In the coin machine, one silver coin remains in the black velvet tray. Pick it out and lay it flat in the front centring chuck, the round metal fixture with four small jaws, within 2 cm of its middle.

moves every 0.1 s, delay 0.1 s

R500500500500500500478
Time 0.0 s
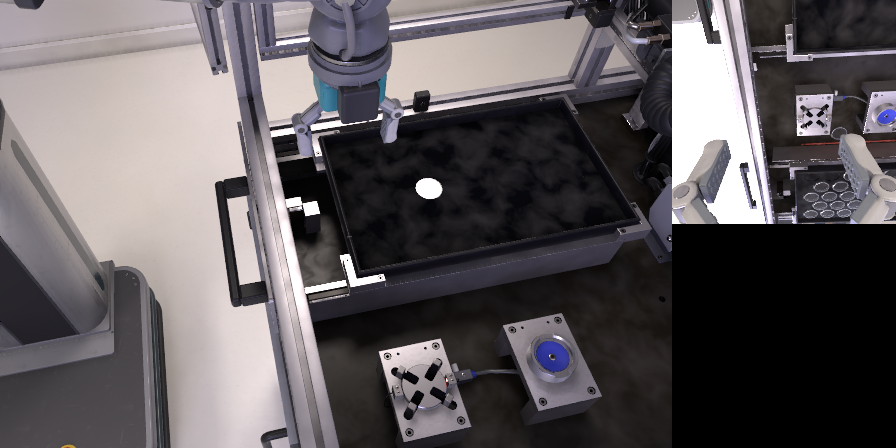C555 R501612354500600499598500522070e476563357

R501500502501502500500
R503500506503505500500
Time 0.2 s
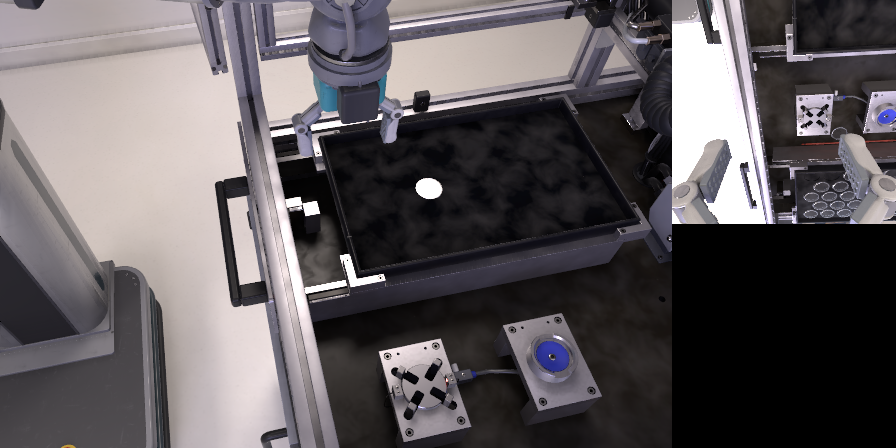C555 R501612354500600500598500521065e476563357

R507500511505509501500
R510499515506513501500
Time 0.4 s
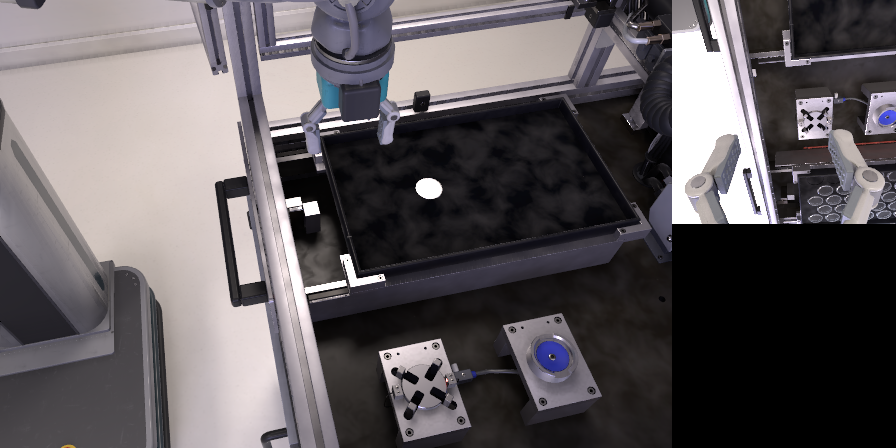C555 R502612356500600502599500517054e476563357

R512499518507515501500
R513498519508516500500
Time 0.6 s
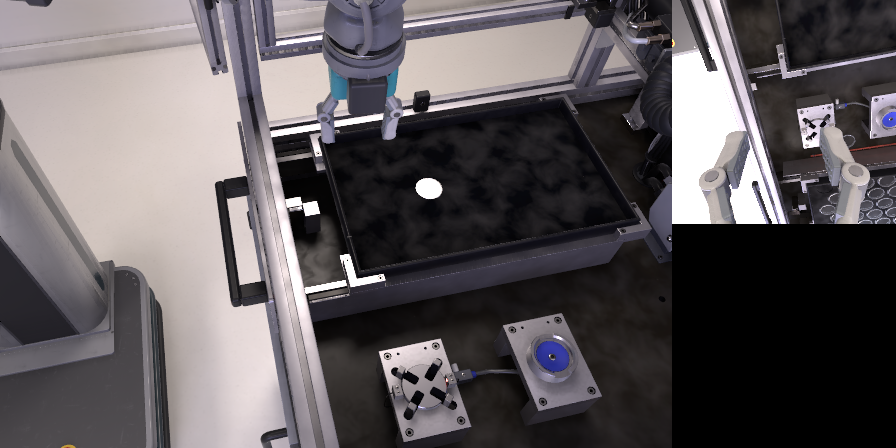C555 R504612359500600507600500506048e479563358

R514498519508516500500
R515498520508516499500
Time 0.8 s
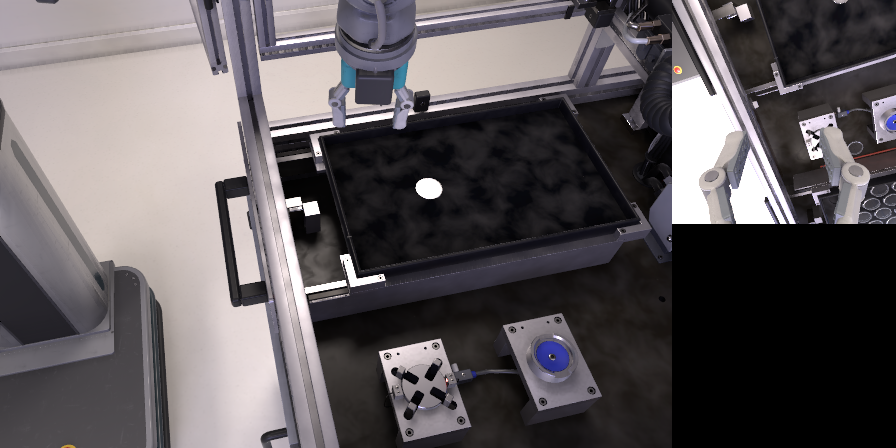C555 R508612365501599515600500491048e482563359

R516497521508515498500
R516497521508515498500
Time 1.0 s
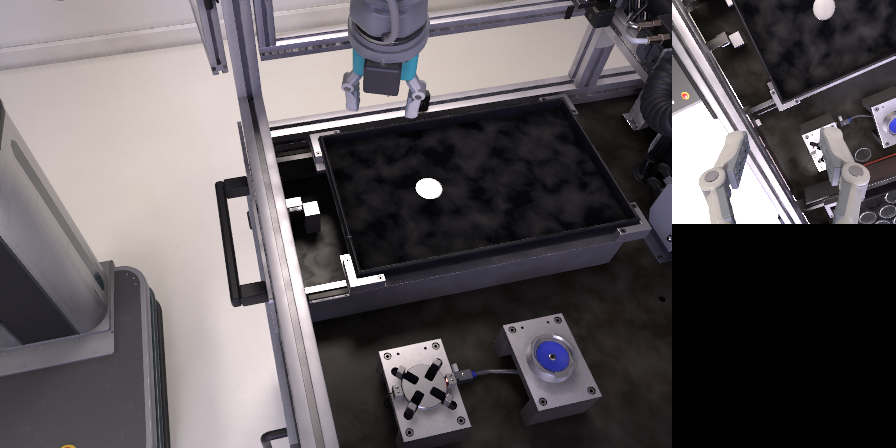C555 R512611369505598520598500479048e484563361

R516496520508516498500
R516496520508516498500
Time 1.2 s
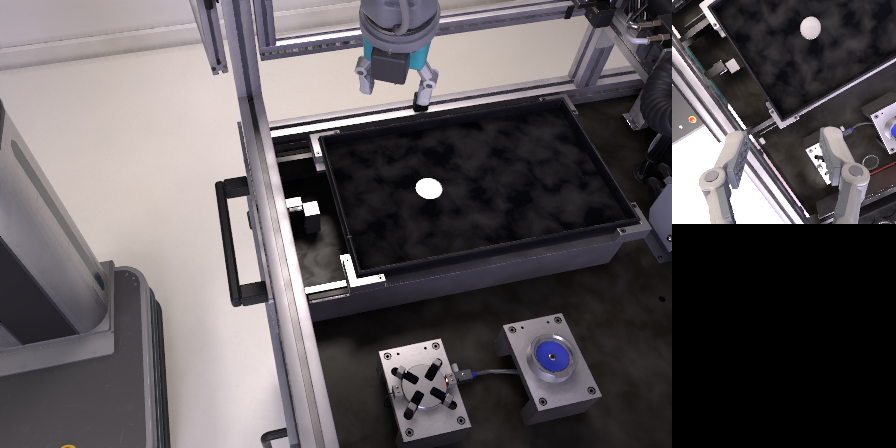C555 R514610373508597524595500470048e485563362

R516496520507515497500
R515495519507515496500
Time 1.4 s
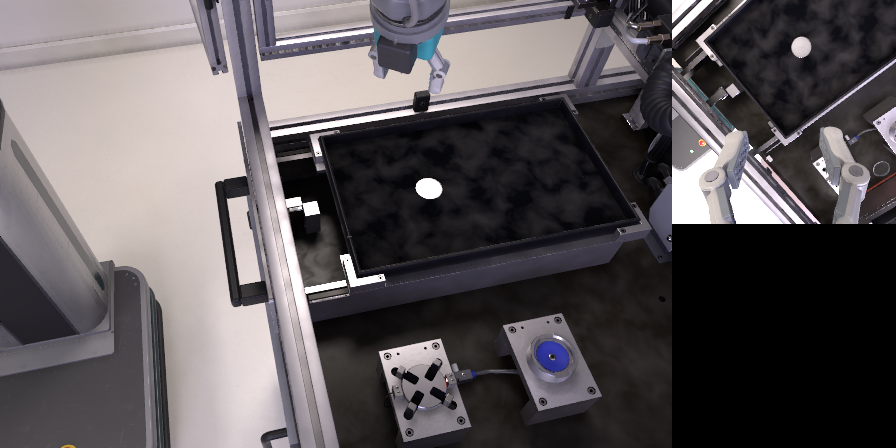C555 R519609378514595529590500456048e487563365

R514495518507515496500
R513494516507515495500
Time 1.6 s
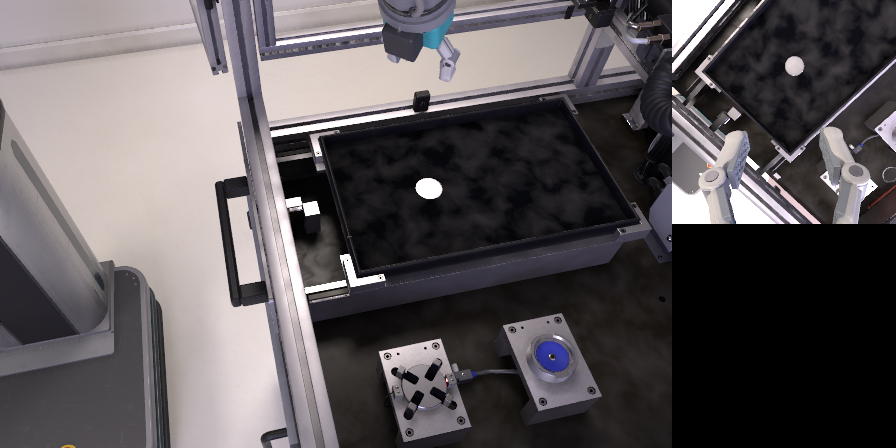C555 R522608383520593532584500446048e487563367

R513494515507516495500
R512494514506516495500
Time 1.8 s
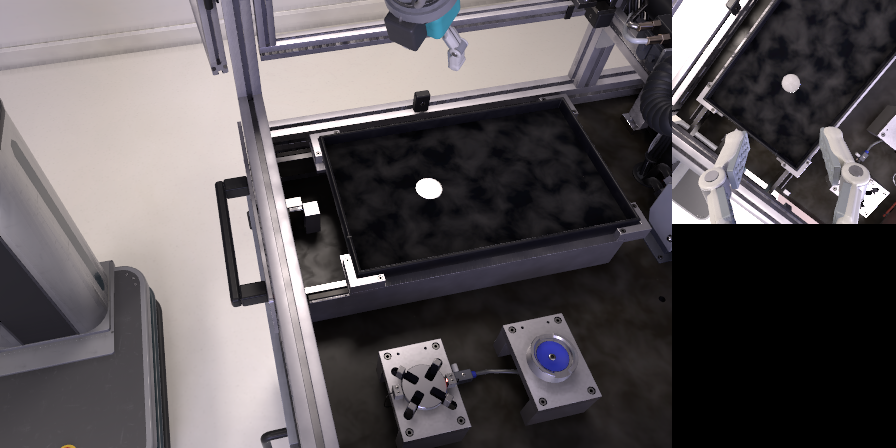C555 R525607386528590534577500436048e486563369

R512493512506515494500
R513493510505515494500
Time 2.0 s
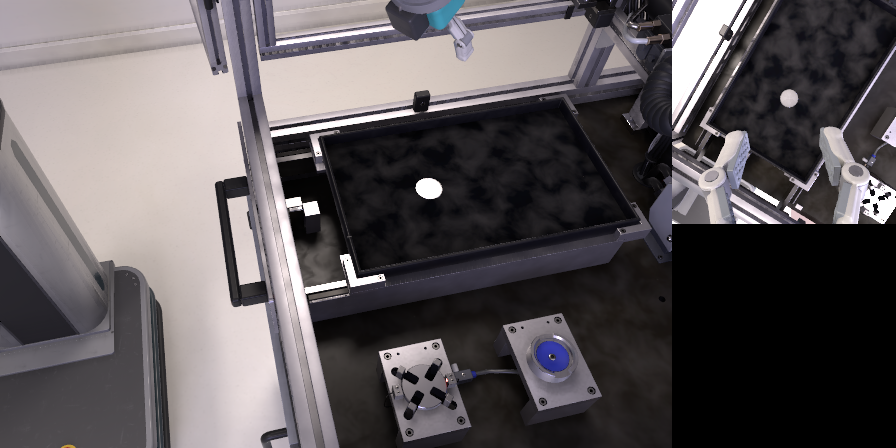C555 R527606388533588534571500429048e486563371

R513493507504514494500
R512494506504512495500
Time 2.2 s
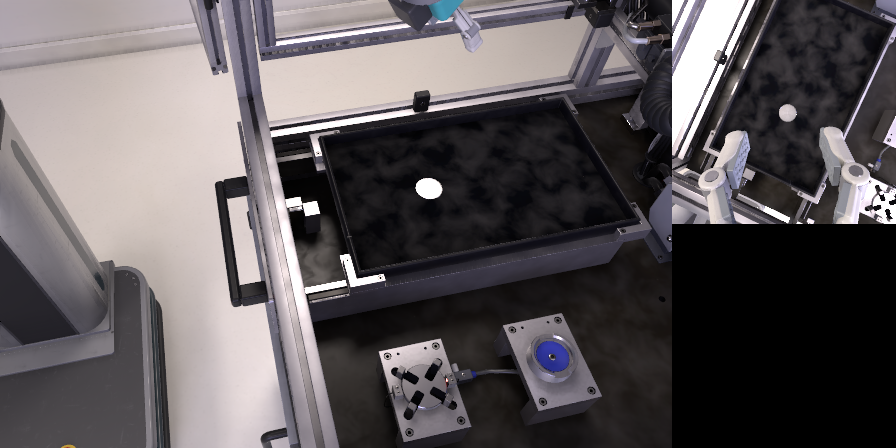C555 R531604390543584532560500420048e485563374

R509495504503510496500
R508496503502507497500
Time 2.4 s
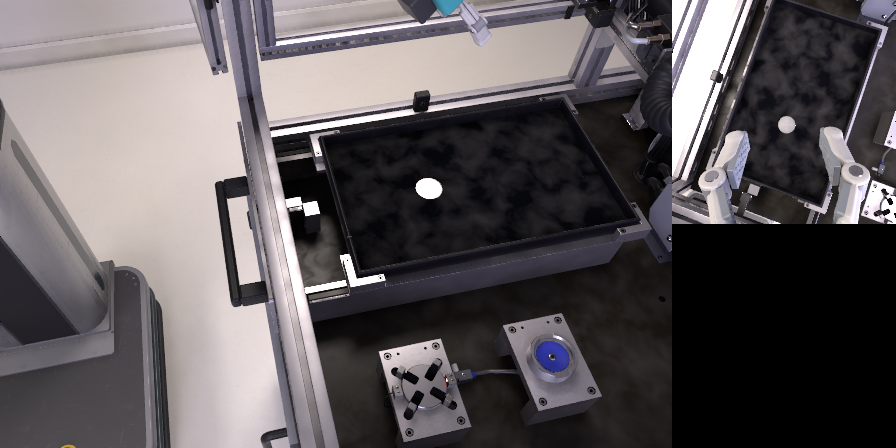C555 R533604391547583531555500417048e485563375

R505497501501504498500
R502499500
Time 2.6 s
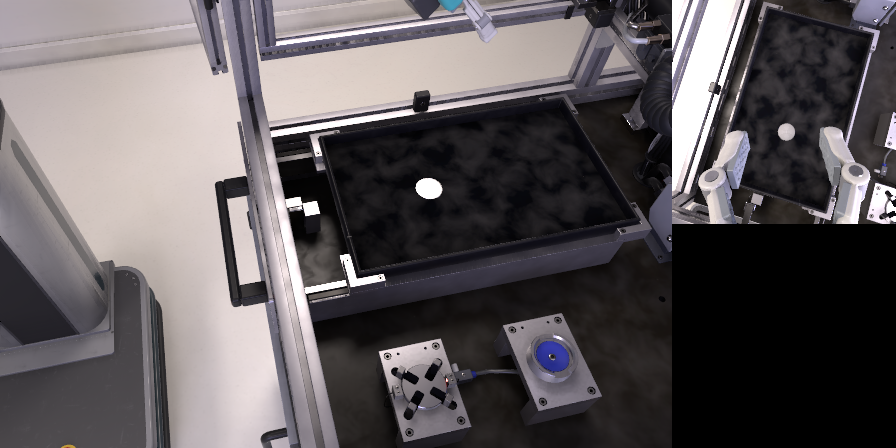C555 R534603392550581530551500414048e485563376

hold
hold
hold
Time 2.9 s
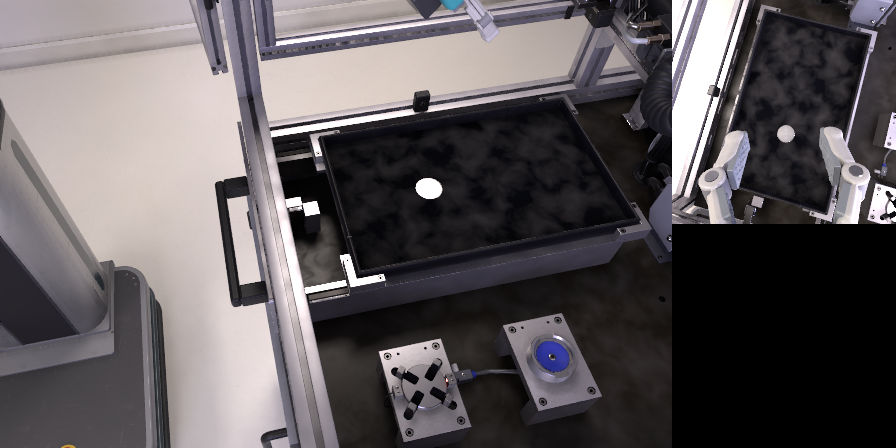C555 R534603392551581530551500414048e485563376

R500502500
R500506500e500507500
R500511500e500512500
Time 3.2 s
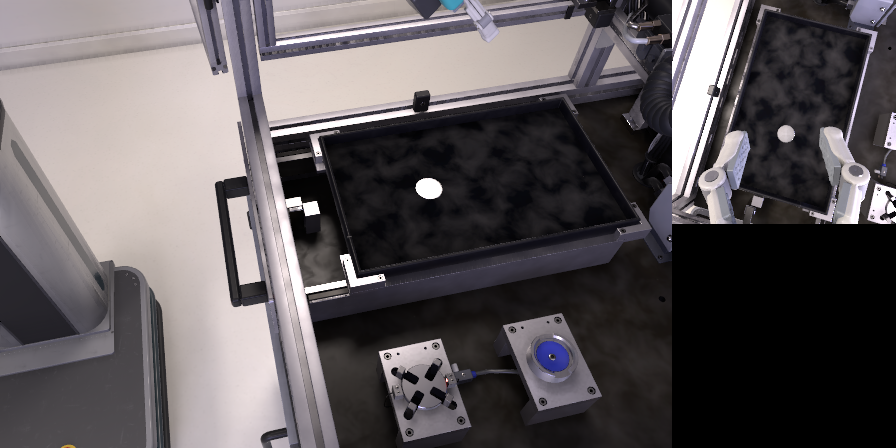C555 R534603392551581530551500414048e485564376

R500515500e500516500
R500519500e500519500
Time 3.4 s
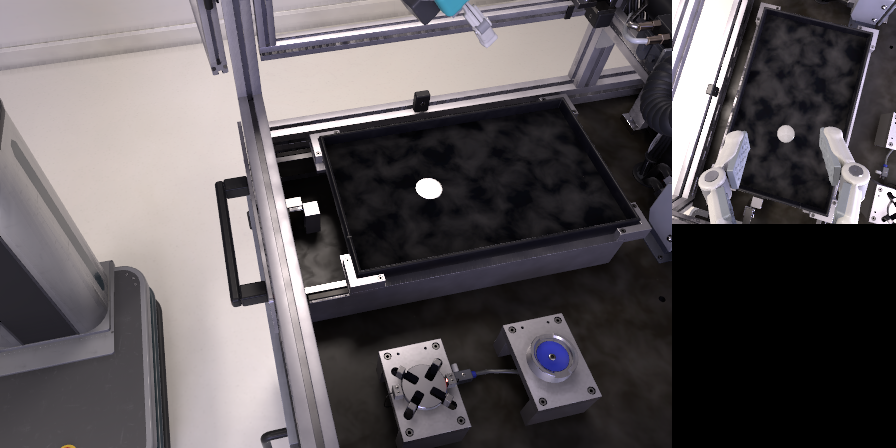C555 R534605392550581530551500414048e485566376

R500523500e501521500
R500527500e502522501
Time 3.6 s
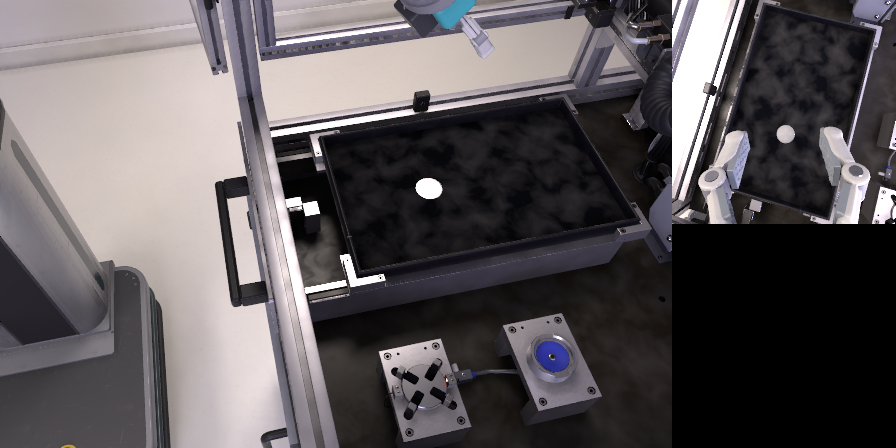C555 R534609392550581530551500414048e485570376

R500527500e502522501
R500526500e501521500
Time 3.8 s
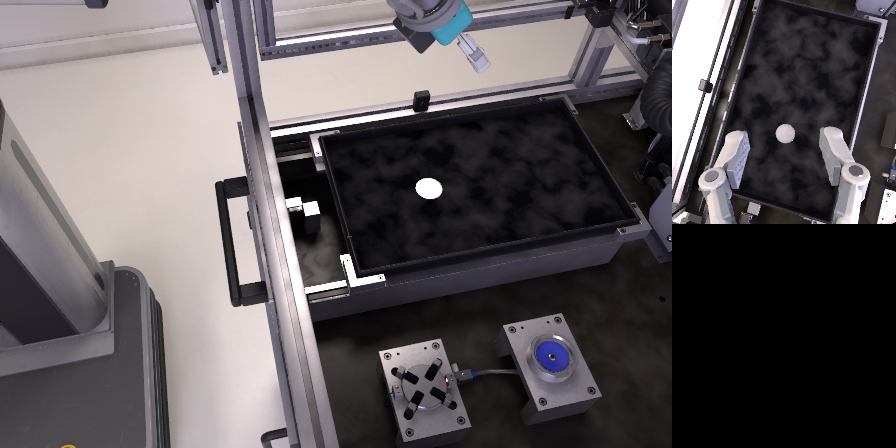C555 R534615392550582529551500414048e485575377

R500526500e501522500
R500525500e500522500
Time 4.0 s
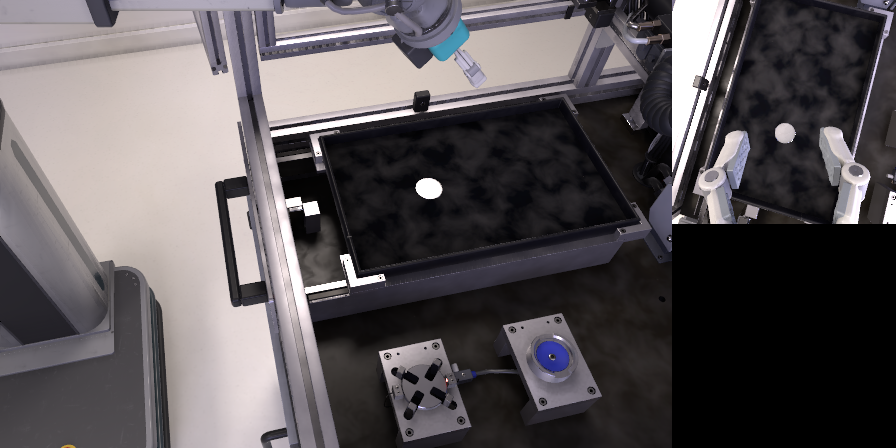C555 R534621392549582529551500414048e485583377

R500527500e500522500
R500526499e500521500
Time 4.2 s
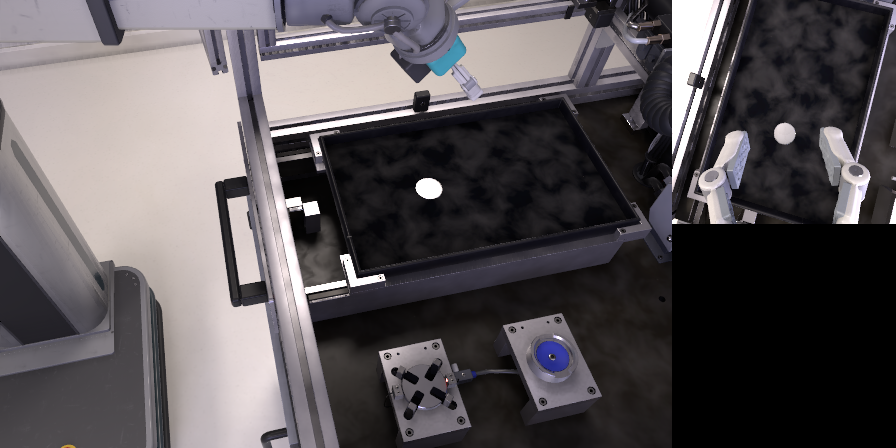C555 R534626392549582529551500414048e485588377

R500526499e500521500
R500526500e500522500
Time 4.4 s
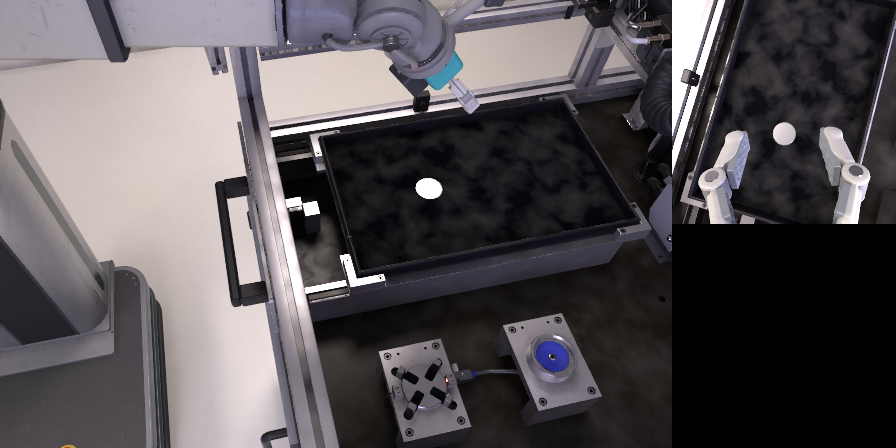C555 R534630392549582529551500414048e485590377

R500526500e500522501
R500526500e500521500
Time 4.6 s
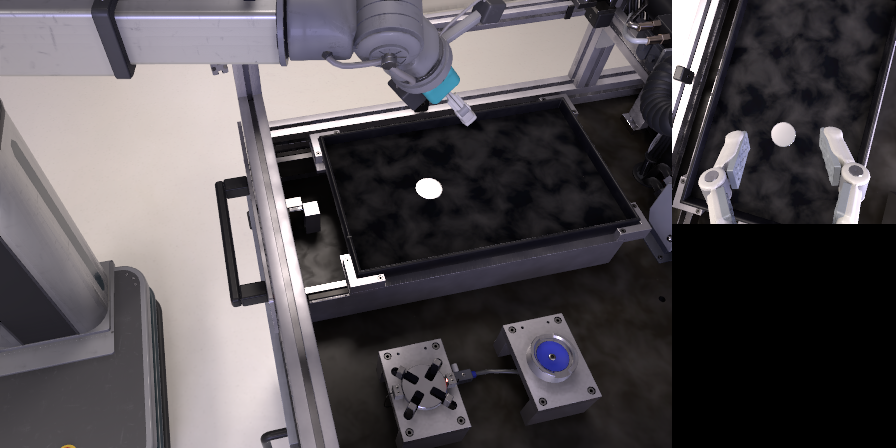C555 R534636392549582529551500414048e485598377

R500526500e500521500
R500526500e500521500
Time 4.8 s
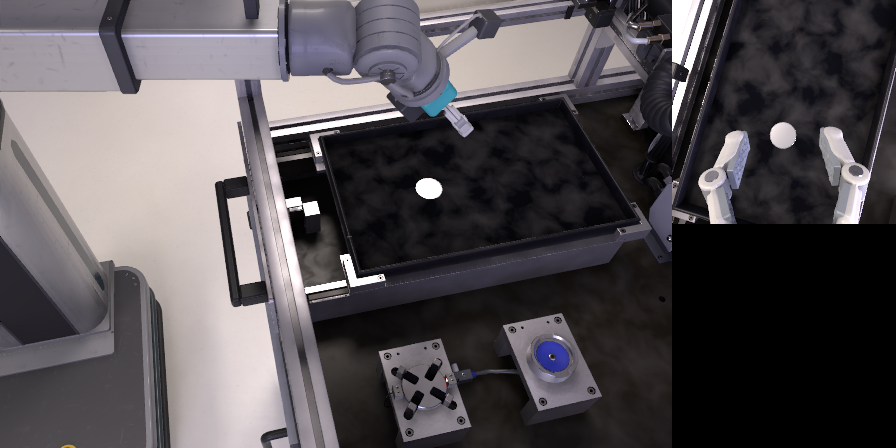C555 R534641392549582529551500414048e485603377

R500525500e499521500
R499526500e500521500
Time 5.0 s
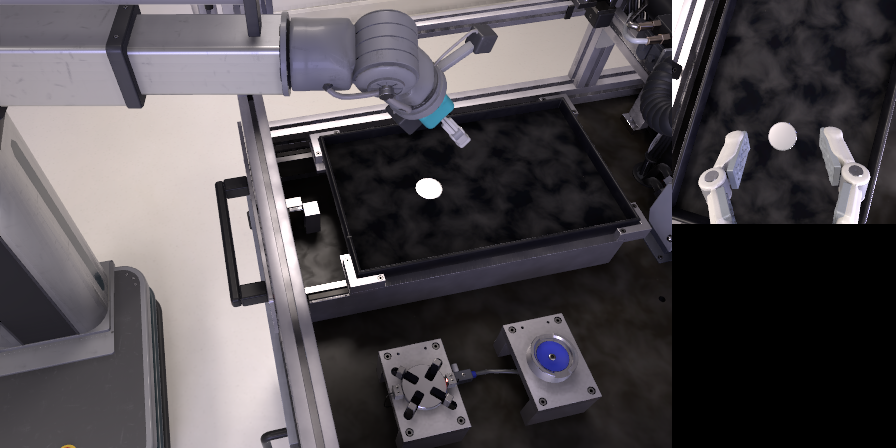C555 R534646392549582529551500414048e485608377

R499526500e500522500
R500526500e500521500
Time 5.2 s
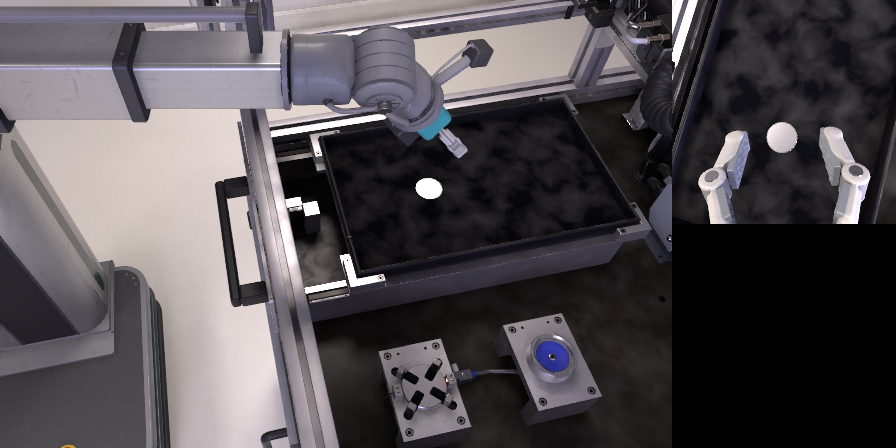C555 R534650392549582529551500414048e485610377

R500525500e500522500
R500526500e500522500
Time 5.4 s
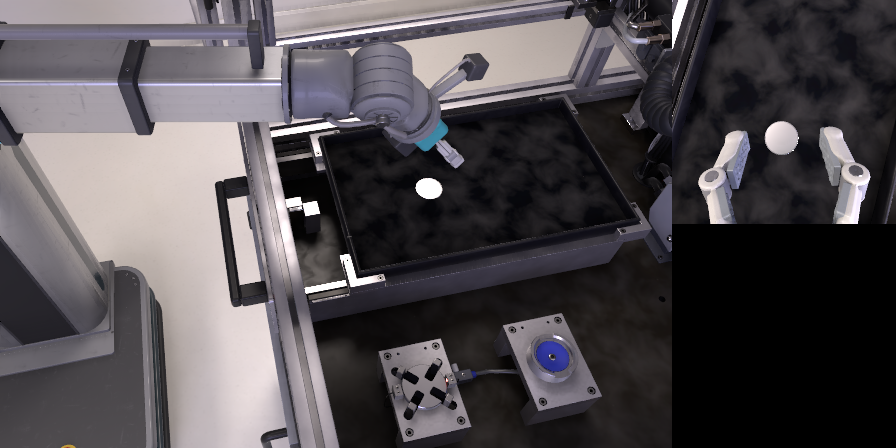C555 R534655392549582529551500414048e485615377

R500526500e500522500
R500525500e500522500
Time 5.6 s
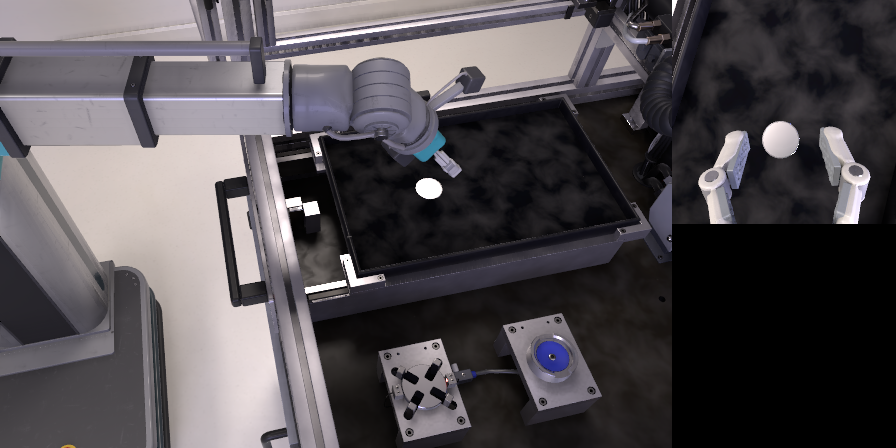C555 R534660392549582529551500414048e485620377

R500524500e499521500
R500521499e498521499
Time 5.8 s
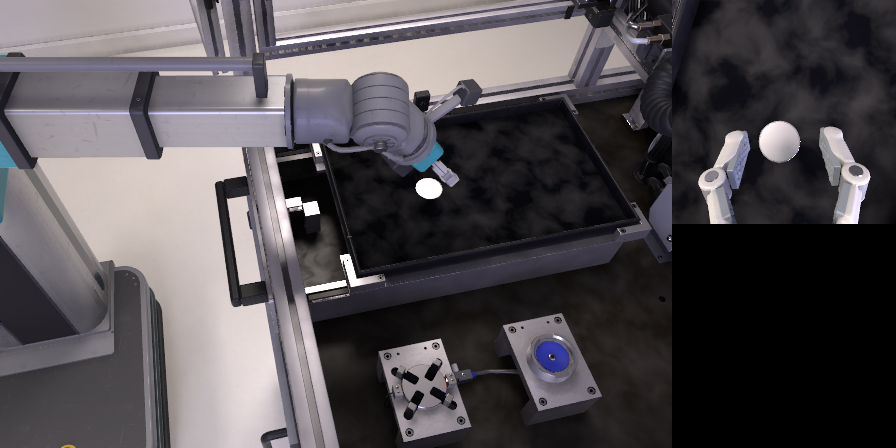C555 R534665392549582529551500414048e485625377

R500517499e498519499
R500511500e499512500
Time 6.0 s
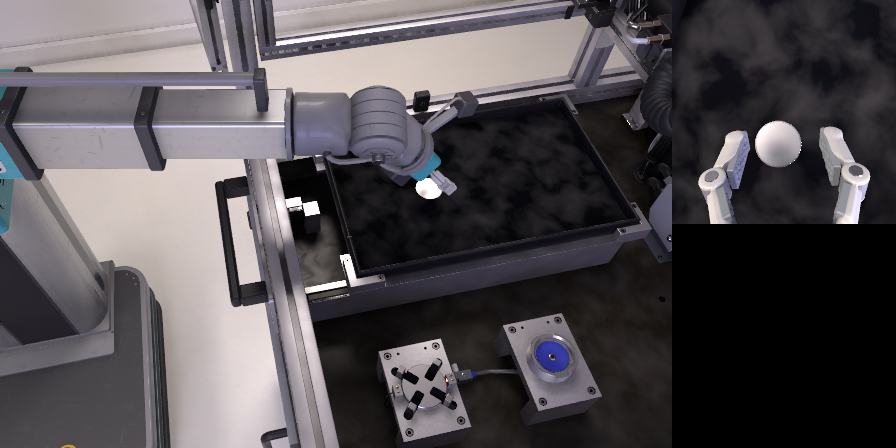C555 R534671392550581530551500414048e485632376

Re499505500
R500501500
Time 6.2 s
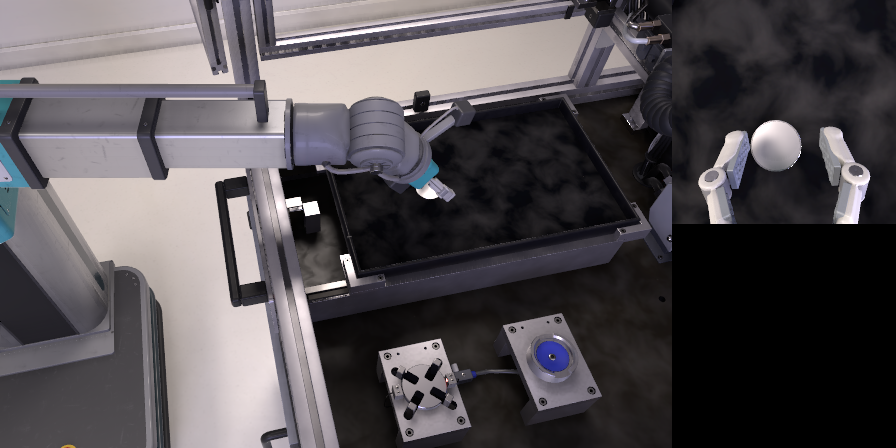C555 R534673392550581530551500414048e485633376

hold
hold
hold
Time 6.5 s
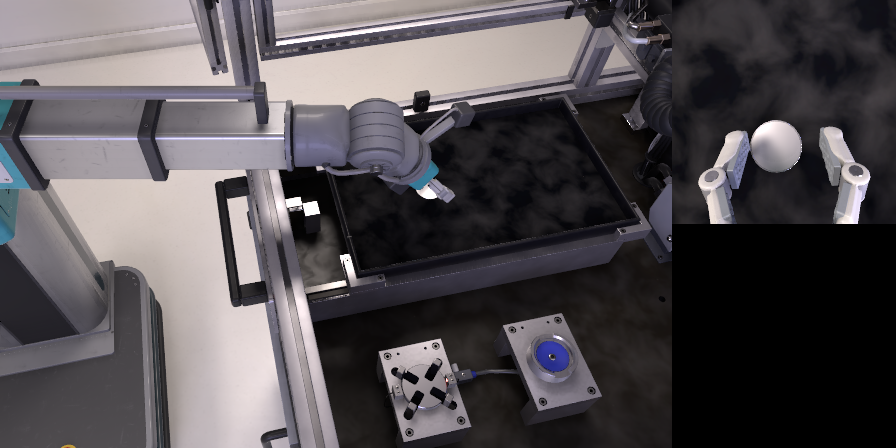C555 R534673392550581530551500414048e485633376

R499502502499501502500
R498505504497501505500
R498507504496500507500
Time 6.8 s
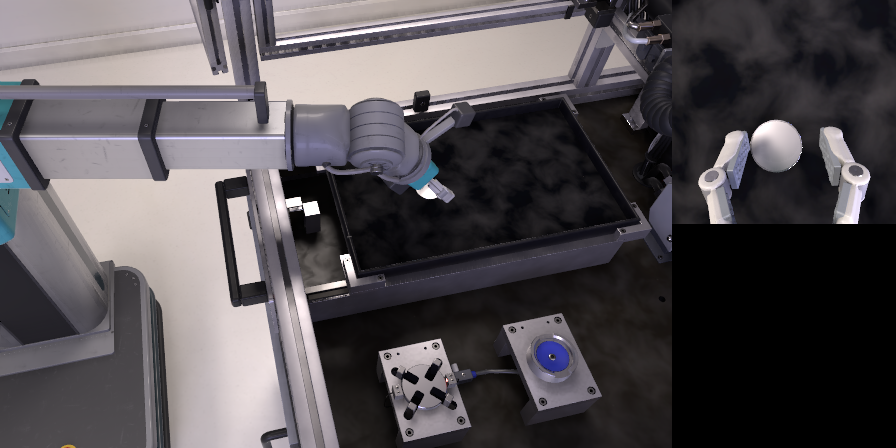C555 R534673392550582529551500414048e485633377

R498507502496500507500
R499505501497500505500
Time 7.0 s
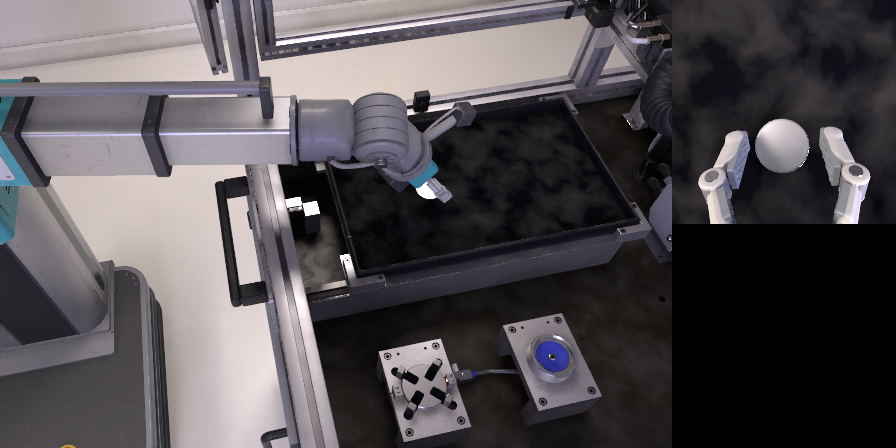C555 R534675393546585527550500414048e486633379

R500503501498499503500
hold
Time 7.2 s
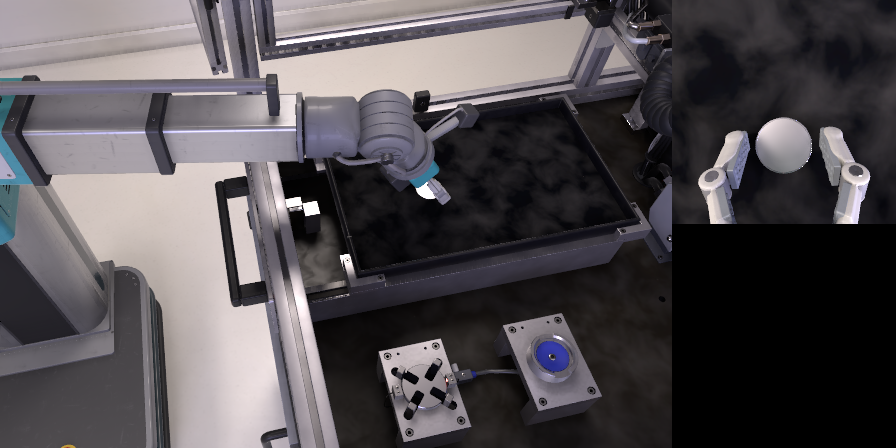C555 R533676393542587524550500414048e488633380

hold
hold
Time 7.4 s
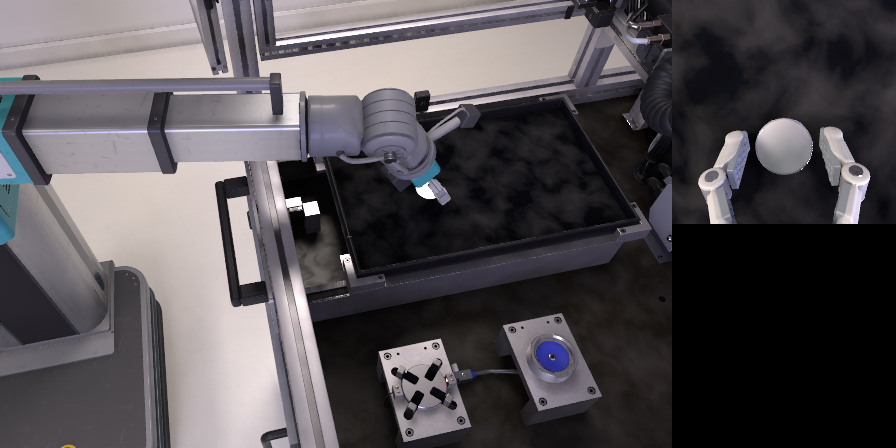C555 R534676393541588524551500414048e489633380

R500500500500500500489
hold
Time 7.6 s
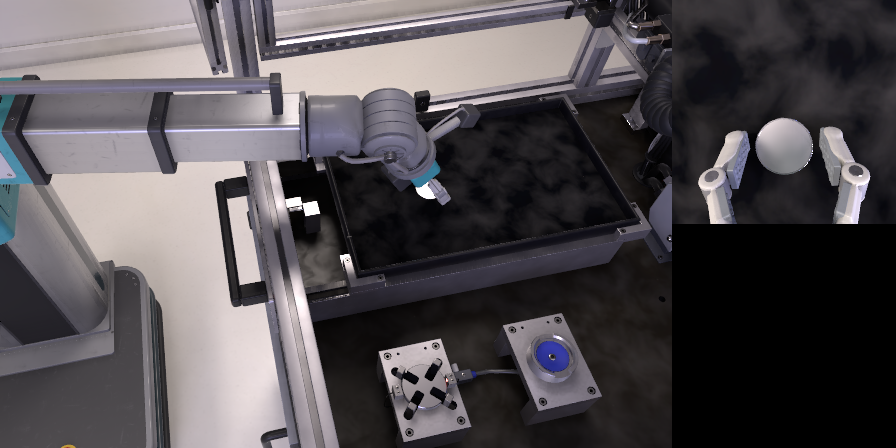C555 R534676393541588524551500414048e489633380

hold
hold
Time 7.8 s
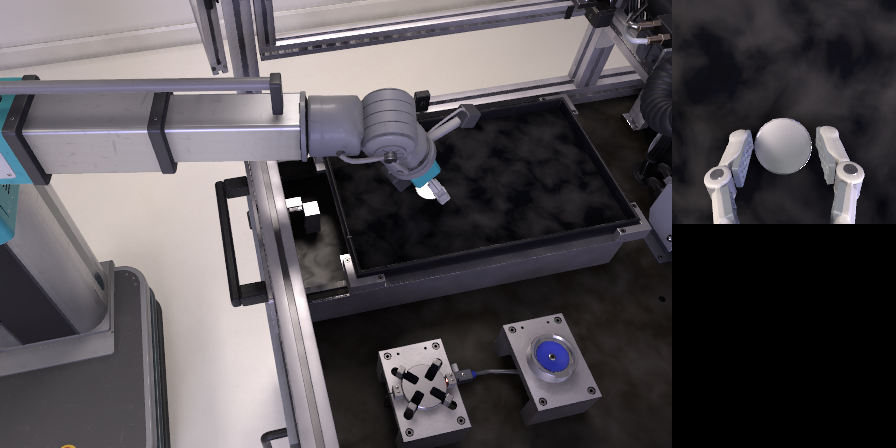C555 R534676393541588524551499414041e489633380

hold
hold
R500500501501500500496
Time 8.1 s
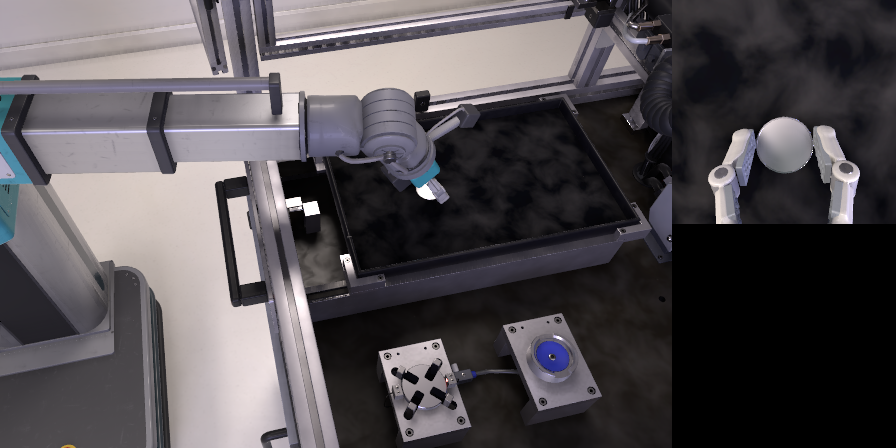C555 R533676393541588524551499414040e489633380

hold
hold
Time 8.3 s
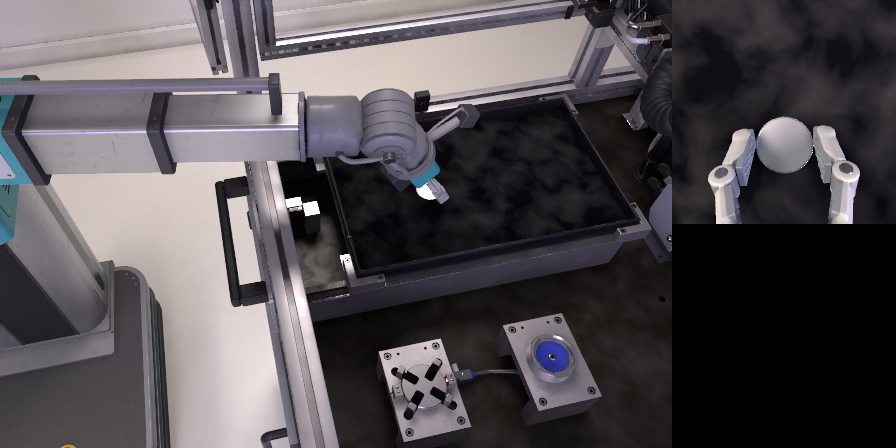C555 R533676393541588524551500414039e488633380

R500500501500500501500
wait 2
R500497501503500497500
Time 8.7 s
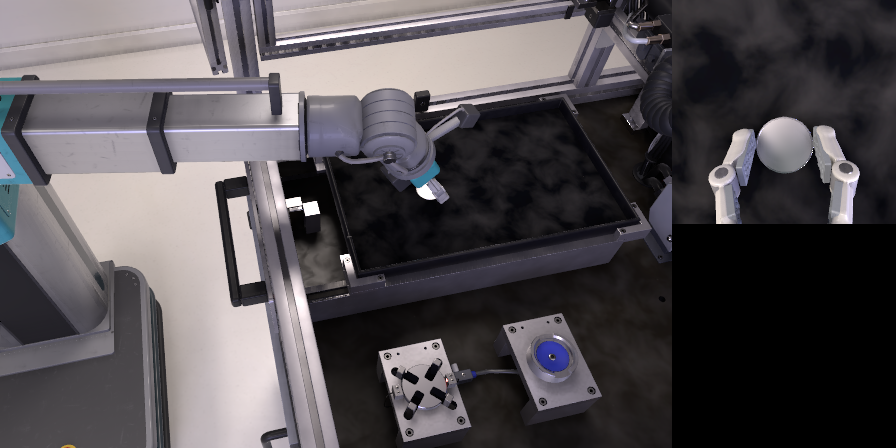C555 R533676393541588524551499414039e489633380

R500492499505501492500
R500486490507502487500
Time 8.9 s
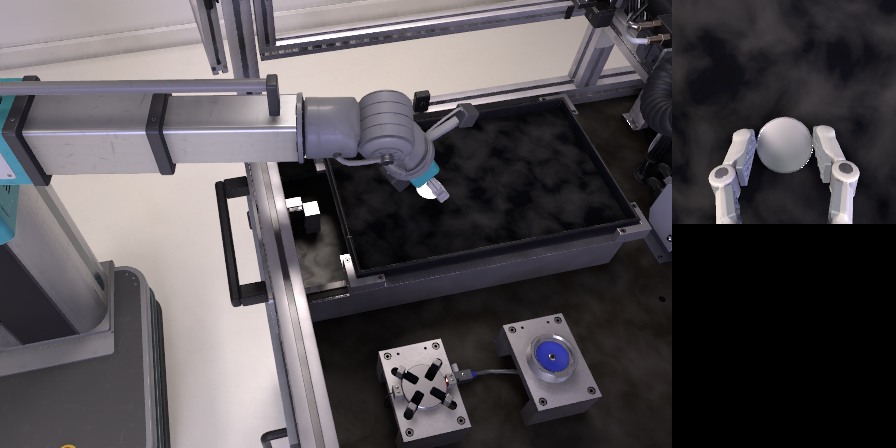C555 R534675393546585527550500414039e486633379

R499482481509503485500
R497482468508504486500
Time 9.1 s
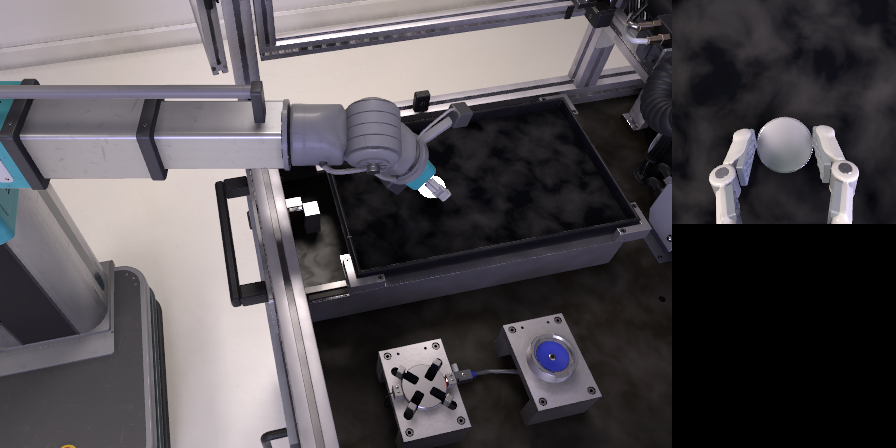C555 R533671389556577531549500413039e481633373

R496483457506505487500
R495486450505506490500
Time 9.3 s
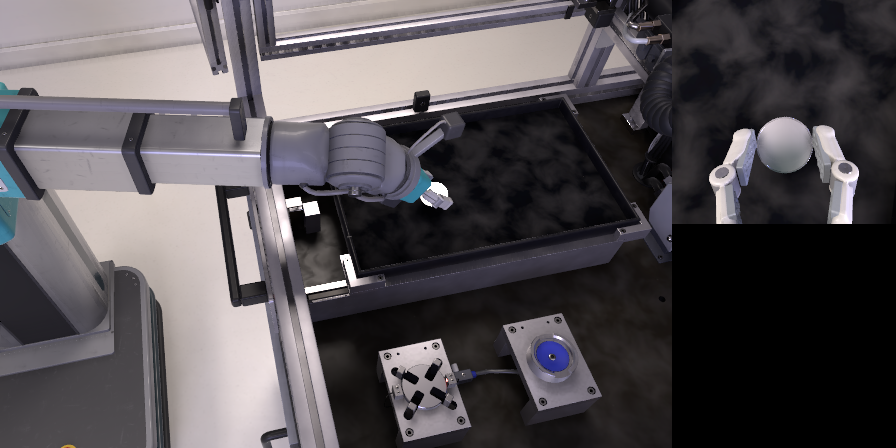C555 R532667380564570532545500411039e476633365

R495491448503507494500
R495495448502507496500
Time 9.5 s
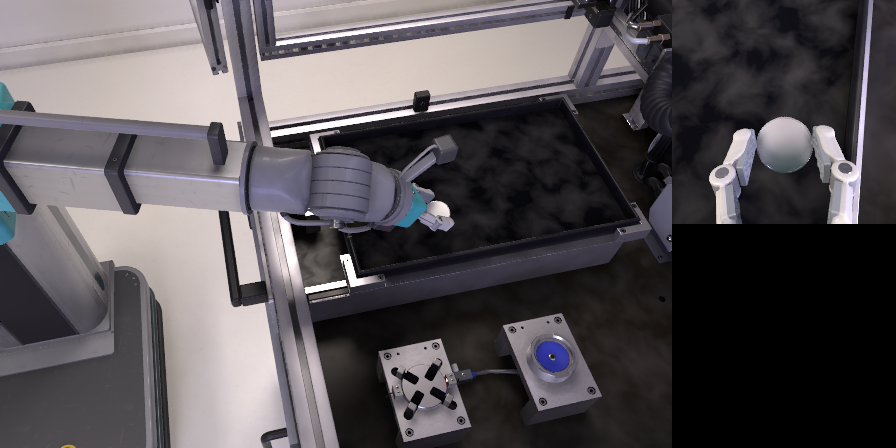C555 R531666371568566532542500409039e474633360

R495497448501507498500
R495499447500507500500
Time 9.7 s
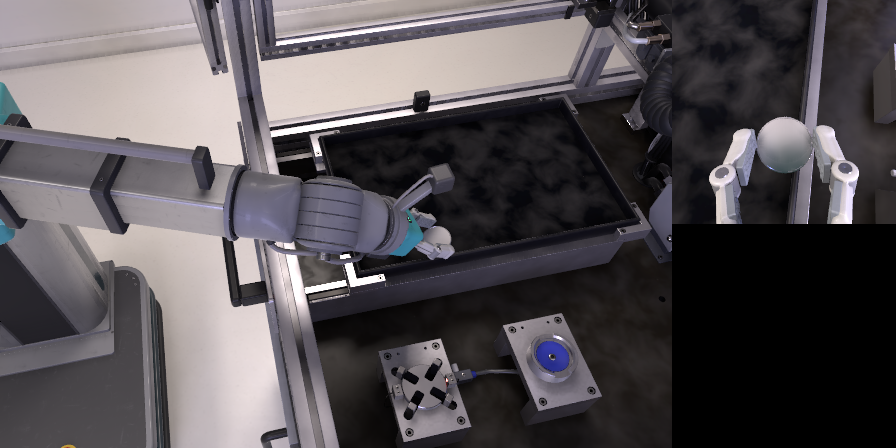C555 R530664357572564528536501407039e470633347

R495502448499507501500
R494504448498507503500
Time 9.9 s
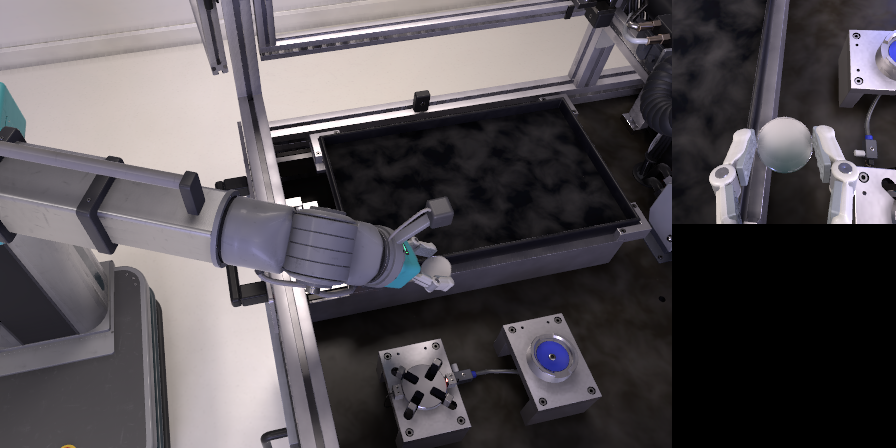C555 R529665345573564524531500405039e469633339

R494507448498506505500
R495511449497506509500
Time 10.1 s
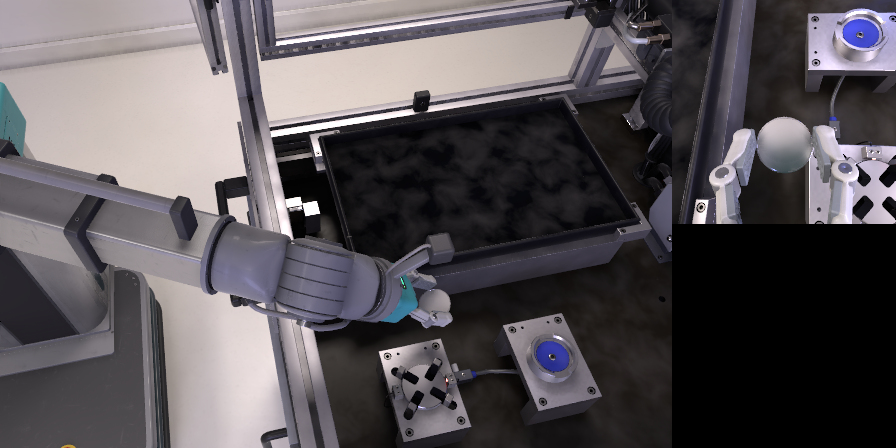C555 R528666336572566521528500404039e469633335

R495515454497505512500
R496514468497503512500
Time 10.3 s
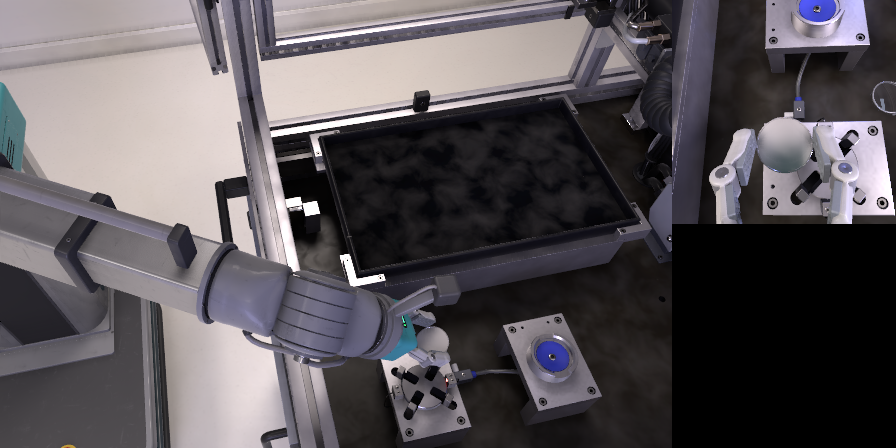C555 R527668325568572517524500403039e469633326

R497512482497502511500
R499507493
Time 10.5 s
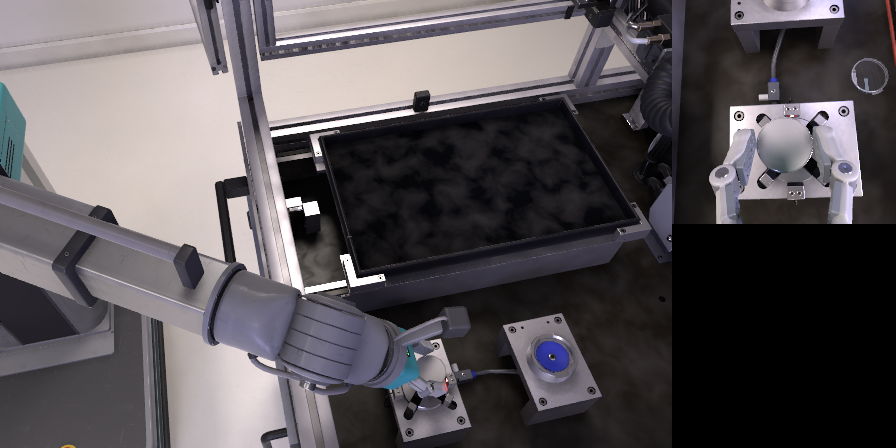C555 R526672318560579513522500402039e473633320

R500502498499500502500
hold
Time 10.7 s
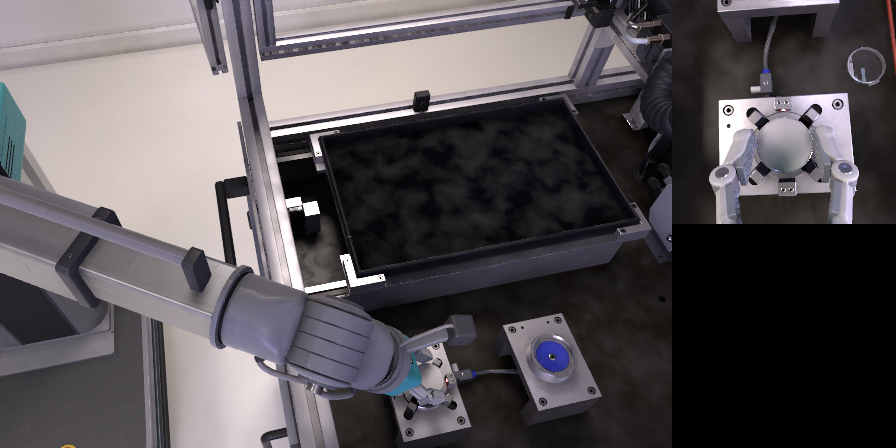C555 R526672318559580513521500402039e473633320

hold
R501504502499500504500
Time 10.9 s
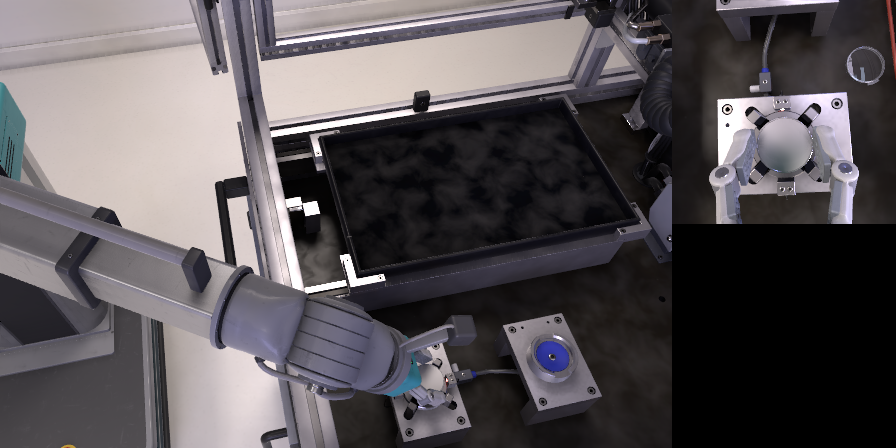C555 R526672318558580513522500402039e473633320

R501508502498500509500
R501510502498500511500
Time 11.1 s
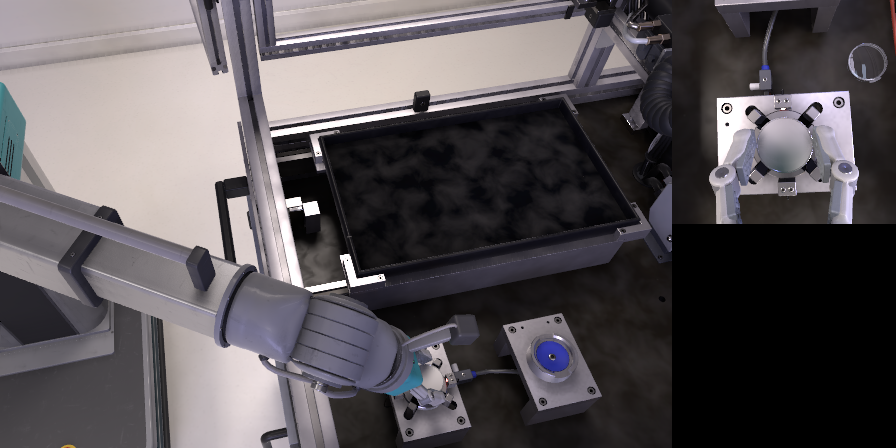C555 R526674318553584511521500402039e476633321

R500509501498500510500
R500506500499500508500
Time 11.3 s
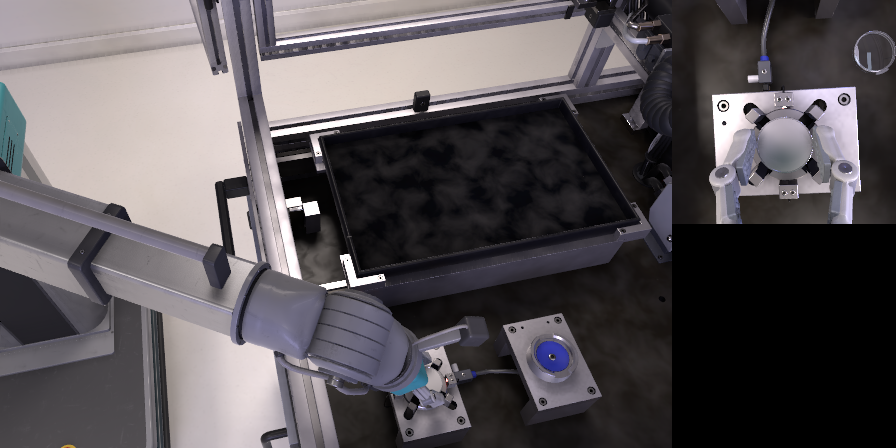C555 R526676318547588510521500402039e479633321

R500503500499500505500
R500501500
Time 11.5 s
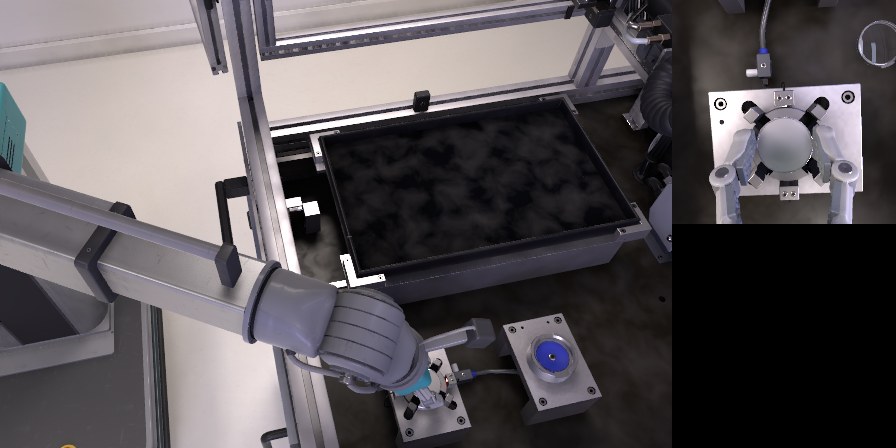C555 R526677318543590509521500402039e481633321

hold
hold
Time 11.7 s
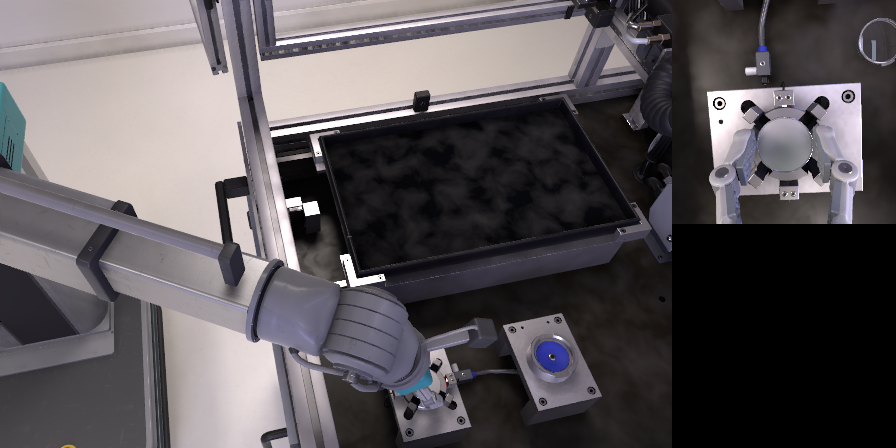C555 R526677318543590509521500402039e481633321

R500501500500500500511
hold
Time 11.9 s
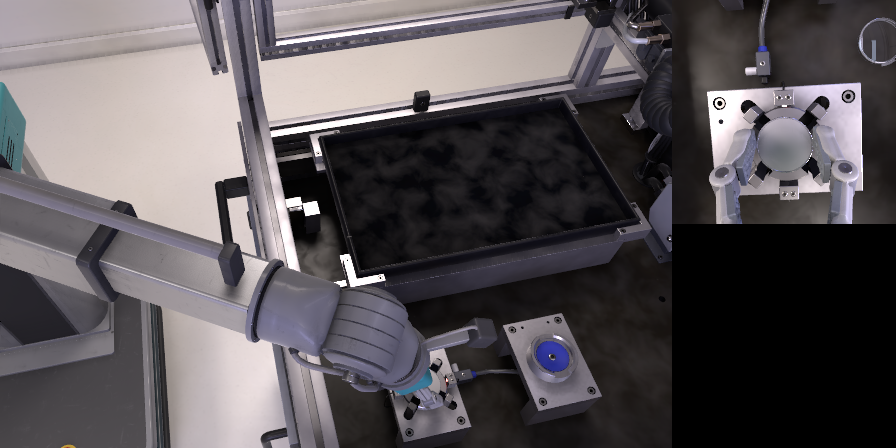C555 R526677318543590509521500402040e481633321

R500500500
hold
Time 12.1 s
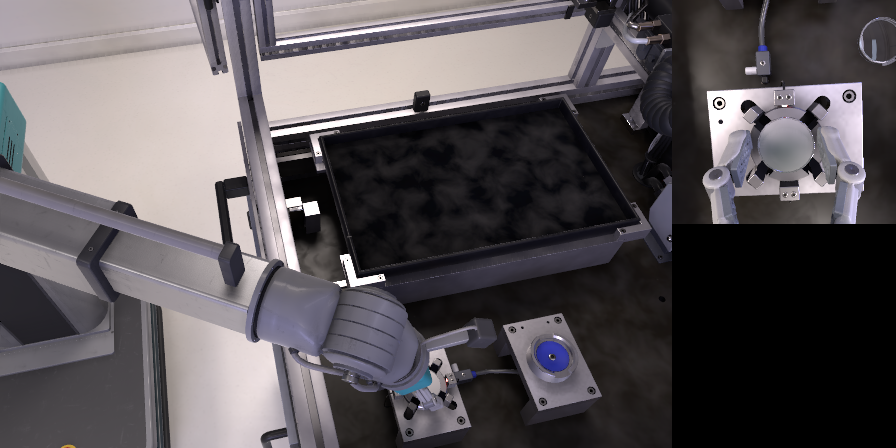C555 R526677319543590509521500402048e481633321

hold
hold
R500497500501500497500
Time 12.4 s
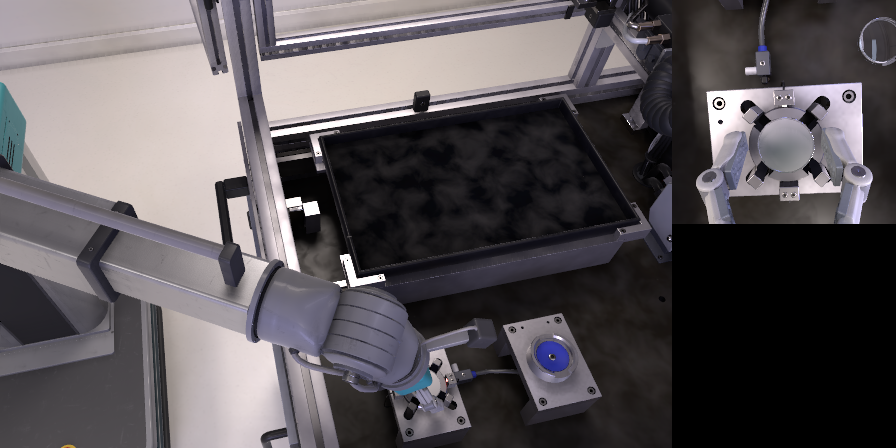C555 R526677318543590509521500402050e481633321

R500493500502500492500
R500488500503500487500
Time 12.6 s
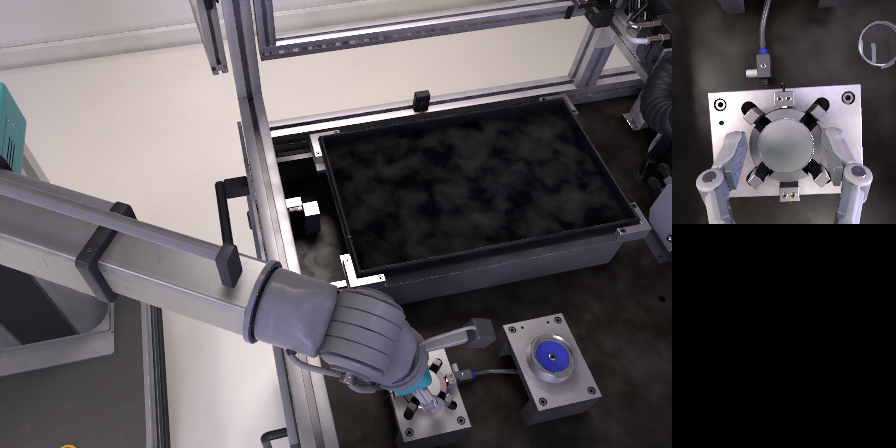C555 R526677319546588510521500402050e480633321

R500484500503500484500
R500481500504500483520
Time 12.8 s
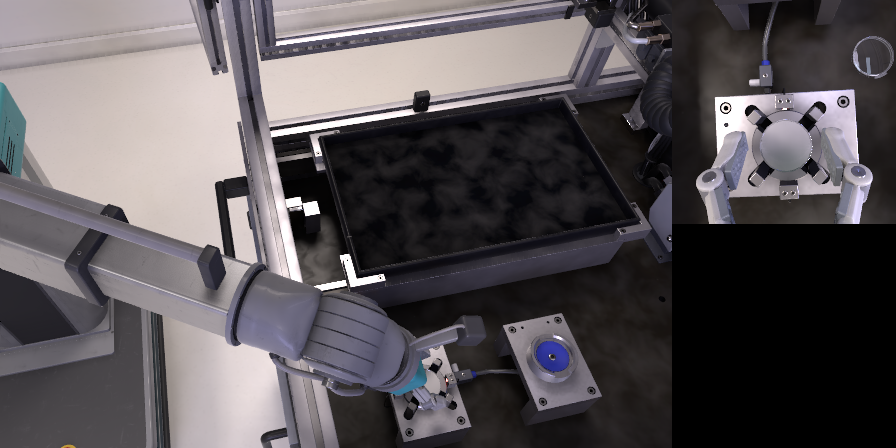C555 R526674318555583512521500402050e477633321

R499479500504500482500
R498477499504500482500
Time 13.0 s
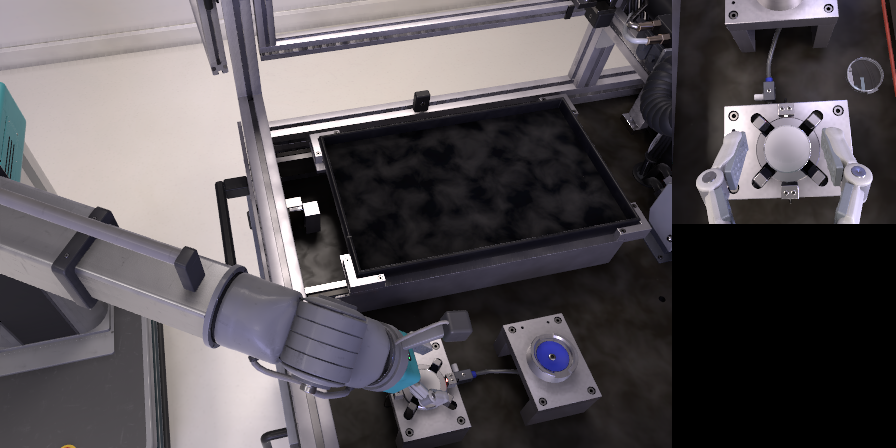C555 R526669319565574515522500402051e472633320

R496476499504500482500
R495476499504500483500
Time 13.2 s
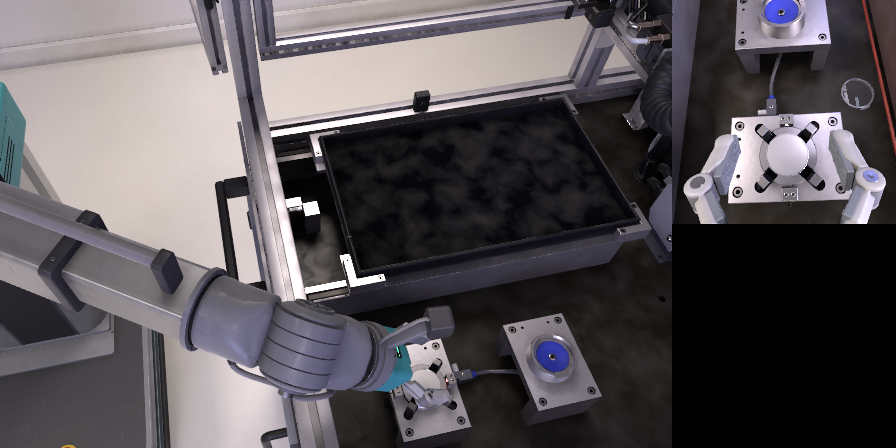C555 R525665318575564517522500402063e467633319

R494478499503500485500
R495484498502500489500
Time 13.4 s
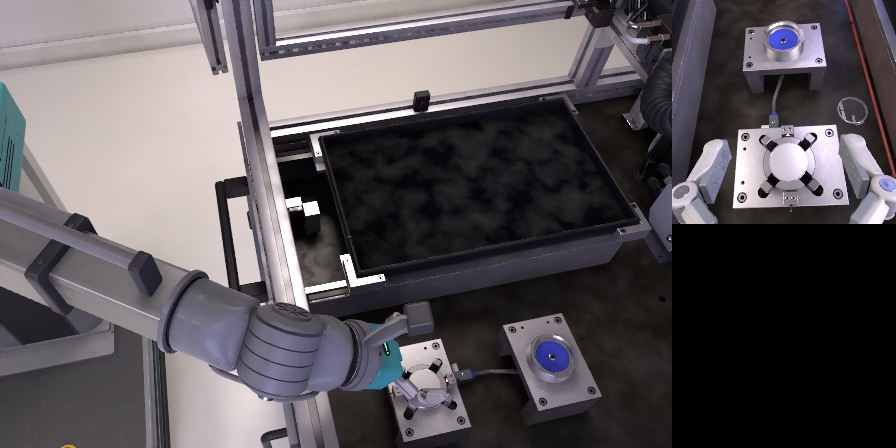C555 R524660318582554518522500402070e462633318

hold
R500498500
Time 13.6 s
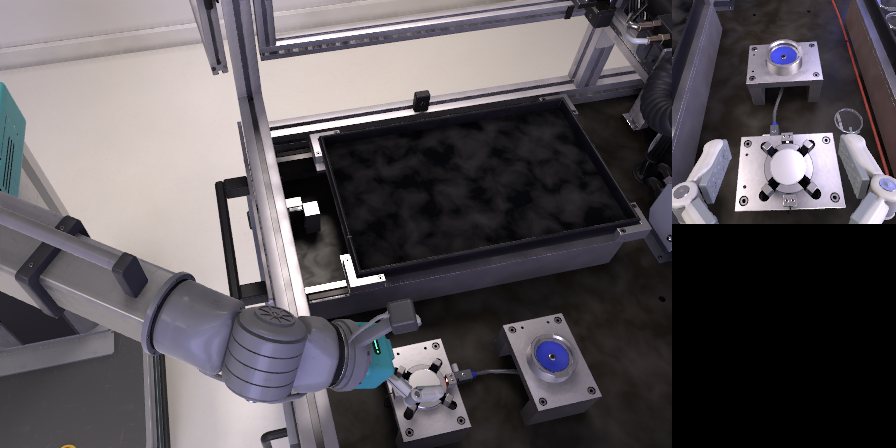C555 R523657318585549519522500402070e458633318

hold
hold
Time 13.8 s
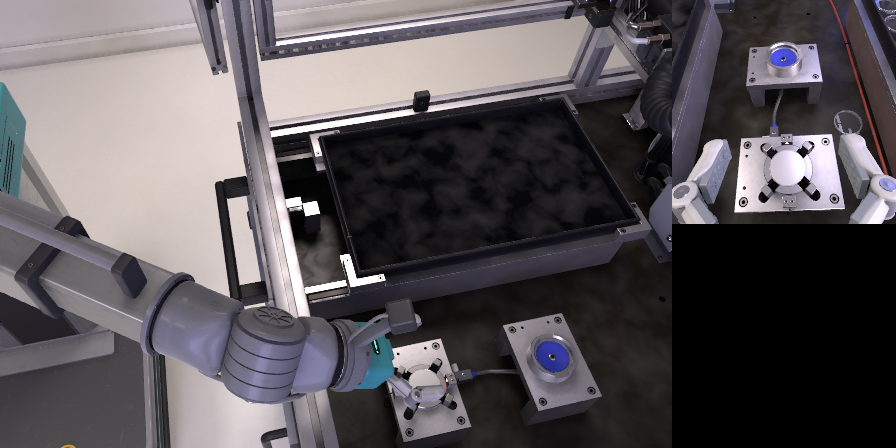C555 R523657318586548519522500402070e458633318

hold
hold
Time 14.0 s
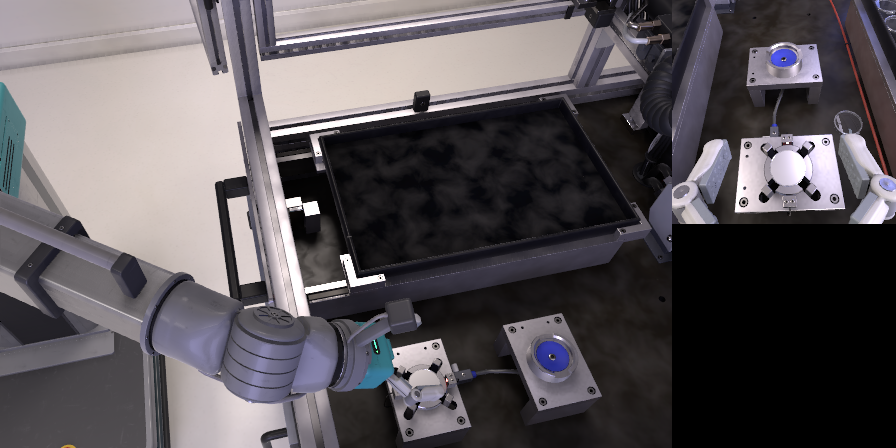C555 R523657318586548519522500402070e458633318

hold
hold
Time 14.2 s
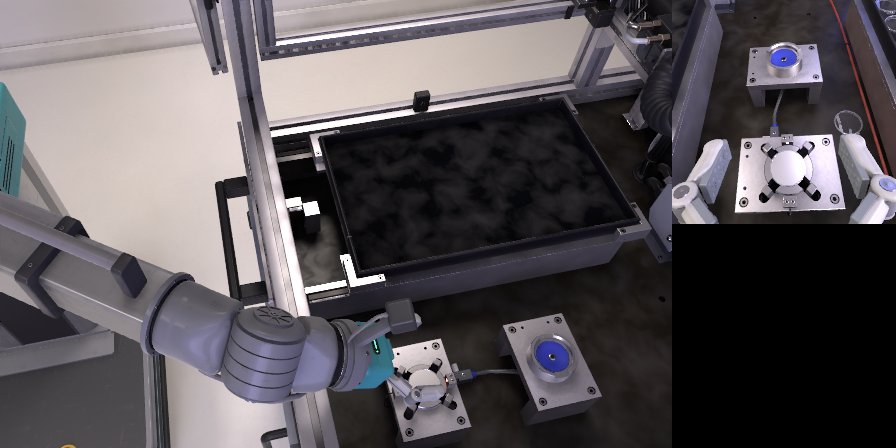C555 R523657318586548519522500402070e458633318

hold
hold
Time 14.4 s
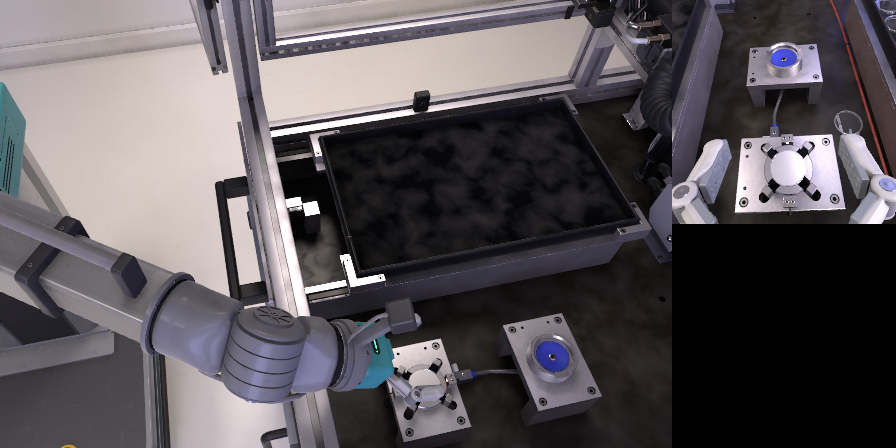C555 R523657318586548519522500402070e458633318

done
